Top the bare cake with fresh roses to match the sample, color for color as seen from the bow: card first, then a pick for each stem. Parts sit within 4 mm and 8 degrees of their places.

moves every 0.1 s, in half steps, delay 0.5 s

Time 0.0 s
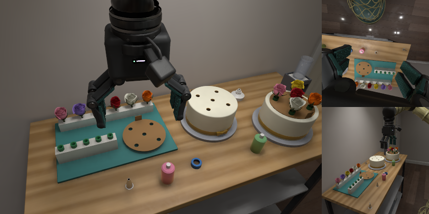C541 R493564323499600500401499483112e610491351

hold
B503500506
B510500520
R496502502 B519501537
R494504503 B526501551
B530502558
B531502559
B527501550
B520501537
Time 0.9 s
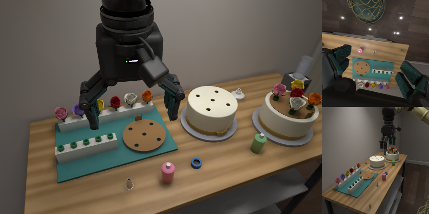C541 R487563322499600500403499477112e601491357

B511500522
hold
R506496499
R504498500
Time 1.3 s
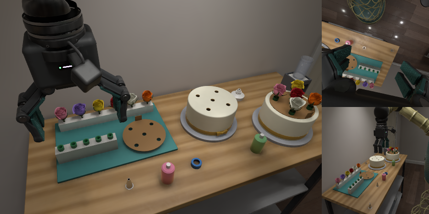C541 R465564317499600500409499459112e574491371

hold
hold
hold
hold
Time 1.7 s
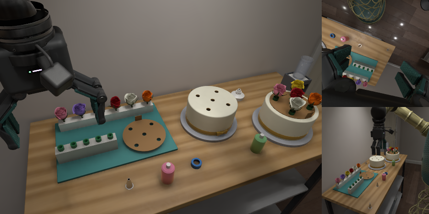C541 R463564316499600500410499457112e568491374

hold
hold
R500500504500502500460
R506506523500508500460
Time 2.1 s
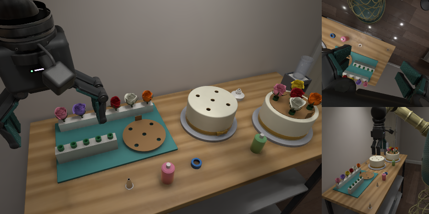C541 R463564316499600500410499457112e568491374

R512514545500516500460
R517530566500526500460
R520542576500534500460
R518550574500536500460
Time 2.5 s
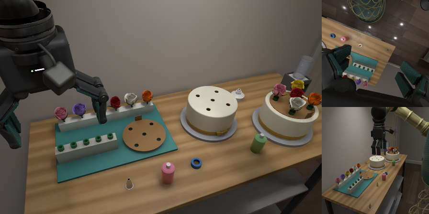C541 R463564317499600500409499458107e568491374

R516552570500536500469
R517554566500536500500
R517554564502536500500
R515554561502536500500
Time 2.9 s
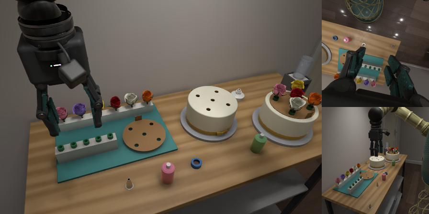C541 R466570329499600500403499475046e575494379

R513554557500536500500
R515554555500536498500
R513554557502536500500
R513554557502536500500e511510509
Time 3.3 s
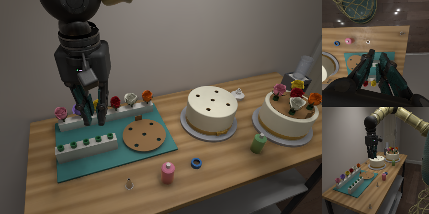C541 R469582345499600500400499503015e581497383

R515554555500536500500
R513552555500536500500
R513554557500536500500
R513554557502536500500
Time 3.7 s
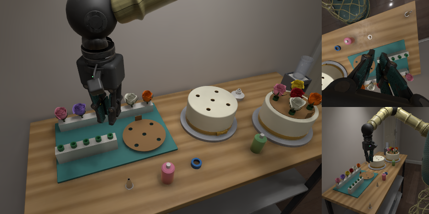C541 R472595358500600500405500531015e584501387

R515556557502536500500
R515556557500536500500
R515556561500536500500
R515556565502536500500
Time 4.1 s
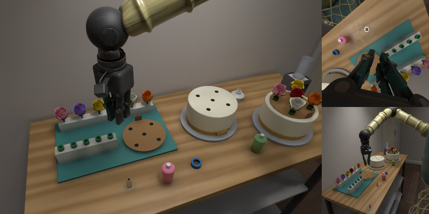C541 R476608372500600500419500559015e586505390

R517558566502536500500
R518558570502536500500
R518556570500534500500
R515544559500524500500
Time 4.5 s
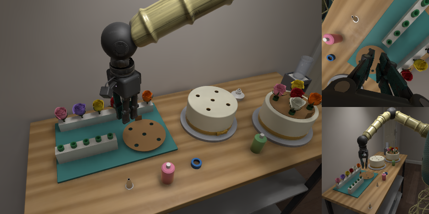C541 R479619384500600499436500577015e588511393

R510530545502514500500
R504514522502506500500
hold
hold
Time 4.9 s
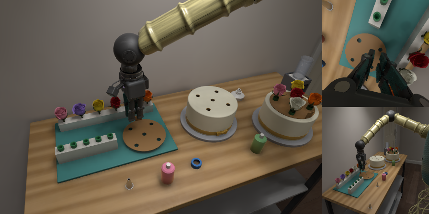C541 R482632400500600499459500591015e589518396

R500500498
hold
R499508506e492502499
R498522518
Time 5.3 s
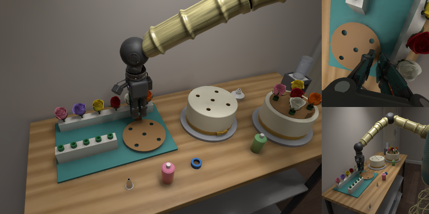C541 R484636406500600500465500594015e589521397

R496536518
R497542510
R500532502
R500514498
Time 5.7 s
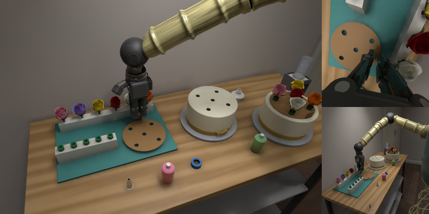C541 R484637406500600500465500594015e589521397

hold
hold
R500500500500500500484
hold
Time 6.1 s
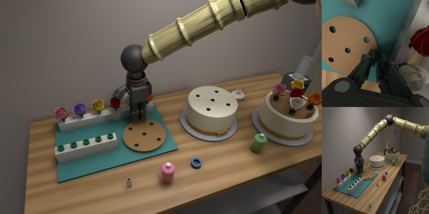C541 R483645409500600500465500594015e587526398

hold
hold
hold
hold
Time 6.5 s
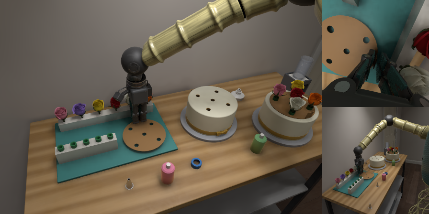C541 R483646409500600500465500594008e586527398

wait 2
R500474500
R504444502
R516418505
R529406510
R549410518
R568426526
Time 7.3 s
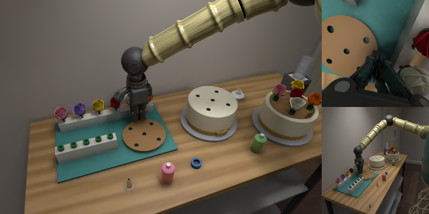C541 R483644409500600500465500594001e587525398

R584446531e583470495
R593466536e587478495
R597484538
R599498538
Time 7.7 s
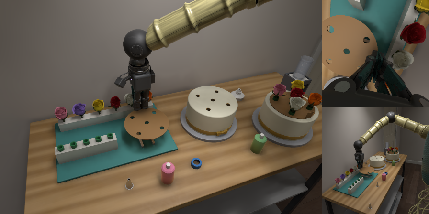C541 R490625411500600501465499594001e598515397

R599508538
R599512536
R597518536
R593520534
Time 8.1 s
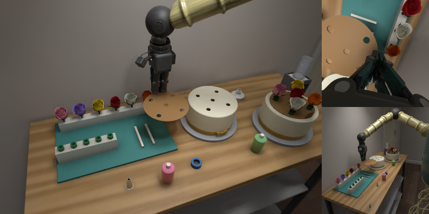C541 R507616418499600500465499594001e618510396

R574518528
R551510518
R525504510500498498500
R506500502
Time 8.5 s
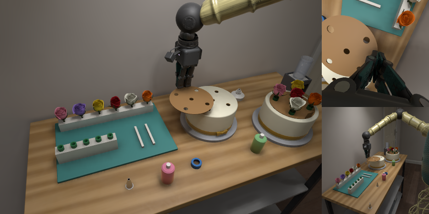C541 R529618427499600500465500594001e637513395

hold
hold
hold
hold
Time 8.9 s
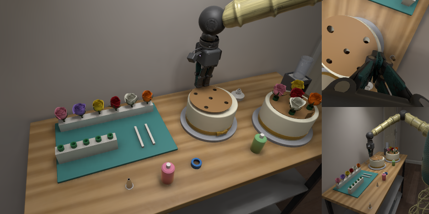C541 R544622433500600500464500593001e647516394

R498498498
hold
hold
hold
R500504500
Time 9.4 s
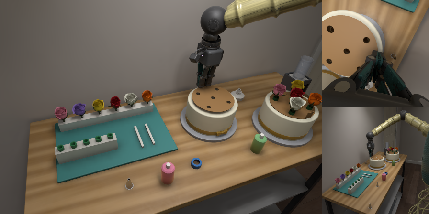C541 R544622433500600500464500593001e647516394

R500510500
R500512500
R500508500
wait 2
R498500498500502500510
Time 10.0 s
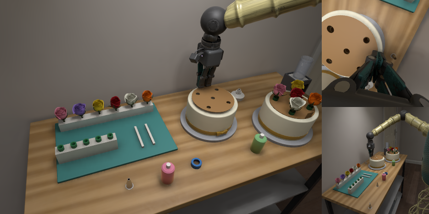C541 R544623433500600500464500593001e647516394

hold
hold
hold
hold
hold
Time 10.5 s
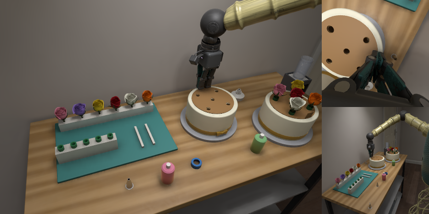C541 R544624433500600500464500593001e647517394

R500476500500500500518
R496452498
R483440489
R466444477
R443460463
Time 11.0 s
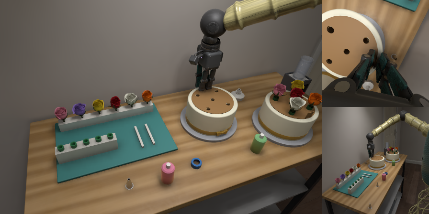C541 R544624433500600500465500594016e647517394

R422474451
R414488445
R415500443
R414508445
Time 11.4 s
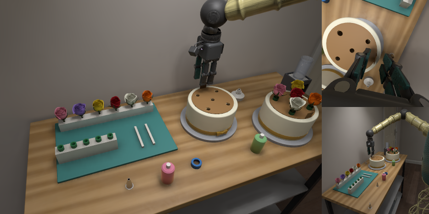C541 R539611429500600500465500594034e646511392

R414512447
R414518445
R415520443
R416522445
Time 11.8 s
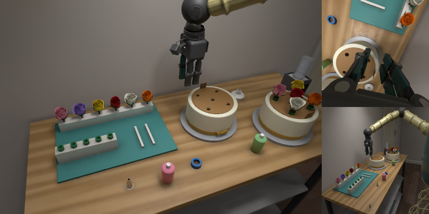C541 R523609418500600500465500594034e631507393

R418524447e412502495
R418528447
R418530447
R418532445
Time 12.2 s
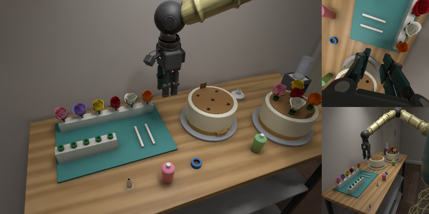C541 R504613406500600500465500594034e613506394

R420534447
R422536449
R426538452
R441534461
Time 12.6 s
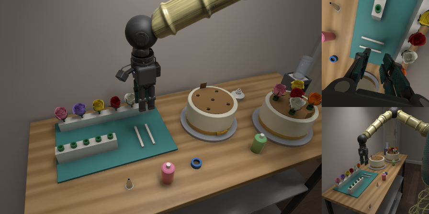C541 R486619394500600500465500594034e593508392

R460524473
R481512486
hold
R500498500
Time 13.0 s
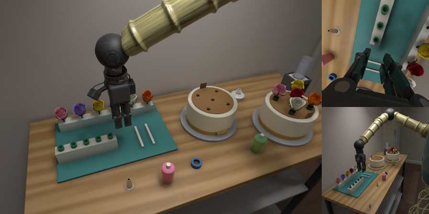C541 R466628381501600500465501594034e574513390

hold
R500502500
R500512500
R500522500
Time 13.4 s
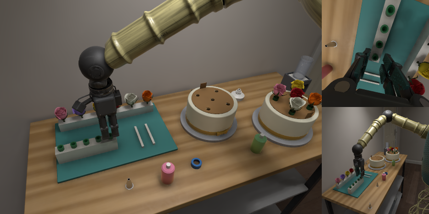C541 R463631379500600500465500594034e568516388

R500526498
R500524498
R500514498
hold
hold
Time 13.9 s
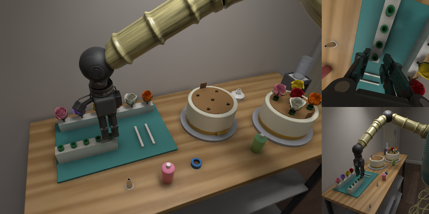C541 R463633379500600500465500594034e567517389

R500498500500500500477
hold
hold
hold
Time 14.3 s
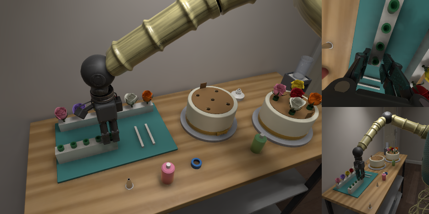C541 R463637379500600500465500594034e567519389

hold
R500500500500500500496
hold
hold
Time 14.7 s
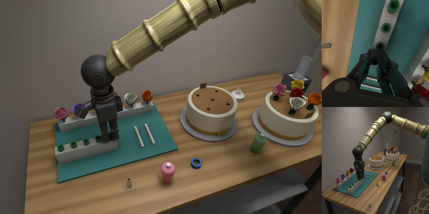C541 R463637379500600500465500594014e567519389

R498474500e503480492
R498448500
R500426498
R506420501
R525432512
R548450526
R571466538
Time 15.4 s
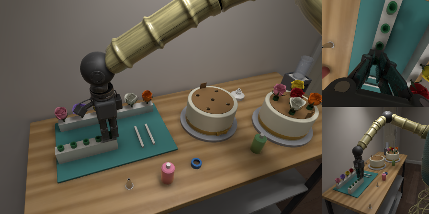C541 R462631379500600499465501594014e568515388

R587474545
R592482548
R592484548e590484510
R592486548
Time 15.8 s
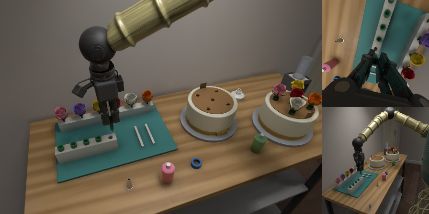C541 R470616383500600500465500594014e577508388

R592490548
R592492548500498498500
R594492548
R594494548
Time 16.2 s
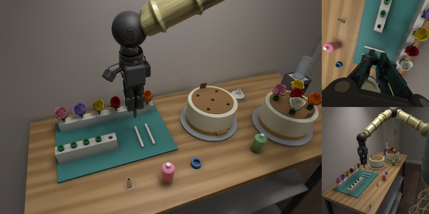C541 R488612392499600500465500594014e598504391

R592494548
R592496548
R592498548
R592500548
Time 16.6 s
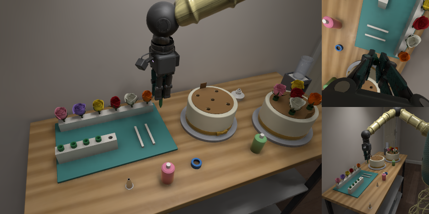C541 R509610403500600500464500593014e619504392

R592500548
R592500548
R588504546
R569508536
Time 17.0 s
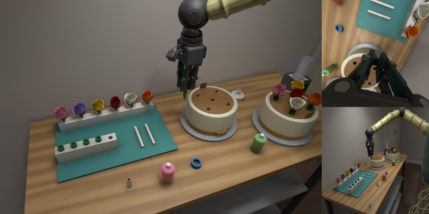C541 R530609414500600500464500593014e639506391

R546508524
R521504512
hold
R498500500500500500500
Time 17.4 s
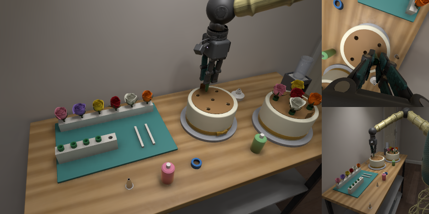C541 R550609425500600500464500593014e657511388

hold
R500502500
R498514498
R498530498
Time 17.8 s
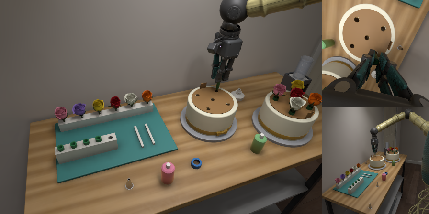C541 R557611429500600500464500593014e662512387

R498546498
R500552498
R500542500
R500526500
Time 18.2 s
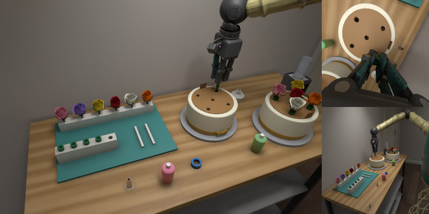C541 R557612429500600500464500593014e662513387

R498512498
hold
hold
hold
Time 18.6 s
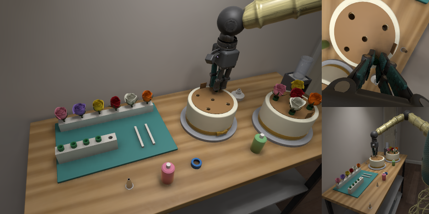C541 R557622429500600500464500593014e660517390

hold
hold
hold
hold
R500500500500500500512
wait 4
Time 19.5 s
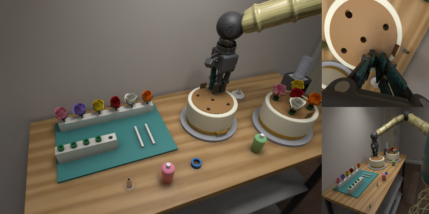C541 R556624429500600500464500593014e659517390

hold
R498474500500500500508
R496452498
R481450488
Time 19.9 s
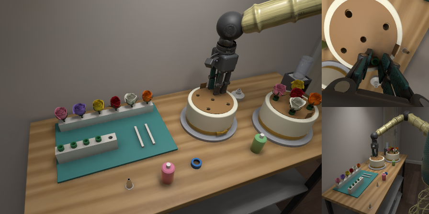C541 R557624429500600500464500593026e659517390

R463462481
R436476469
R413490457
R404500452
R404506450
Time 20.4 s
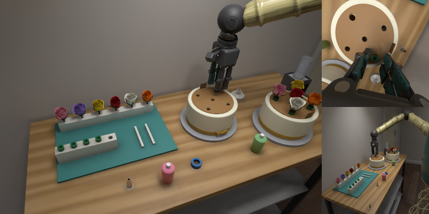C541 R555616428500600500464500593034e660514389

R406510450
R406514452
R406514454
R406516452
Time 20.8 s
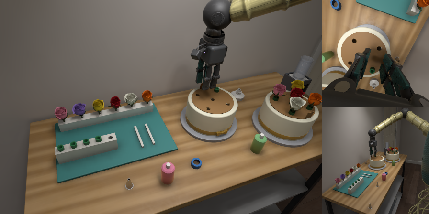C541 R538613419500600500464500593034e645509391

R406518452
R406518452
R408520452
R408520452502502500500
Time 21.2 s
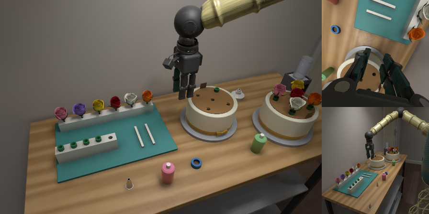C541 R517616408500600500464500593034e625508394

R408520454
R408522452
R408522452
R408522452
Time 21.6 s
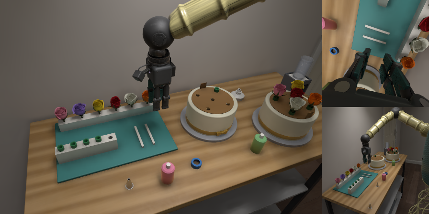C541 R494621396501600500465501594034e604509394

R408522454
R412524454e414522477
R429520464e432516478
R452512474
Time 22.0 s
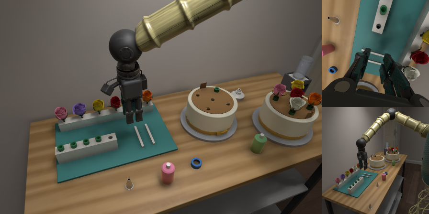C541 R473626385501600500465500594034e582512392

R477506488
hold
hold
hold
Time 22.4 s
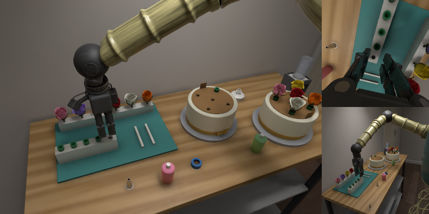C541 R457630377501600500465500594034e563517387

hold
hold
hold
R502500500
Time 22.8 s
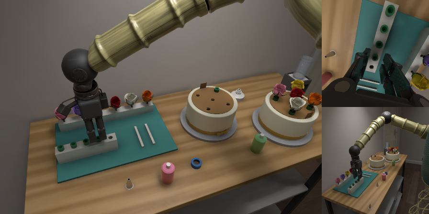C541 R454631375500600500465500594034e560519386

hold
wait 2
R500512500
R500524500
R500528500
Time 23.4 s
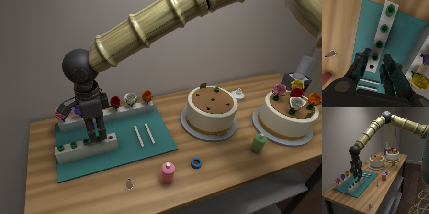C541 R454631375500600500465500594034e560518386

R498522498
R498512498
R500504498
hold
R500498500500500500477
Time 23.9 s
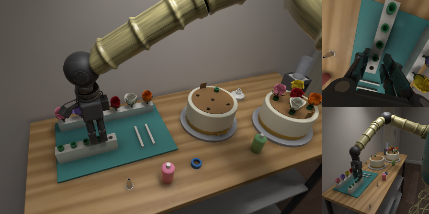C541 R454634376500600500465500594034e559521387

R500498500
hold
hold
hold
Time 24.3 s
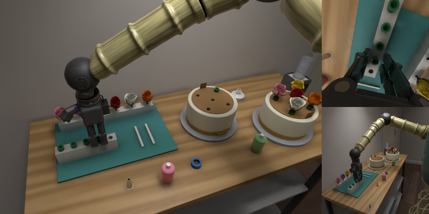C541 R454637375500600500465500594034e559522387

R500500500500500500495
hold
hold
R500476500
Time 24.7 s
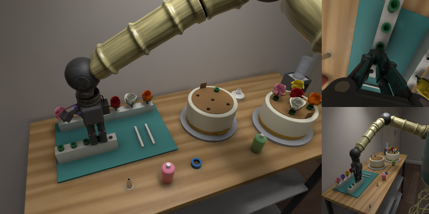C541 R454637376500600500465500594014e559522387

R500450500
R500428500
R504420500
R521432508
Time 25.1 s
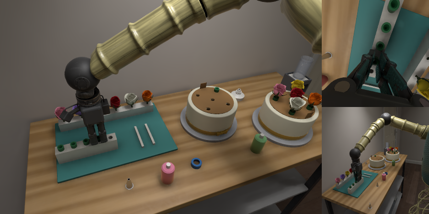C541 R454637376500600500465500594014e559522387

R547452514e554462505
R572466522e573466512
R590472528e589470518
R598480530e595476518
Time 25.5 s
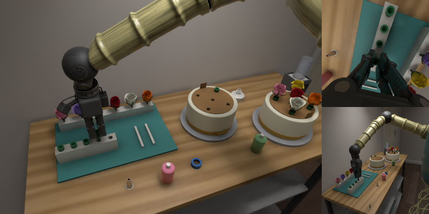C541 R454625376500600500465500594014e563514386

R598484530e597480514
R598488528e597484512
R600490530e597486510
R600492530e598490506
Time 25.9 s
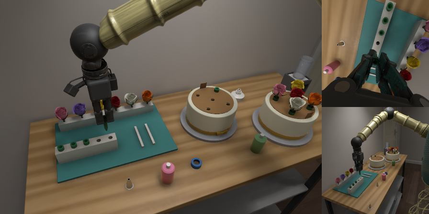C541 R466615379500600501465499594014e579507388

R598492530e598492502
R600494530e598496500
R600494528e600500498
R598496528500498500500e601504494
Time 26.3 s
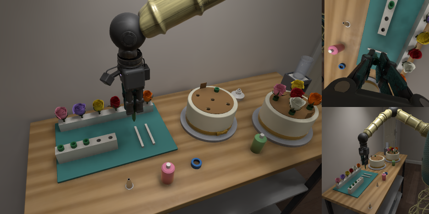C541 R491611387500600500465499594014e600503391

R598496530e599506490
R598496530
R598498530
R600500528
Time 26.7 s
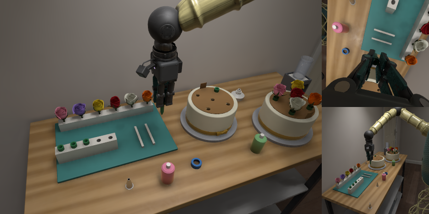C541 R510610393500600500465500594014e623502391

R598500530
R598502530
R594504528
R574508522
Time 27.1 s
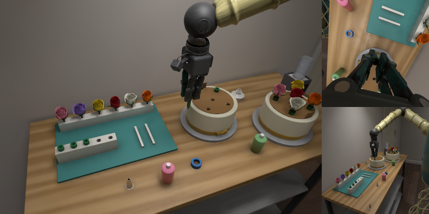C541 R532609400499600500464499593014e646504389

R549508516
R521506508
hold
hold
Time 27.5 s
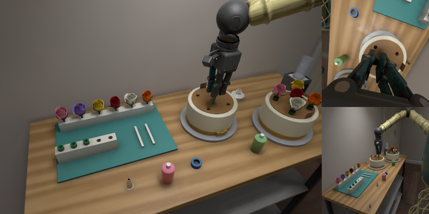C541 R554609407499600500464499593014e667509383

hold
R500514500498500500500
R500532500
R500546500
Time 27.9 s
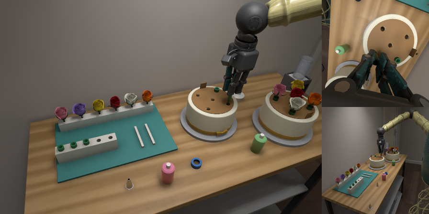C541 R564611410500600500464499593014e673512381

R498550498
R498542498
R500526500
R500512498
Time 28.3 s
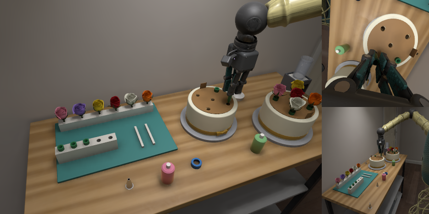C541 R564613410500600500464500593014e672513382

hold
hold
R498498500
hold
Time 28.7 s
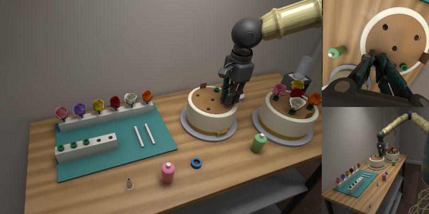C541 R564623410500600500464500593014e670516385

hold
hold
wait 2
R498498500500500500512
hold
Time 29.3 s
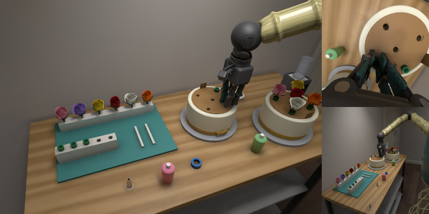C541 R564624410500600500464500593014e670516385

hold
hold
R500500498
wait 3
R494480498500500500508
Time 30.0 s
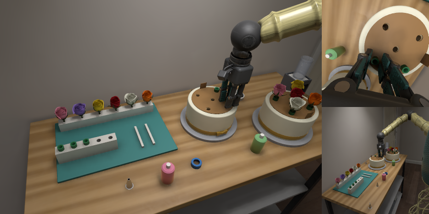C541 R564624410500600500464500593026e670516385

R486464495
R459464487
R428476478
R406490472
R396500469
R396506467
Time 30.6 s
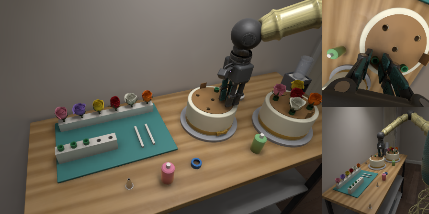C541 R562620409500600500464500593026e670514384

R396508467
R396512467502500500500
R396512469
R396514467
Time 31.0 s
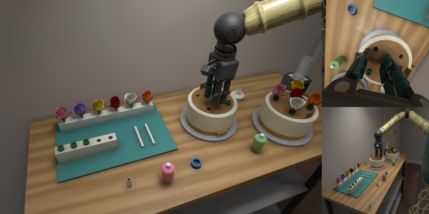C541 R541617403500600500464501593034e651508389

R396514467
R398518469
R396516469
R396516467
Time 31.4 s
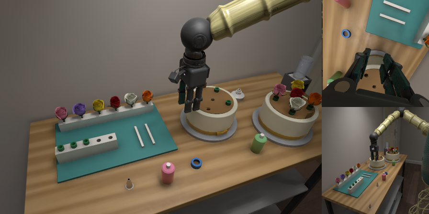C541 R521619396501600500464500593034e627506393

R396516467
R398518469
R398516469
R398518469
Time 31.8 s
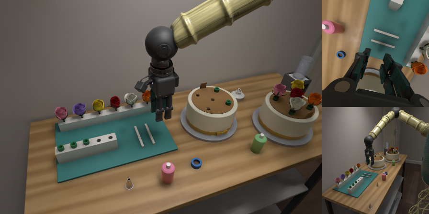C541 R495623388501600500464500593034e603508394

R396516469
R398516469
R402514470
R420510475
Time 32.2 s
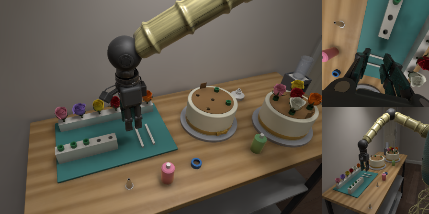C541 R475627382501600500464500593034e581513392

R445506483
R472504494
R492500499
hold
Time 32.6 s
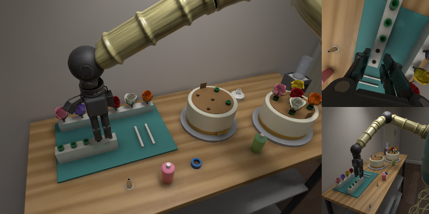C541 R452630374501600500464501593034e560520387

hold
hold
hold
hold
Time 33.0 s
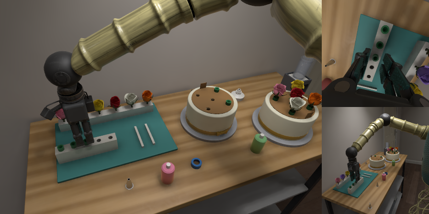C541 R445631372501600500464500593034e553523384

R502500502
hold
R500500500500502500500
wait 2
R502510500
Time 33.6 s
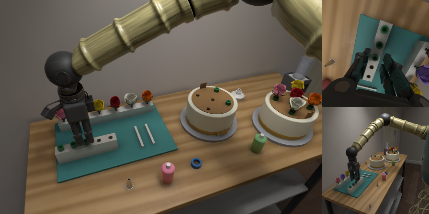C541 R445631372500600500464500593034e553523384

R502522500
R500528498
R500526498
R500516500
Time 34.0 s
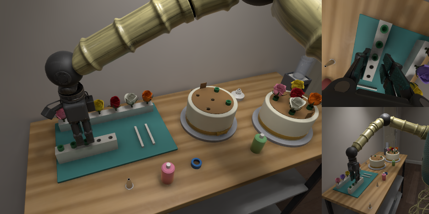C541 R445631372500600500465500594034e553523384

hold
hold
R500498498500500500477
hold
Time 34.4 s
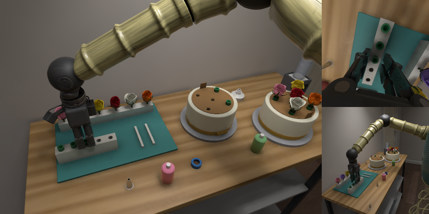C541 R445637372500600500465500594034e552526385

hold
hold
hold
R500500500500500500495
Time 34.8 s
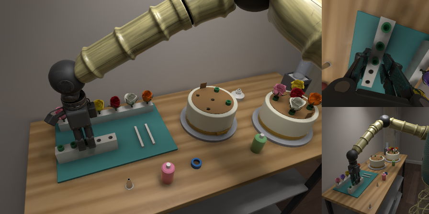C541 R445637372500600500465500594025e552526385

hold
hold
R500476500
R500450500
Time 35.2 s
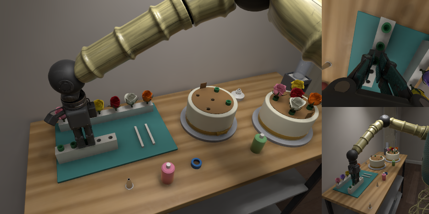C541 R445637372500600500465500594014e552526385

R500428500e515458491
R504422500
R521432508
R545452518
R570466530
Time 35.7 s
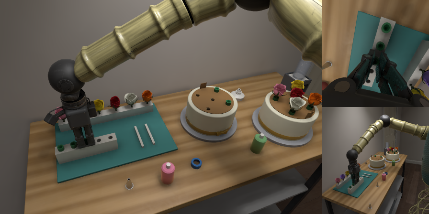C541 R445633372500600500465500594014e554523384

R587474535
R593480538
R595484538
R595486538e591478516
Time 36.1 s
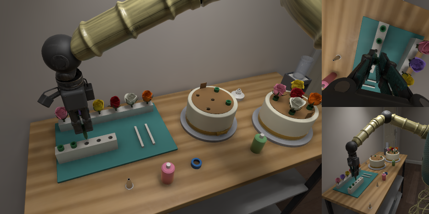C541 R448618373500600500465500594014e561514385

R595490538
R595490538
R595492538
R595492538
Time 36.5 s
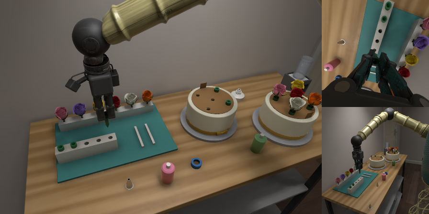C541 R470612382500600500465500594014e581509390

R595494538
R595496538
R595496538
R595496538
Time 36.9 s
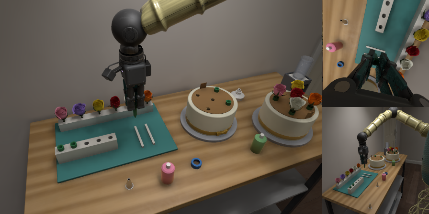C541 R491610391500600500465500594014e602506393

R595496538
R595498538
R595500538500498500500
R593502536
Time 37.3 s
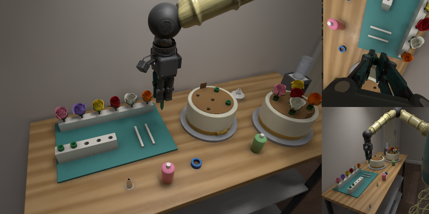C541 R513609400500600500465500594014e624506393

R589504536
R570506528
R547508518
R521506510
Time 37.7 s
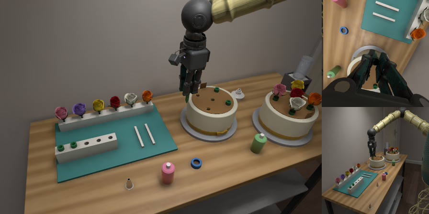C541 R534609409499600500465500594014e646509391

hold
hold
hold
hold
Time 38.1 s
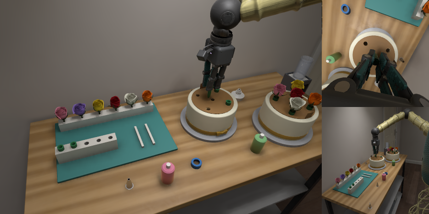C541 R550610415499600500464500593014e660513388

hold
hold
R498498498
hold
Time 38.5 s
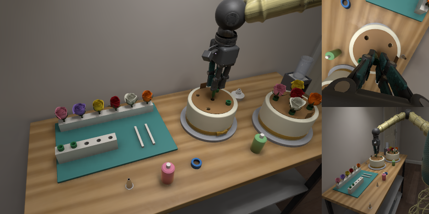C541 R551611416500600500464500593014e661513388

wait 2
R500516498
R500534498
R500548500
R498552500
R498544498
R500528498
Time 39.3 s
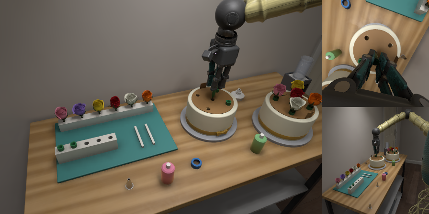C541 R551612416500600500464500593014e660513388

R500512500
hold
hold
R498498498500500500512
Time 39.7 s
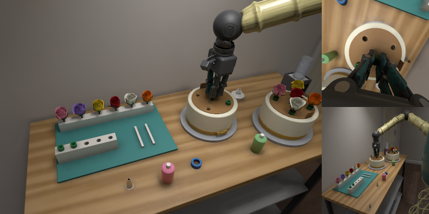C541 R551622416500600500464500593014e658517391

hold
hold
R500500500
hold
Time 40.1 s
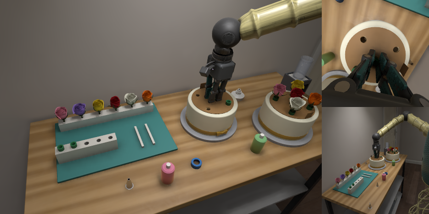C541 R551624416500600500464500593014e658518391

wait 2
R496480498500500498508
R486464495
R459464485500500500500
R430474472
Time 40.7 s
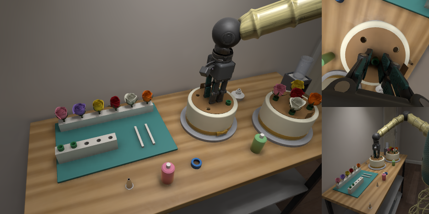C541 R551624416500600500464500593026e658518391

R411488464
R401500462
R399506459500502500500
R401510460
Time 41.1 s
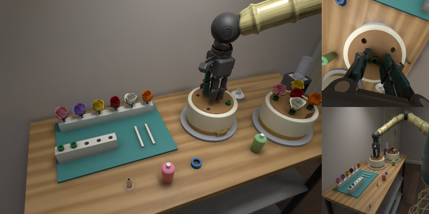C541 R545618413500600500464500593034e655514391

R399512459
R399512459
R401514460
R401514462
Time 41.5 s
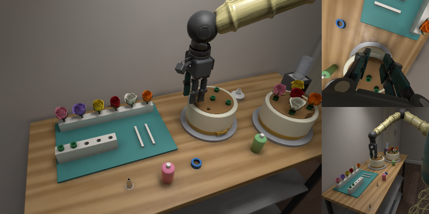C541 R526618406501600500465500594034e635511394

R401516460
R399516459
R401516460
R401516460
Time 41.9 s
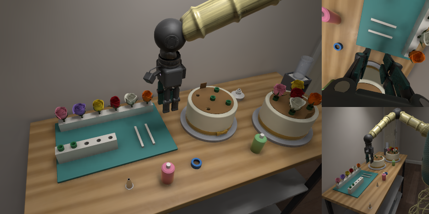C541 R504620396501600500465500594034e612511396

R401516462
R401518462
R401516462
R401516460
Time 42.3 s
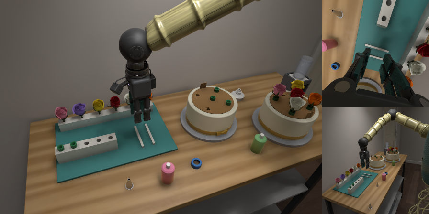C541 R481624387501600500465501594034e589514394

R401514462502502502500
R405514462
R424510470
R448508480
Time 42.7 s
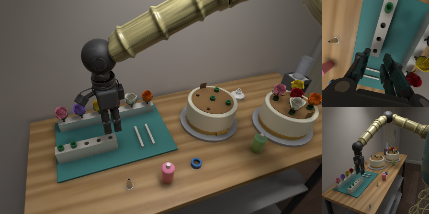C541 R459628378501600499465501594034e567520390

R475502492
hold
hold
hold
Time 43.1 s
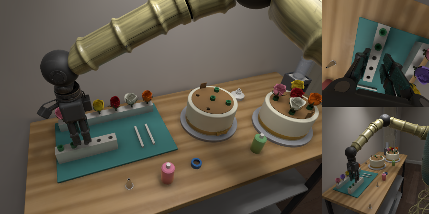C541 R439631370501600500466500594034e549526383

hold
hold
R500510500500498500500
R500522500
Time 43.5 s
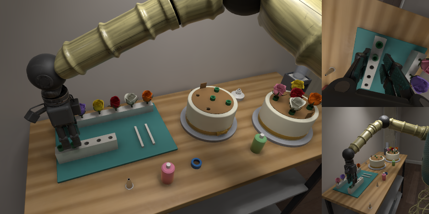C541 R436631369500600500466500594034e546527381

R500526500
R500524500e492508497
R500514500
hold
hold
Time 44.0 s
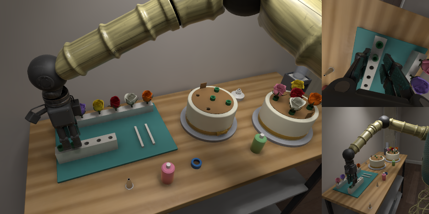C541 R436634369500600500465500594034e546529382

R500500498500500500477
hold
hold
hold
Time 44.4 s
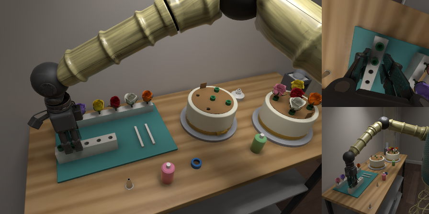C541 R436637369500600500465500594034e545530381

hold
R500498500500500500496
R500498500500500500505
hold
hold
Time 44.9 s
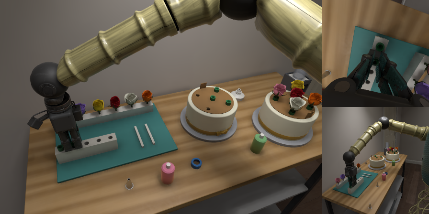C541 R436637369500600500465500594014e545530381

R500476500
R500450500
R500428500
R504422502
R521432512
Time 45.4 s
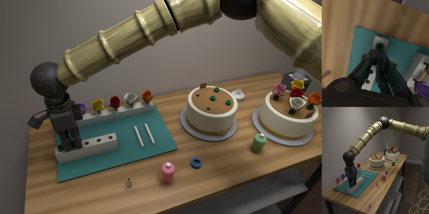C541 R436637369500600500465500594014e545530381

R544452522
R567466534
R585474543
R590478546e588472529
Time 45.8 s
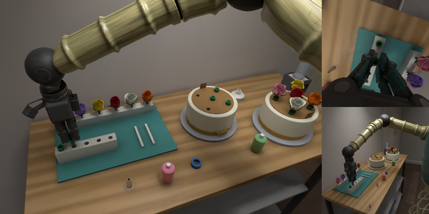C541 R436623369500600500465500594014e548522381

R590484546e586474525
R590488546e588480523
R592490546e591486522
R592490546e589488518
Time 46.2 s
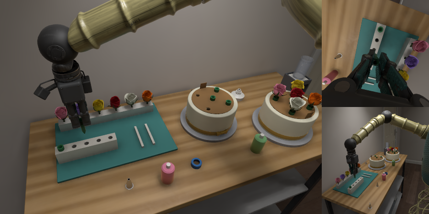C541 R450614376500600500465499594014e563515386

R592490546
R592494546
R590494548
R590494548
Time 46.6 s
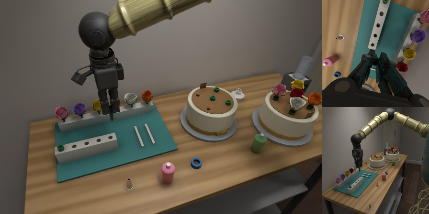C541 R473611388499600500465500594014e583511391

R592496546
R592498546
R590498546
R590498546
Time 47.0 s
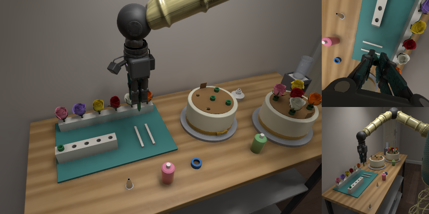C541 R493609399500600500465500594014e604509395

R590500546
R590502546
R587504543498498500500
R569506534
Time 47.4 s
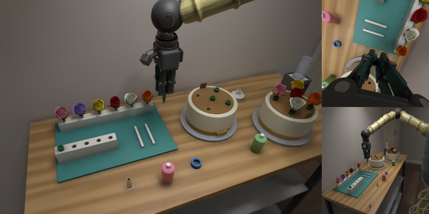C541 R511609408500600500465500594014e624510395

R546508522500500498500
R521504510
R504500502
hold
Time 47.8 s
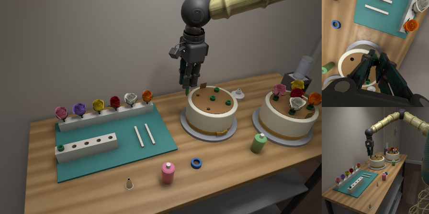C541 R531609418499600500465500594014e643513394

hold
R498516500
R498534500
R498548500
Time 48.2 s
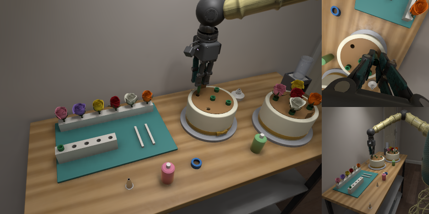C541 R538610421500600500465500593014e648515393

R500554498
R500544498
R500526500
R500512500
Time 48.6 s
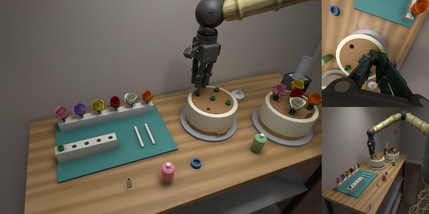C541 R538614422500600500465500594014e647516394

hold
hold
R498498498500500500512
hold
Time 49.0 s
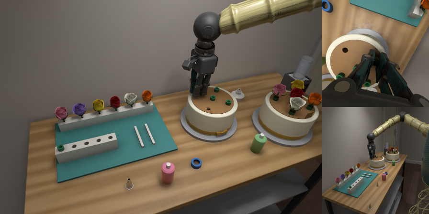C541 R538624422500600500465500594014e646520396

hold
hold
R500500500
hold
hold
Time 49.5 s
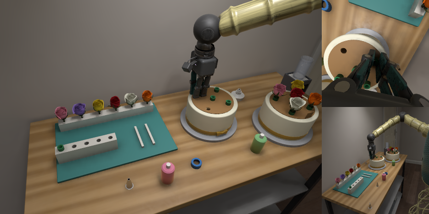C541 R538624421500600500465500594019e645520396

hold
R496480498500500500508
R488462495
R461464481
R433476466
R411490456
R404500452
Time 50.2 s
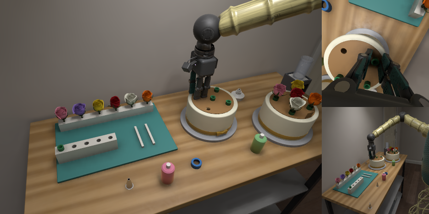C541 R537623421500600500465500594028e646519395

R404506450
R404508452
R404510454
R404512452
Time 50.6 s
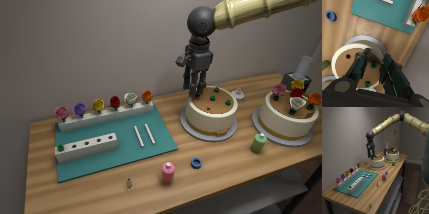C541 R527617416500600500465500594034e635515396

R404514452
R404514452502500502500
R404516452
R404518452
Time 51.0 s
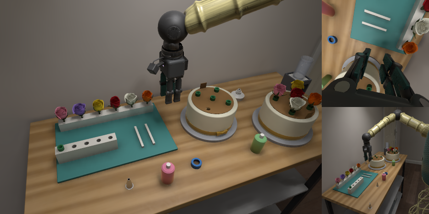C541 R506618405501600500465501594034e613514397

R404516452
R406516452
R406516452
R404516454
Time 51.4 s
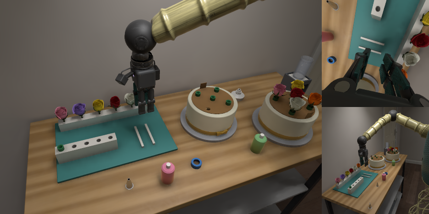C541 R482622393500600500465500594034e592516396

R404516452
R406516452
R406514452
R410514454
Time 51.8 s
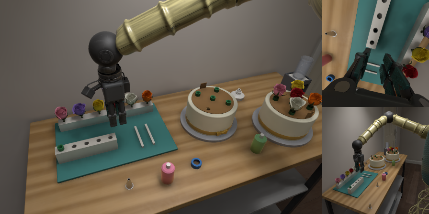C541 R460626382500600500465500594034e570520391

R427510464
R448508476
R475502488
R494500496
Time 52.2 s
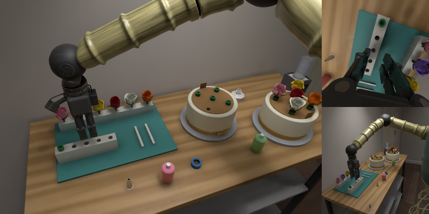C541 R439629371500600500465500594034e550527384

hold
hold
hold
hold
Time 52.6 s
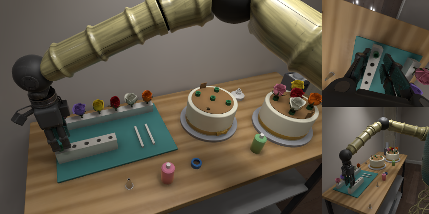C541 R427631365500600500465500594034e539531378

R500512502
R500524502
R500528500e490510497
R500524500
R500512500
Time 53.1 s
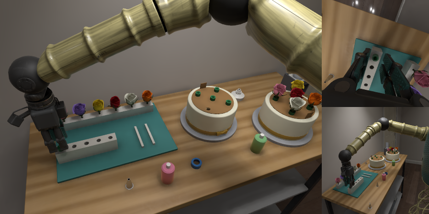C541 R427631365500600500465500594034e539531378

hold
hold
R500498498500500500477
hold
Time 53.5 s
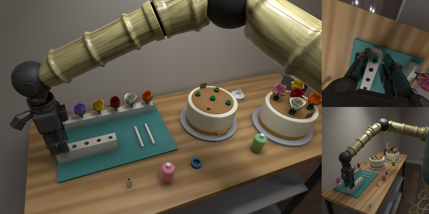C541 R427637366500600500465500594034e538534378

R500500500
hold
hold
R500500500500500500496
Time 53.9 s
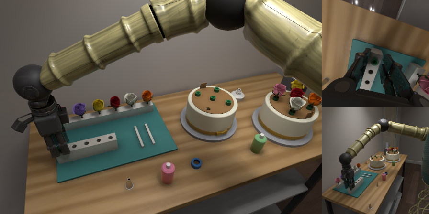C541 R427637366500600500465500594034e538534378

R500500500500500500505
hold
hold
R500474500
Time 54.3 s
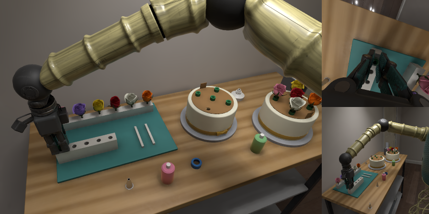C541 R427637366500600500465500594014e538534378

R500444500
R502424500
R508420501
R529434508
R559454519
R584468527
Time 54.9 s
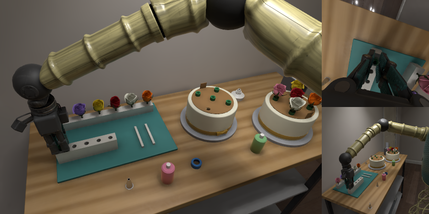C541 R427633366500600500465500594014e539531378

R598474530
R604482531e594462532
R606484533
R606488533
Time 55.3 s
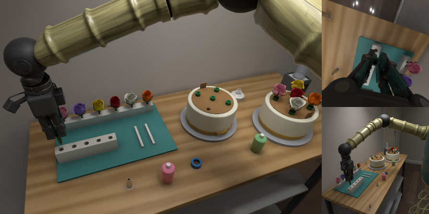C541 R434617368499600500465499594014e548521380

R606490533
R606492531
R606492531
R606494533
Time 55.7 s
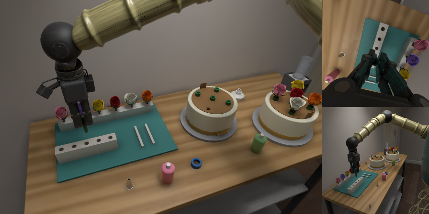C541 R453613374499600500465499594014e569513388

R606496533
R606496533
R606498533
R606498533
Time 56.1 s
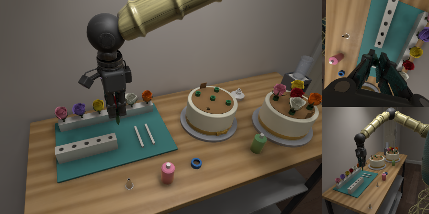C541 R479610382499600500465499594014e592509393

R606498531
R606500531
R604502533
R604502533
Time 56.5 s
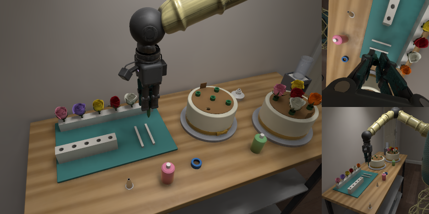C541 R500609389499600500465499594014e615508395

R600504530
R580506525
R555510517
R525506508
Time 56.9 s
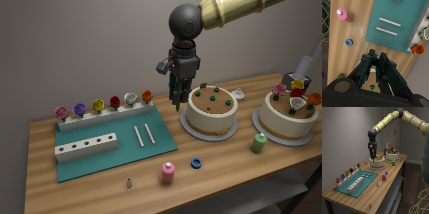C541 R523609396499600500465499594014e639509393

R506502502
hold
hold
R500516500
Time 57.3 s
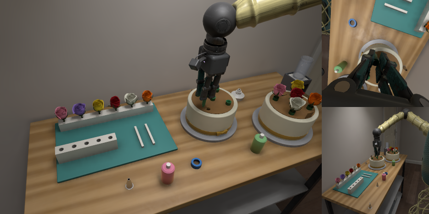C541 R544611402499600500465500594014e657513389

R500532498
R498546498
R498552500
R498542500
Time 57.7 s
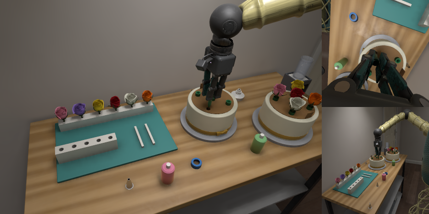C541 R545611403500600500465500594014e658513389

R500528498
R500512498
hold
hold
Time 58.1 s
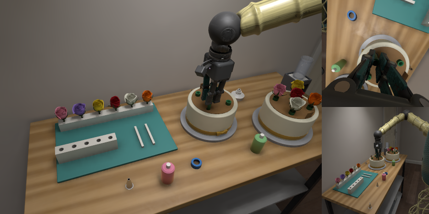C541 R545619403500600500465500594014e655516391

R500500500500500500512
R500500500
hold
hold
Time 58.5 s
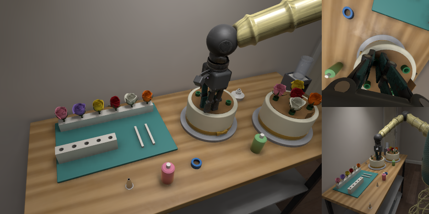C541 R545624403500600500465500594014e654518392

hold
hold
R496482500500502500522
R488466499500504500500
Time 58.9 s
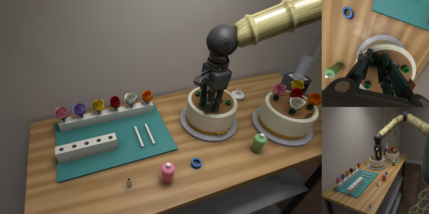C541 R545624403500600500465500594026e655518392

R460464499500508500500
R430472500500514500500
R407482502500520498500
R400490500500522498500
R396494499500524500500
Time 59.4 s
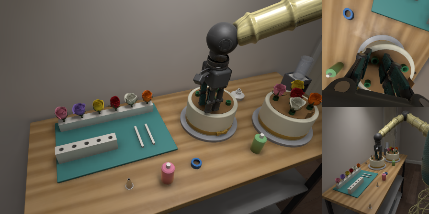C541 R544620403500600500466500594048e654516392

R396496499500524502500
R398500499502524502500
R396502501502526500500
R396502499500526500500
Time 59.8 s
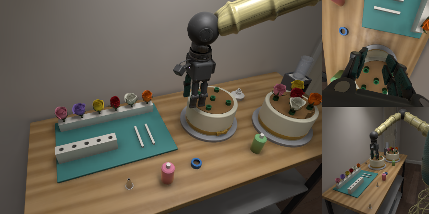C541 R522616403501600500482500598048e636512394

R396504499502526502500
R398504501502526502500
R398504501502526502500
R396506501502526502500
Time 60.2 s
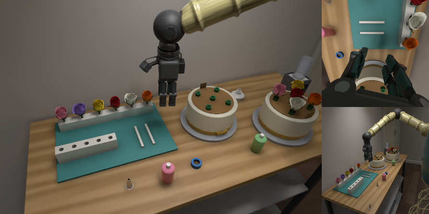C541 R499616403501600500501500600048e612511396

R396506499502526500500
R398508499500526500500
R398510501502526502500
R398510501502526502500
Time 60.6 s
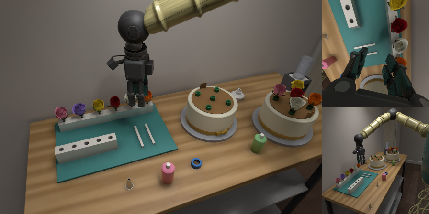C541 R479617402500600500519500598048e590513394

R398510501502526500500
R398510501502524500500
R398512501502522502500
R400514502502522502500
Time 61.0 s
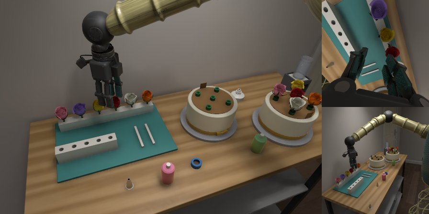C541 R456618402501600500538500593048e568518389

R403514502502520502500
R424516502502514502500
R448514502502508500500
R476508502
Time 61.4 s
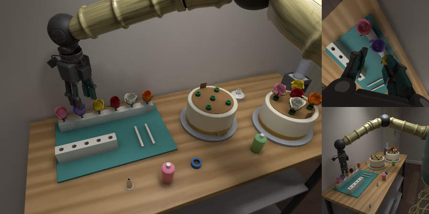C541 R433621402501600499555500584048e546528382

hold
hold
R502498502
R500502502
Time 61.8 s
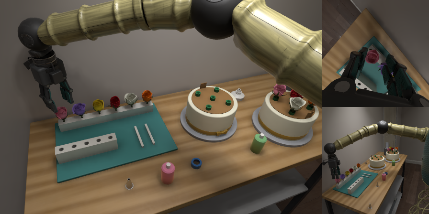C541 R416624402501600499564500577048e529540372

R504522500
R508542501500502500500
R506550501
R502548500
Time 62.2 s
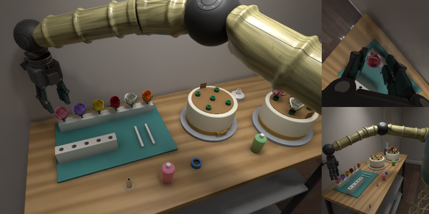C541 R415624402500600500564500577048e528540371

R500530498
hold
hold
R500498500502500502488
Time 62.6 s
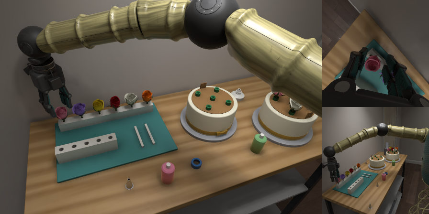C541 R416633402500600500565500576048e529544373

R500500500
R500500500500500500500
hold
hold
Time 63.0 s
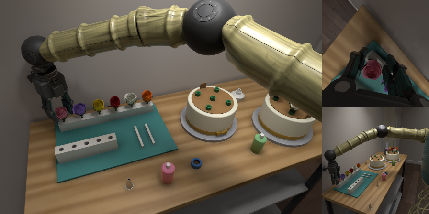C541 R416636402500600500564500576048e528546373

hold
hold
hold
R502496500
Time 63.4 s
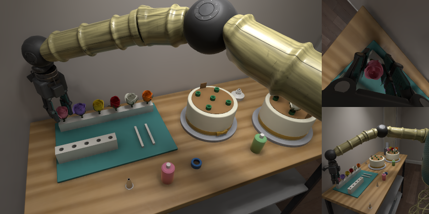C541 R416636402500600500565500576036e529546373

R502472500
R500444500
R500414500500494500500e505450492
R504398498500488500500
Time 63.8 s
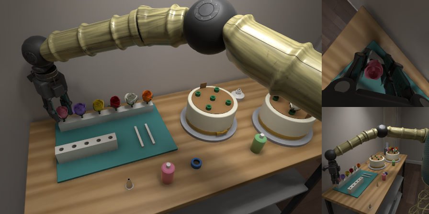C541 R416636402500600500564500576036e529546373

R522400500500484500500
R546412502498482500500
R574430506498482500500
R592446504498480500500
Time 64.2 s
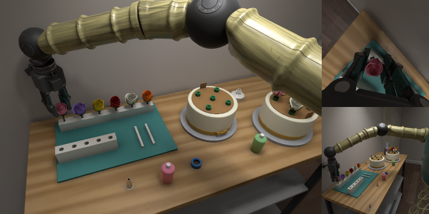C541 R416625402500600500563500578036e530539372

R602460503498478498500
R608472503498478498500
R610480505498478500500
R610486505498478500500e606462529
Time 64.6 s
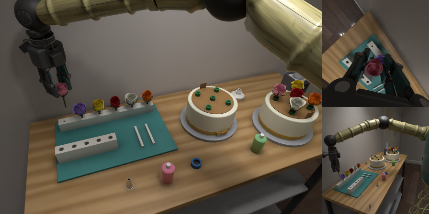C541 R426605403499600500552500585036e542524377

R612490503498478498500
R612494501498476498500
R610498503498476498500
R612500505498478498500
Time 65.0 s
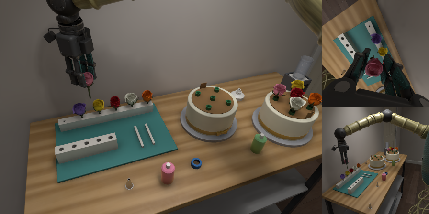C541 R449598404499600501537500593036e565513386

R612504505498478498500
R612504503498476500500
R612506503498476500500
R612508503500478498500
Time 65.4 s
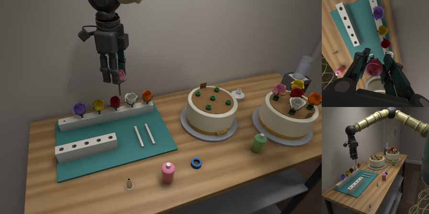C541 R473596404499600500520500598036e589507391

R610510503500478498500
R610510503498478498500
R612512503498478498500
R612514503498478498500
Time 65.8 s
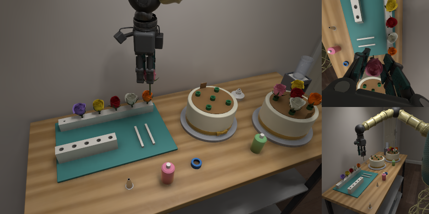C541 R501597406499600500501500600036e613506394

R610514503498478498500
R608516503498480498500
R608518503500482500500
R606518503500484500500
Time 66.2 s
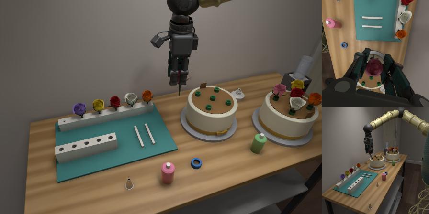C541 R522599407499600500486499599036e637508393

R586516501498488498500
R558512501498494498500
R526508500500498498500
R506502499
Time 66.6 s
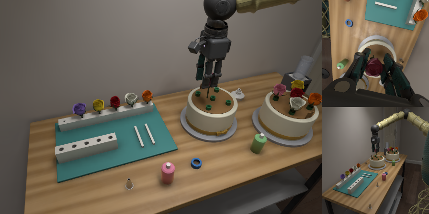C541 R546602408499600500471499596036e661514388

hold
hold
R502500504
R501502508
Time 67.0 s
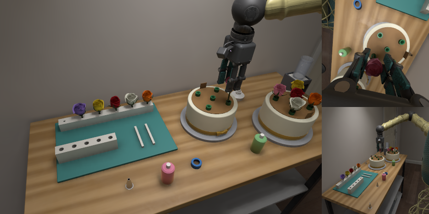C541 R560605408499600500465500594036e674519384

R501506506
R500514502
R498526500
R498536498
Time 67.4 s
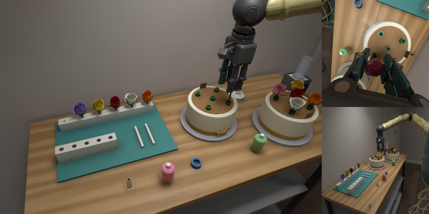C541 R560605409500600500465500594036e674519384

R500540498
R500536500
R500520498
R498506498
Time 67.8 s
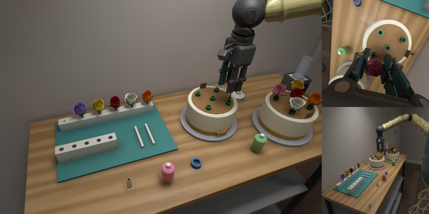C541 R560608410500600500465500594036e674520384

hold
hold
R500498500500500500514
hold
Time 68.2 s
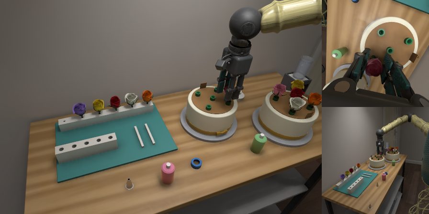C541 R560616410500600500465500594036e673522386

hold
hold
hold
hold
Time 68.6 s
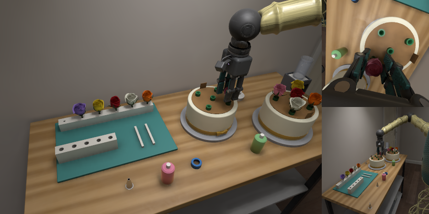C541 R560615410500600500465500594041e673522386

hold
hold
hold
R498476500
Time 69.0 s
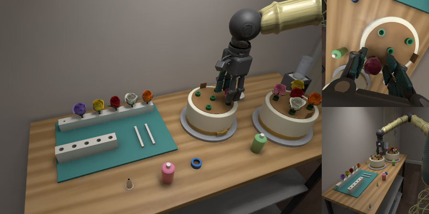C541 R560615410500600500465500594050e673522386

R498450500500500500505e509488491
R498438498e509484489
R494440499e501480492
R470460503e473480506
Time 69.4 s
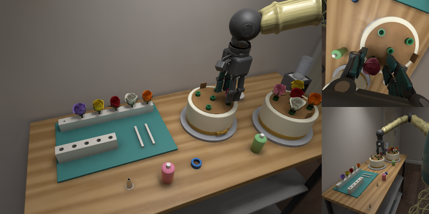C541 R560615410500600500465500594050e673522386

R442488503
R415506503
R403512504
R399518504
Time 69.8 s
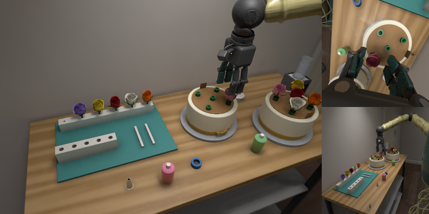C541 R560603410499600500465500594055e674518384

R397522505
R397522505
R397522505
R399524506
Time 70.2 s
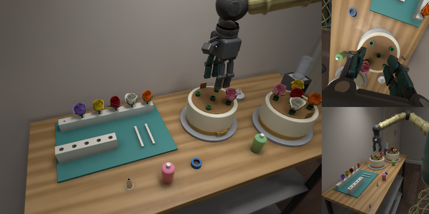C541 R540603411500600500465500594055e658514390

R399526506
R399526506
R399526506
R399526506502500500500
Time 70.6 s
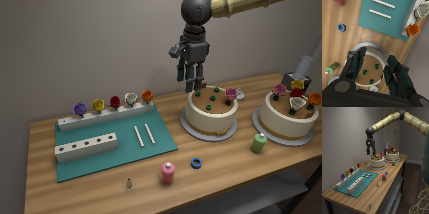C541 R521608411500600499465501594055e634514396

R401528506
R399528506
R399528506
R401526506
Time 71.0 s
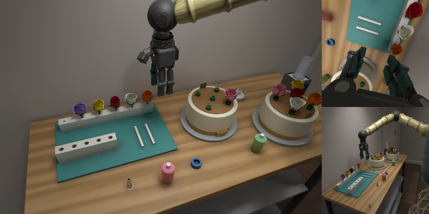C541 R498613412500600499465501594055e611517399

R405526506
R423522504
R448514504
R476506502
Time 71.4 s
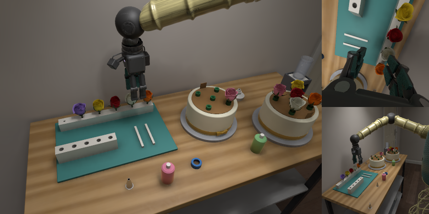C541 R476619413501600499465501594055e589524398

R494502501
hold
hold
R500520502
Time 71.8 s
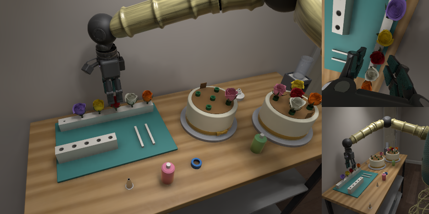C541 R459624414501600499465501594055e572531395

R502542502
R502550502
R500542502
R500522500
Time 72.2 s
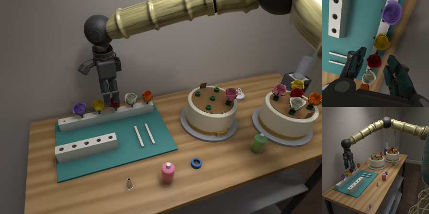C541 R458624414500600500465500594055e572531395

R500506498
hold
R500500500500500500487
hold
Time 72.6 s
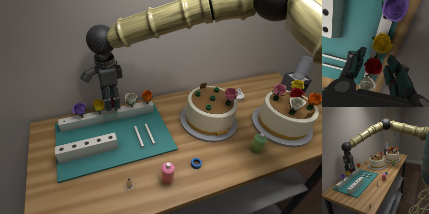C541 R458634415500600500465500594055e570536396

hold
hold
hold
hold
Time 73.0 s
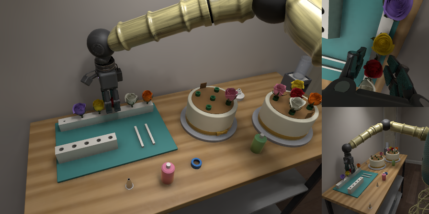C541 R458635415500600500465500594046e570537396

R500474500
R500446500
R500420500500502500500
R502404498500504500500
R516402499500506500500
R536410499500506500500
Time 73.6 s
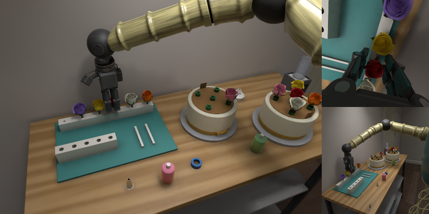C541 R458633415500600500465500594043e571536396

R562428499500508500500
R582444499500508500500
R596462500498508500500
R602474501498508500500
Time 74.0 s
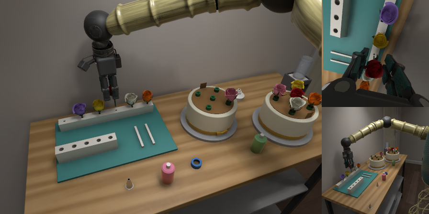C541 R459616415500600500467500594043e575525395

R604484501498508498500
R604490501498508498500
R604496499500508498500
R606500499500508500500
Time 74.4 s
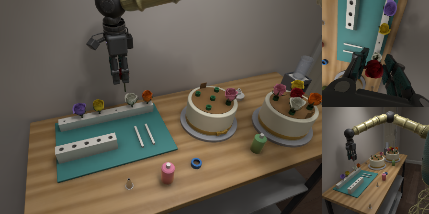C541 R474601415499600501473499596043e593515396

R606502499498508500500
R606508501498508498500
R604510501498508498500
R604512499498508498500
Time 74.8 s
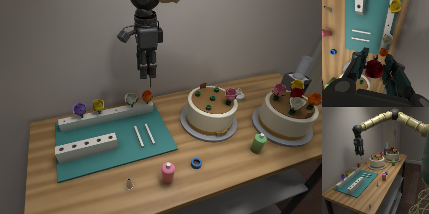C541 R497598415500600500479500598043e615511396

R602514499500506498500
R598518498500506498500
R576520498
R550518500498502498500
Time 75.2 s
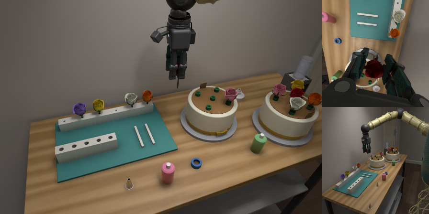C541 R520599415499600500485499599043e638511394

R524512500
hold
hold
hold
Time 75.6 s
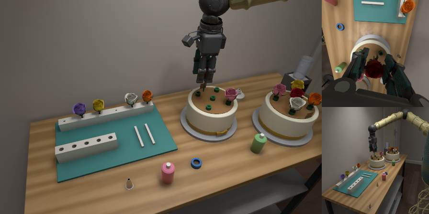C541 R544603415499600500490500599043e658514389

R500516500
R500534500
R498546498
R498548498
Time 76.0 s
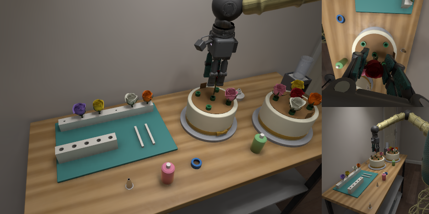C541 R547604415500600500490500600043e660515389

R500538498
R500524500
R498510500
hold
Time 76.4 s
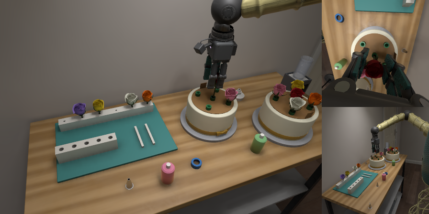C541 R547609415500600500490500600043e659517390

hold
R500500498
hold
R500500500
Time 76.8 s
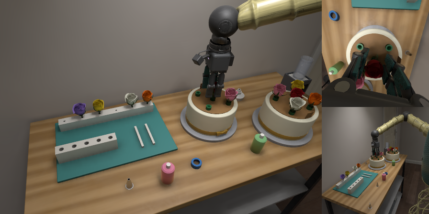C541 R547617415500600500490500600043e658519392

R500500500500500500514
hold
hold
hold
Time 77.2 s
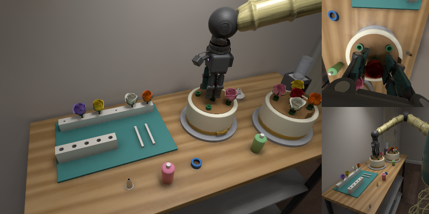C541 R547617415500600500490500600043e658519392

hold
hold
R498476500
R498452500502500500497
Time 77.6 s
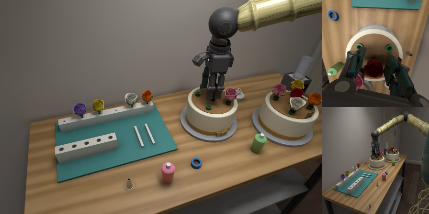C541 R547617415500600500490500600057e658519392

R498438498
R494438498
R476460502
R453490504
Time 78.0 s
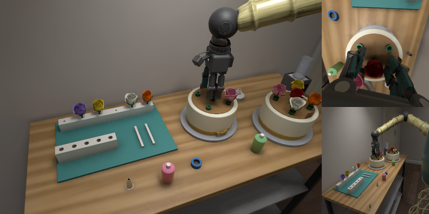C541 R547615415500600500490500600057e658519391

R427512508
R409524508
R403528506
R405532506
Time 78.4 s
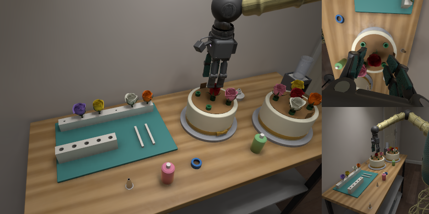C541 R545603415500600501490499600054e658514389

R405532508
R403534508
R403534508
R403532508
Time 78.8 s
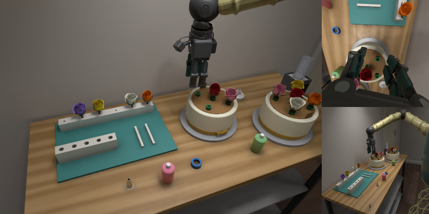C541 R524608417501600500490500600054e639513395

R405532508
R405532508500498502500
R403530508
R407526508
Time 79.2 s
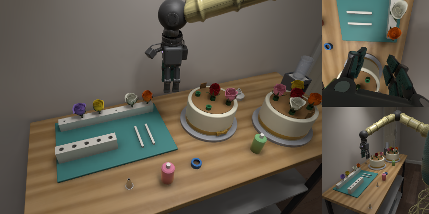C541 R503616419501600500490500600054e617517399

R425520506
R450512504
R476504502
hold
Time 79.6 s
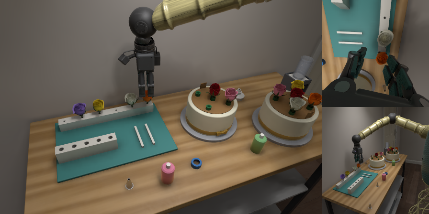C541 R482622421501600499489501599054e596524400

hold
hold
hold
R500520500
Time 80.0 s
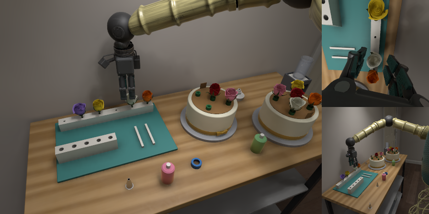C541 R473625421500600499489501599054e584528398

R500542498
R498548498
R500540500502500500500
R500522500
hold
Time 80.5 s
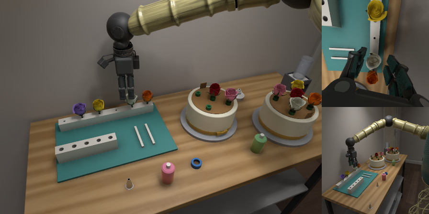C541 R473625421500600500489500599054e584529399

hold
R500500500500500500485
hold
hold
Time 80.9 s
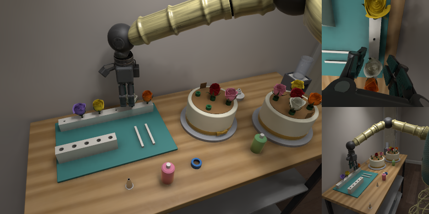C541 R473635421500600500489500599054e583533399

hold
hold
hold
R500472500
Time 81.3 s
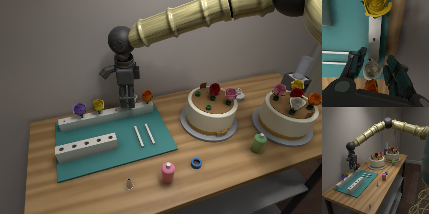C541 R473635421500600500489500599040e583533399

R500440500500502500500
R500414498500514500500
R504402498500526500500
R518404502500532500500
R538414505500536500500
R558428507500538500500
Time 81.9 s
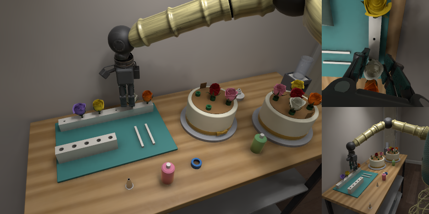C541 R473631422500600500489500599039e584530399

R569442510498538498500
R573454510498538498500
R575464510500538500500
R580470509500538500500
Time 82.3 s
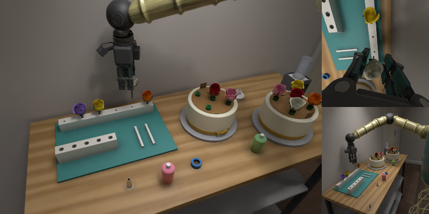C541 R476610421499600501509499600039e591518396

R582474509500538498500
R580480509498536498500
R579486511498536498500
R583490511500538498500
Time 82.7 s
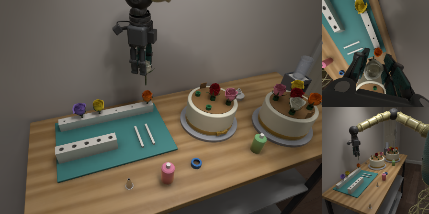C541 R491598424500600500538500592039e606508394

R583492511500538500500
R584500509500538500500
R586506509500538498500
R587514511500538498500
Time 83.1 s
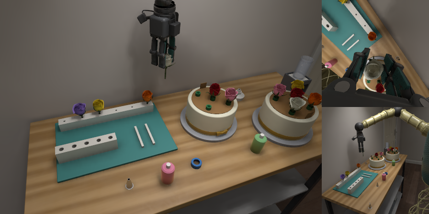C541 R509593426500600500563500578039e622503392

R587520511500538498500
R590532510500538498500
R586542509500534500500
R568540508500526500500
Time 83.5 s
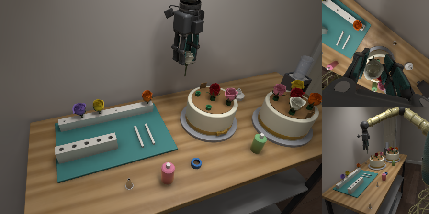C541 R528592428499600500583500556039e638501388

R546532506498516498500
R522520502
hold
hold
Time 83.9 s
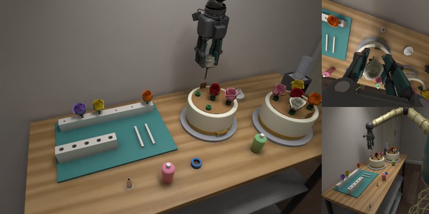C541 R548598431500600501596500529039e654502385

hold
hold
R498516498
R496532498
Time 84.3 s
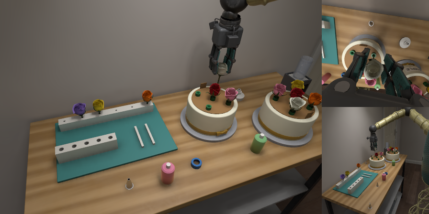C541 R556605433500600500598500520039e658504384

R496544498
R498546500
R500538498
R500524498
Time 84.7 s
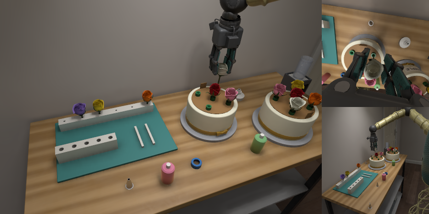C541 R556605433500600500598500520039e657505385

R500510500
R500502500
hold
hold
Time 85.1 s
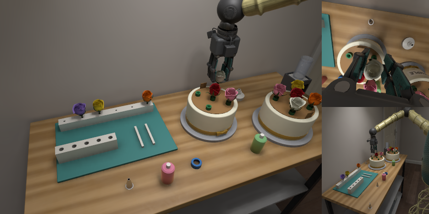C541 R556615432501600500598500520039e655508387

R500500498502500500514
hold
R498498500500500500500
hold
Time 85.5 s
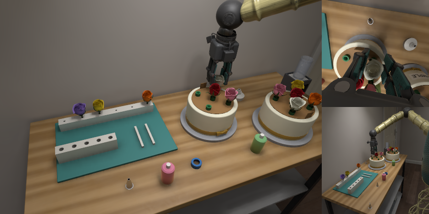C541 R556617432500600500598500520039e655508388

hold
R500500498
hold
hold
hold
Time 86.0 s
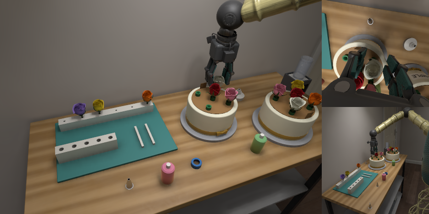C541 R556617432500600500598500520053e655508388

R500474500
R498444500500498500500
R492424499500488500500
R484422499500476500500
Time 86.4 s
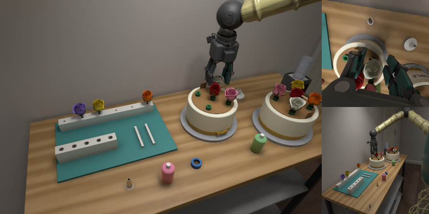C541 R556617432500600500598500520053e655508388

R464438497500468500500
R446462495500464500500
R434490494498464500500
R430508494498464500500
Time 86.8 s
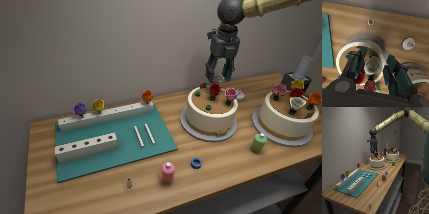C541 R556607432500600500597500524053e657505385

R434520494500464500500
R438524495502462500500
R440528495500462502500
R442528495500464502500
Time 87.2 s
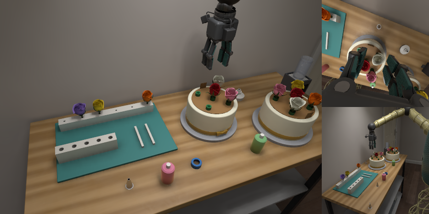C541 R547597432500600500589500545053e650503386

R442530495500464500500
R442530495500462500500
R442530495500462502500
R442532495500464502500
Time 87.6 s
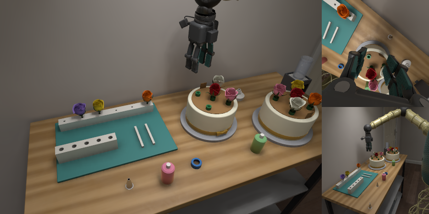C541 R533602430500600500573499569053e638506391

R444534495500464502500
R442532495500464502500
R440532495502464500500
R438534495502462500500
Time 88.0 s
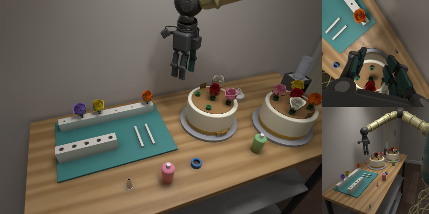C541 R518609429500600500547500588053e626511396

R432532494500462502500
R432530494500466502500
R440524495500474500500
R450516494500482500500
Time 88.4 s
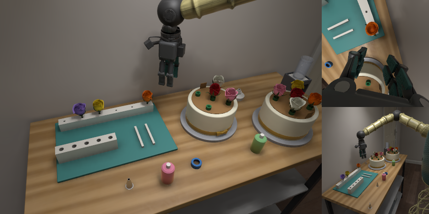C541 R505617428500600500521500598053e614518399

R472508496502490502500
R492502499
hold
hold
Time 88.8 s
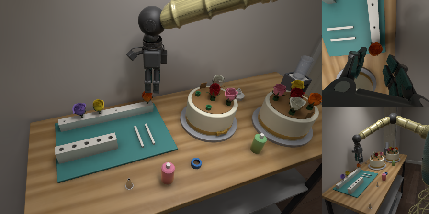C541 R492623427500600500497500600053e601525400

R500520500
R500540500
R502548500
R500540500
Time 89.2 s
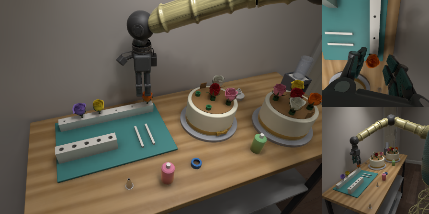C541 R487625427500600500491500600053e598526400

R500522498
R500506498
hold
R500500500500500500484
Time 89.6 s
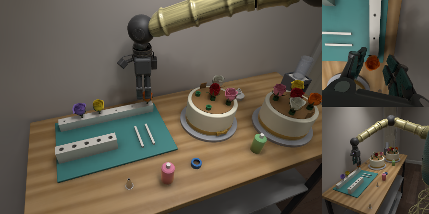C541 R487630427500600500491500600053e597530401

hold
hold
hold
hold
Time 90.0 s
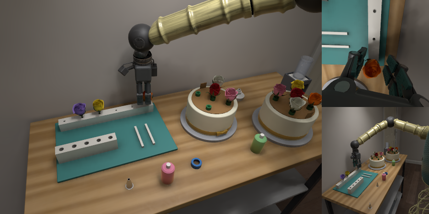C541 R487635427500600500491500600053e596531402

hold
R498472500
R498442500
R500416498
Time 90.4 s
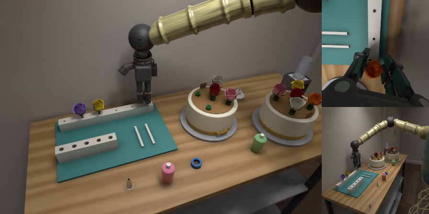C541 R488635427500600500491500600037e596531402

R504406498
R522412498
R545428494
R573444490
R595458488
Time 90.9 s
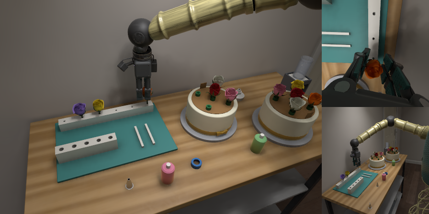C541 R487626427500600500491500600037e598526400

R605472487
R607484487
R607494487
R603502487498500498500
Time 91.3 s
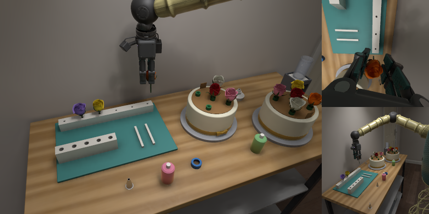C541 R494608426499600501491499600037e610516398

R583506489
R557508491
R529506494
hold
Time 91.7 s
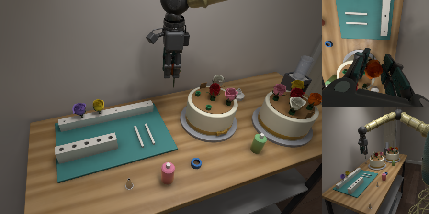C541 R517603423499600501491499600037e634513395

hold
hold
R500518502
R502534502
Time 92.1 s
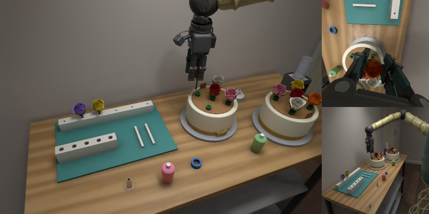C541 R534604421499600500491500600037e647514393

R500546500
R500548498
R500540498
R500524500
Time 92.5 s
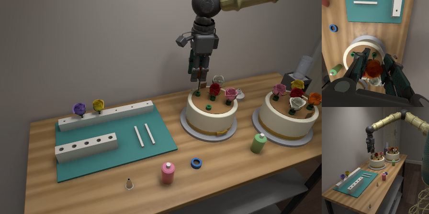C541 R534605421500600500491500600037e646514393

R498512498
R498504498
hold
hold
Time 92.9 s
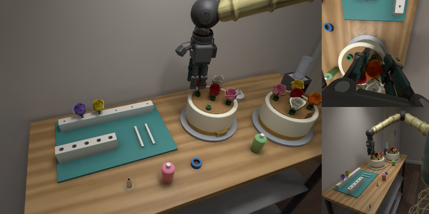C541 R534615422500600500491500600037e645518395

R500498500500500500514
hold
hold
hold
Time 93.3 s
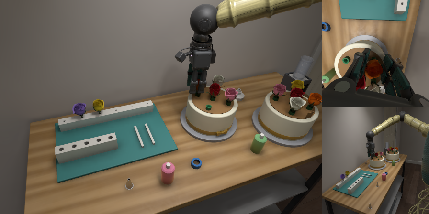C541 R534617421500600500491500600037e644518395

hold
hold
R498474500
R498448500500500500503
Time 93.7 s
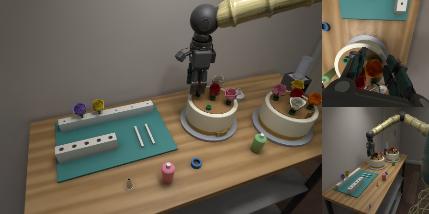C541 R534617422500600500491500600051e645518395

R498436498500502500500
R492440497500504500500
R464466495500504500500
R436494493500506500500
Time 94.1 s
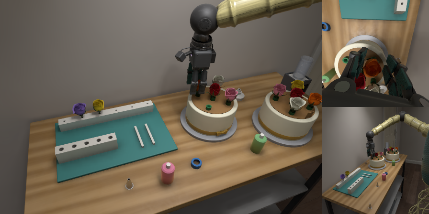C541 R534615422500600500491500600051e645518395

R412514491500508498500
R401522488500510498500
R397528485500510500500
R397530487500510502500
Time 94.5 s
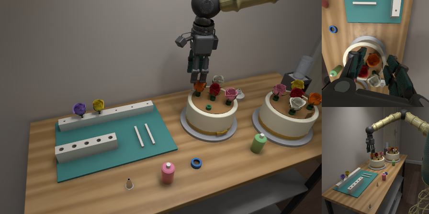C541 R529603421499600500493500600054e643512393

R397530487500512502500
R397530487502512500500
R397532487502512500500
R395530487502512502500
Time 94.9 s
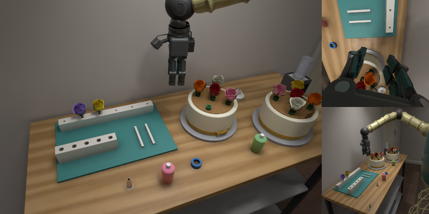C541 R508609418501600499501501600054e622513396

R397530487502510502500
R397530487502510502500
R397528487502510502500
R401524488500510502500
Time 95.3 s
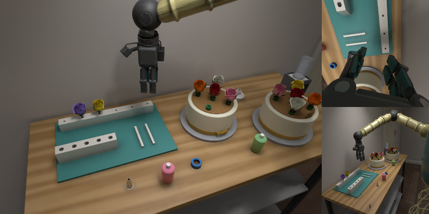C541 R488614416501600499509500600054e599517397

R419518489
R442512493502504500500
R472504498
hold
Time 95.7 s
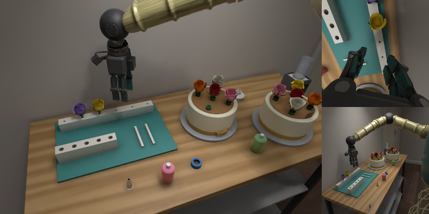C541 R465621413500600500517500599054e577523395

hold
R502500502500500502500
R500500500
R500512498
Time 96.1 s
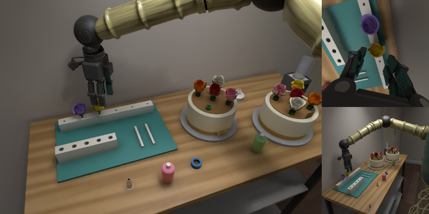C541 R451624411501600500520500598054e564528391

R500532498
R498546498
R498548500
R500534500
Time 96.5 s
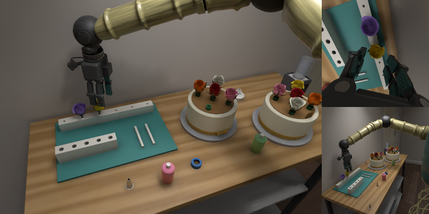C541 R451624411500600500520500598054e564528392

R502514500
R500500500
hold
R498500500500500500485
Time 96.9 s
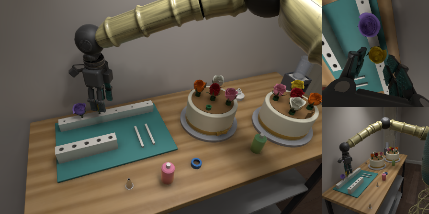C541 R451634411500600500520500598054e563533392

hold
hold
hold
hold
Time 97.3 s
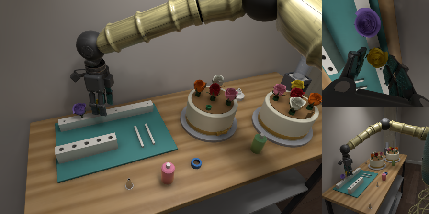C541 R451635411500600500520500598054e563534393

hold
R500472500
R500442500
R502418498500508500500
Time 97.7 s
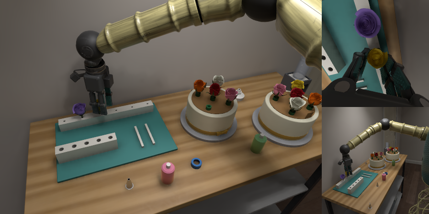C541 R451635411500600500520500598039e562534392

R506412499500518500500
R522424498500520500500
R547446492500522498500
R575460490500528500500
R595466488500532500500
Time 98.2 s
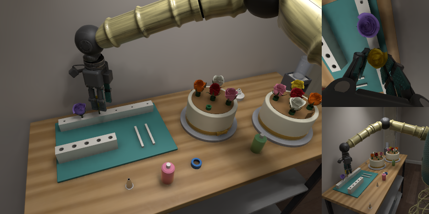C541 R451626411500600500521500598039e564528392

R607474487498534500500
R608482485498536498500
R608486485500536498500
R608488485500536498500
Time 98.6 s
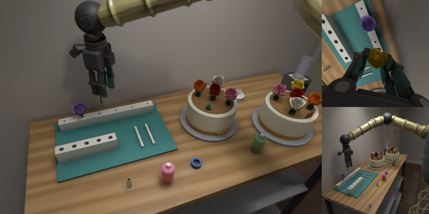C541 R459611410500600500538500593039e575517392

R610488485498538498500
R609490487498538498500e594462484
R609494487498536500500e594464480
R610494485498536498500e594470478
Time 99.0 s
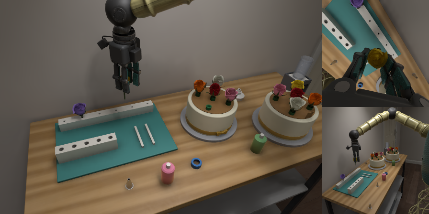C541 R485606407499600501563500577039e597506392

R610496485500536498500
R610498485500534498500
R608500485498532498500
R603502487498528498500
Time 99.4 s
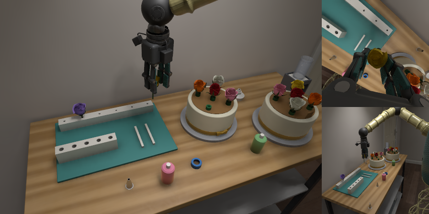C541 R506604404499600501580500559039e618497389

R583506489500520498500
R557508493500512498500
R528506496
hold
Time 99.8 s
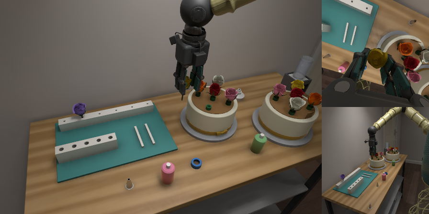C541 R533603401499600500594501533039e640493383

hold
hold
R508494499500486500500
R516490497500474500500
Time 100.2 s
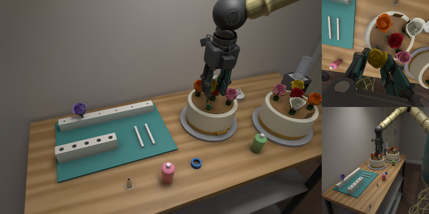C541 R546604399499600500597501523039e652493379

R518498496500470500500
R514508495500472500500
R506508499500482500500
hold
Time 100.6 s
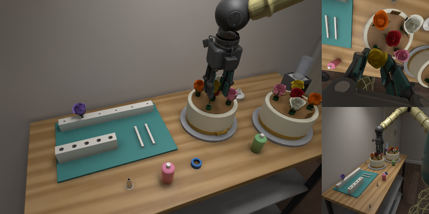C541 R547604399500600500597500525039e653493379

hold
hold
R500516500
R500534500
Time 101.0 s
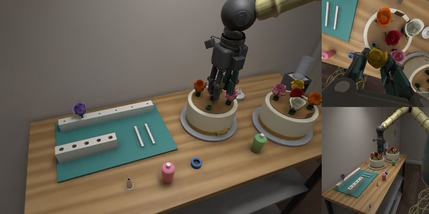C541 R551605398500600500590500544039e658496379

R498546500
R498548500
R500538498
R500524498500500500500
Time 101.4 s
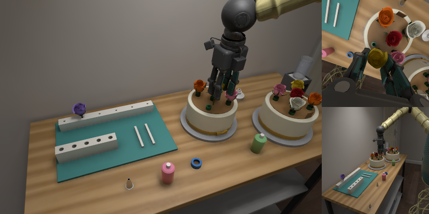C541 R551606399500600500589500546039e657496380

R500512498
hold
hold
hold
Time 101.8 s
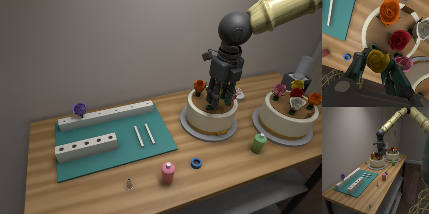C541 R550616399500600500589500546039e654499383

hold
hold
hold
hold
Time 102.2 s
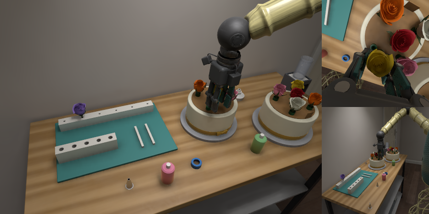C541 R550617398500600500589500546039e654500383

hold
hold
hold
hold
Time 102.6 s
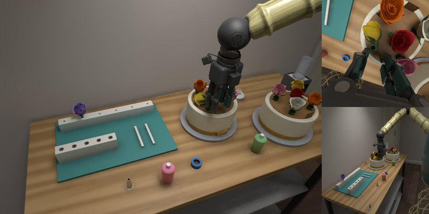C541 R550617398500600500589500546039e654500383

hold
hold
hold
hold
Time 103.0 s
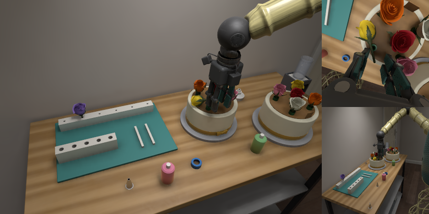C541 R550617398500600500589500546039e654500383

R500474500
R498450500498498498509
R496444500497494492500
R494452501495490484500
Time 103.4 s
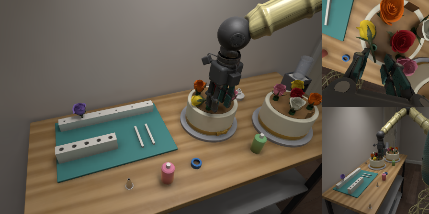C541 R550617398500600500589500546039e654500383

R484464505492484475500
R473476506490480471500
R469492505491480469500
R467500505491480469500
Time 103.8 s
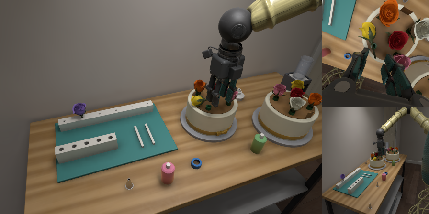C541 R550607399504600499588497548048e654496381

R469504505490480471500
R469508507490480471500
R471508508491480469500
R469508505491482469500
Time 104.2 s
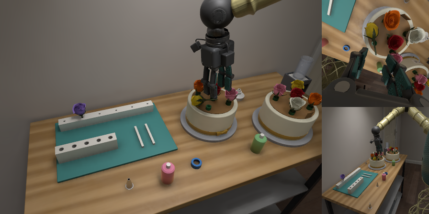C541 R546603400523597495579485559048e637492383

R469508505490480471500
R471506508490480471500
R471506508492480471500
R469512507492480471500
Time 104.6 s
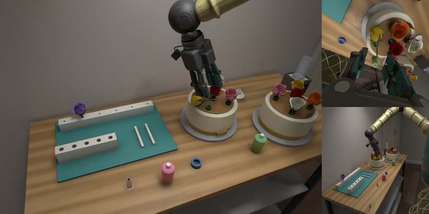C541 R539605401546589493564473572048e615493386

R471518510491480469500
R477524512490480471500e397518481
R487530515496486482500e421510479
R497530512499494490500
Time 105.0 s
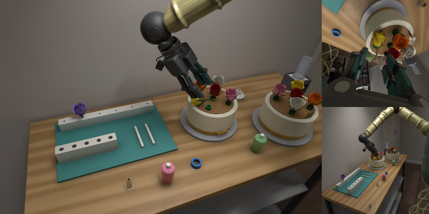C541 R532607403567574496543466584048e594497387

R503520508
R501508506500498500500
hold
R498498496
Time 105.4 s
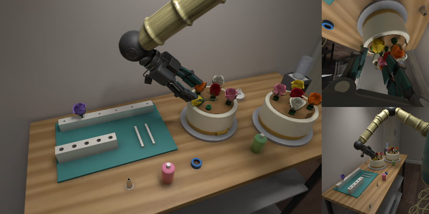C541 R527613405580560501526464590048e574502384

hold
hold
R502500500
R502500500
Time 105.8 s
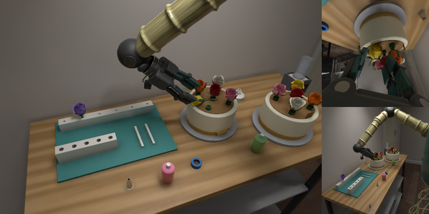C541 R527614406580560501525464590048e572504384

hold
hold
hold
hold
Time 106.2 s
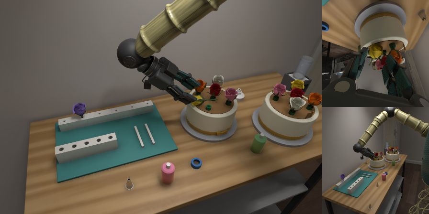C541 R528614406580560501525464590048e572504384

R508504499492500497500e489494493
R518510500484498495500e481492488
R520512500484498495500e490502497
R520512500488498495500
R520512500492500497500
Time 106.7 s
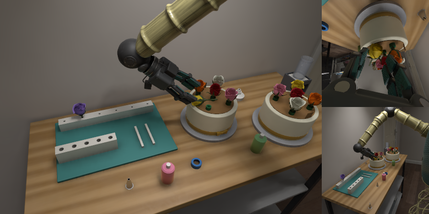C541 R528614407580560501525464590048e573504384

R518512500
R510508499
hold
hold
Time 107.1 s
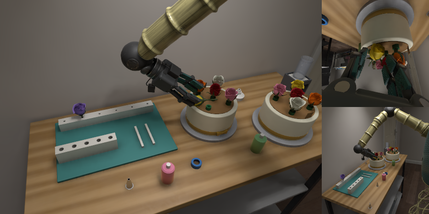C541 R532617407583556496523473594048e571504384

R500498500
hold
hold
hold
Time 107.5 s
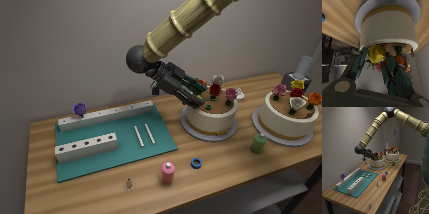C541 R535619407583556495523474594048e572505385

R498500498
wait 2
R500498500
hold
R502500500
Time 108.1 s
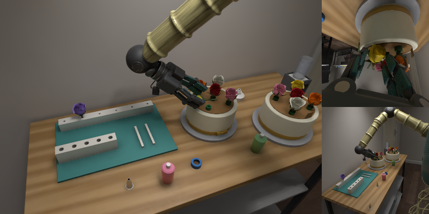C541 R535619406583556495523474594048e572505385

R504504498
R506504499
R508504499
R508504499
R508506497
hold
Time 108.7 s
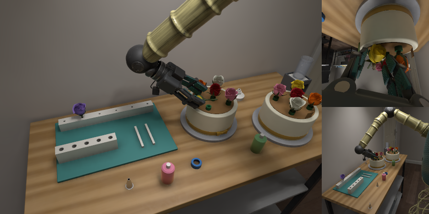C541 R535619406583556495523474594048e572505385

hold
R500500500
hold
hold
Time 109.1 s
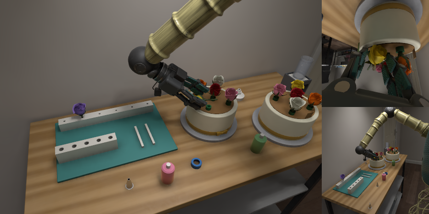C541 R537620406583556495523474594048e573505385

hold
R500498500500500500497
hold
R498498500
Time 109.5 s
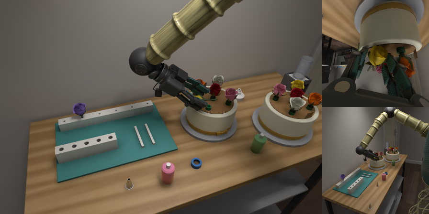C541 R537620406583556495523474594048e573505385

hold
hold
hold
hold
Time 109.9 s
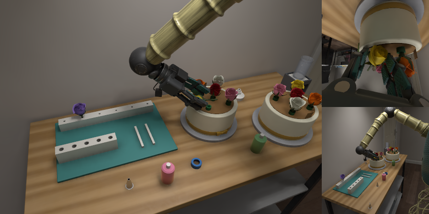C541 R537620406583556495523475594045e573505385

hold
R500498498500500500497
hold
R500500500
hold
R500500500
hold
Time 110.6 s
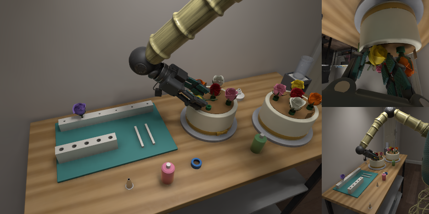C541 R537620406583556495523475594044e573505385

hold
hold
hold
R500500500500500500496
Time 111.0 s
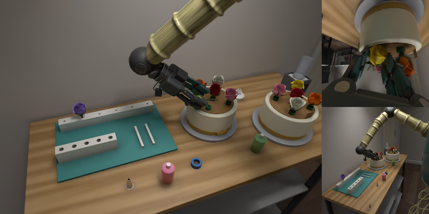C541 R537620406583556495523475594042e573505385

hold
hold
hold
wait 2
R500498500500500500496
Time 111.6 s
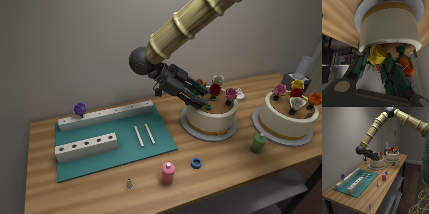C541 R537620406583556495523475594038e573505385

hold
hold
hold
hold
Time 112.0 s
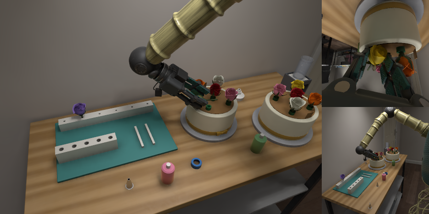C541 R537620406583556495523475594038e573505385

hold
R486482497
R476464494502500500500
R479464492511502507500
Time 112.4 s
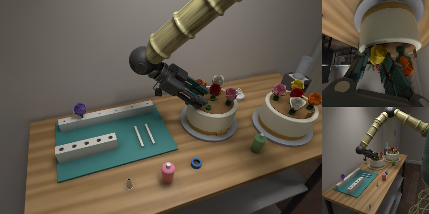C541 R537620406583556495523475594035e574505385

R489476493519506514500
R496482496525508518500
R498484498528508520500
R498486496530510521500
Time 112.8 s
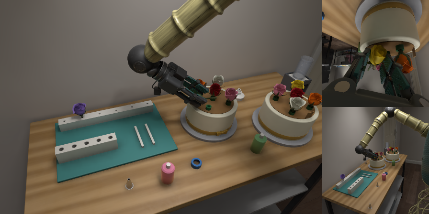C541 R534616406583556495523474594035e573503384

R501486494530510521500
R502486496528508520500
R502486496528508522500
R502488496528510522500
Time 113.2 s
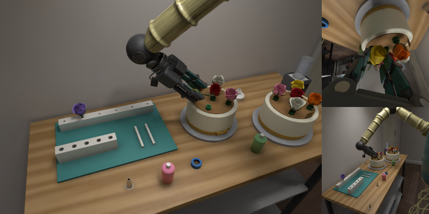C541 R533612405575567502532461587035e577494380

R502488496530510521500
R502488496530510521500
R502486496528510520500
R504486496528508520500
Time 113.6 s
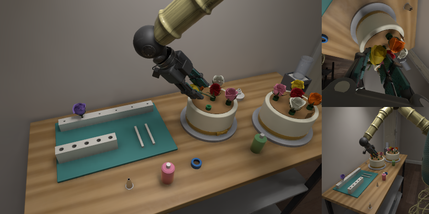C541 R533609404563576514545449574035e583484375

R504488496530508523500
R504490496530508523500
R504490496528510520500
R506490495528510520500
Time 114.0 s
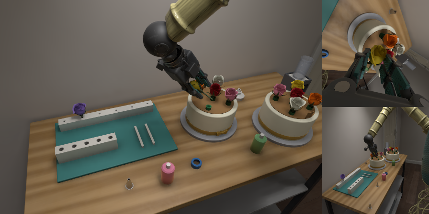C541 R534606403552581527559443557035e588476368

R506490495530508521500
R508494495530508521500
R510496495528510520500
R510498495528510520500
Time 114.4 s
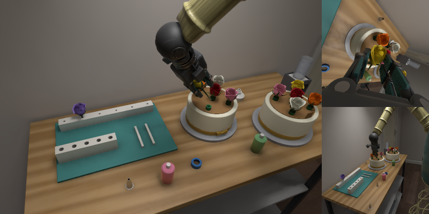C541 R535604403541581542572443540035e589468360

R512498497530508521500
R510500495530508521500
R510502495530510521500
R510504497530510521500
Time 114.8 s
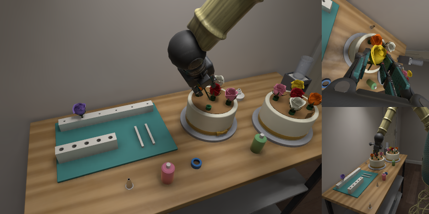C541 R537603401532576557583449522035e587461352

R512504497528510520500
R512504497528508520500
R512506497530508523500
R510508495530510523500
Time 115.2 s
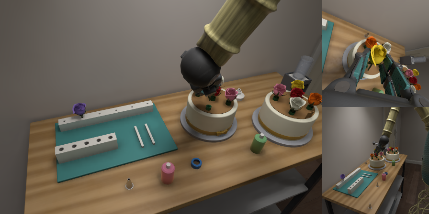C541 R540603400524564573592461503035e580459346

R510510495529510518500
R512518495519506512500
R510524495509502507500
R508516499
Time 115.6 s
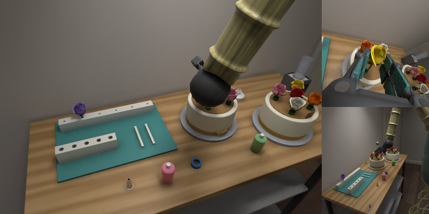C541 R542604400520552583597476492035e573462346

hold
hold
hold
R498506498
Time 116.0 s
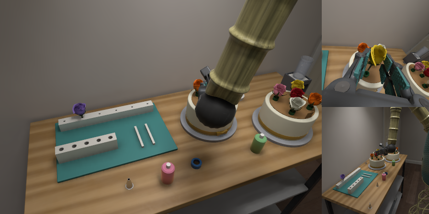C541 R544608399519541589598488485035e566468350

R498512498
R498516498
R498518498
R500516500
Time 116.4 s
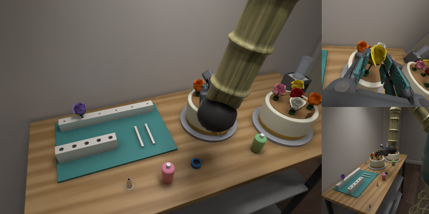C541 R545608399519541589598488484035e565469350

R500512500
R500508500
hold
hold
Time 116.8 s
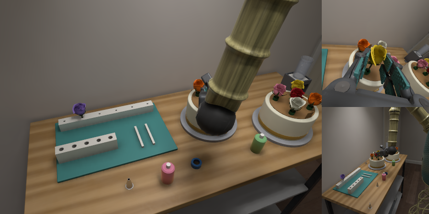C541 R545612399519541589598488484035e563472352

hold
R500512500
R500524500e497528530
R500528500e506534543
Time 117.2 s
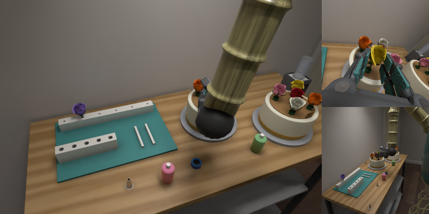C541 R545614399519541589598488484035e562473354

R500524500e509532539
R500516498e504522522
R500508498e499512510
R498504498e498506504
Re498504502
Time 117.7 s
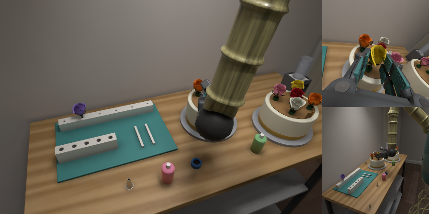C541 R545618399519541589598488484035e562478359

R500500500
hold
R500500500500500500521
R500500500
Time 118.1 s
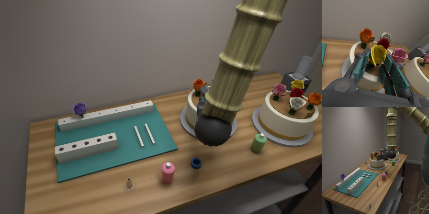C541 R545620399519541589598488484035e562481362

hold
hold
R500496496
R496484482
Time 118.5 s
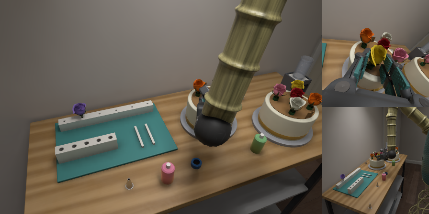C541 R545620399519541589598488484035e562481362

R493468465
R491442461
R493422467498500500540
R497420484486500503540
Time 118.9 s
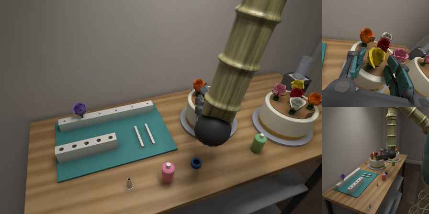C541 R545620399519541589598488484056e562481362

R502428500471498508540
R505438516465494509540e661436475
R506444529465494509521e656456481
R503452536467494509500e651478495
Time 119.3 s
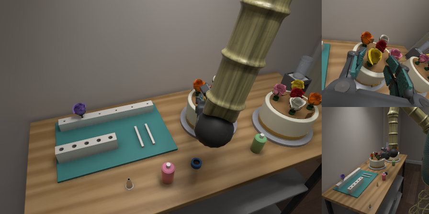C541 R543611392519541589598488485056e568470354

R505460541467494509500
R508464545465494509500
R510464549465494509500
R508462549467494507500
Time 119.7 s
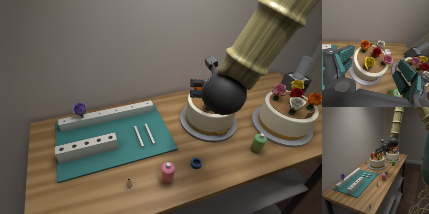C541 R544596393514560579599490490110e600457349

R508462549469496507500
R506466543475496506500
R507472535484496505500
R502484520
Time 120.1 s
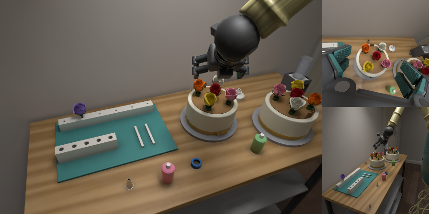C541 R545586402507579561600495496112e629458351

R499494506
hold
hold
hold
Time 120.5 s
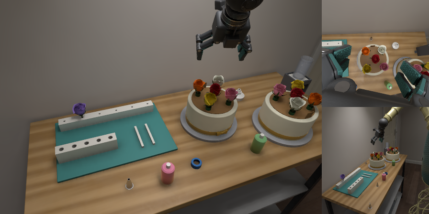C541 R547579412500590544600499500112e645465355

hold
hold
hold
hold
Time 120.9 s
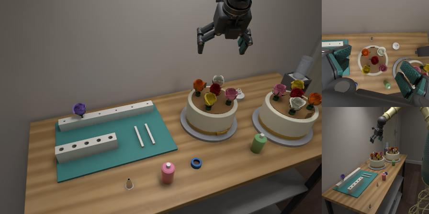C541 R547577414500591542600500501112e646465356

hold
hold
hold
hold
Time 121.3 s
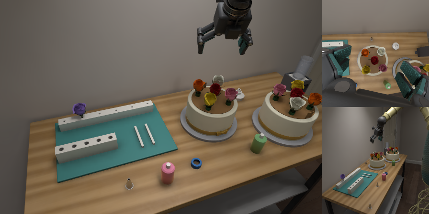C541 R547577414500591542600500501112e646465356

hold
hold
hold
hold
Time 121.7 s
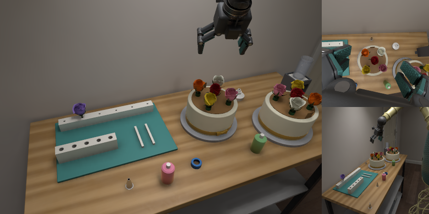C541 R547577414500591543600500501112e646465356

hold
hold
hold
hold
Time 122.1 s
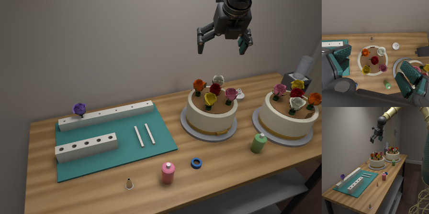C541 R547577414500591543600500501112e646465356

done
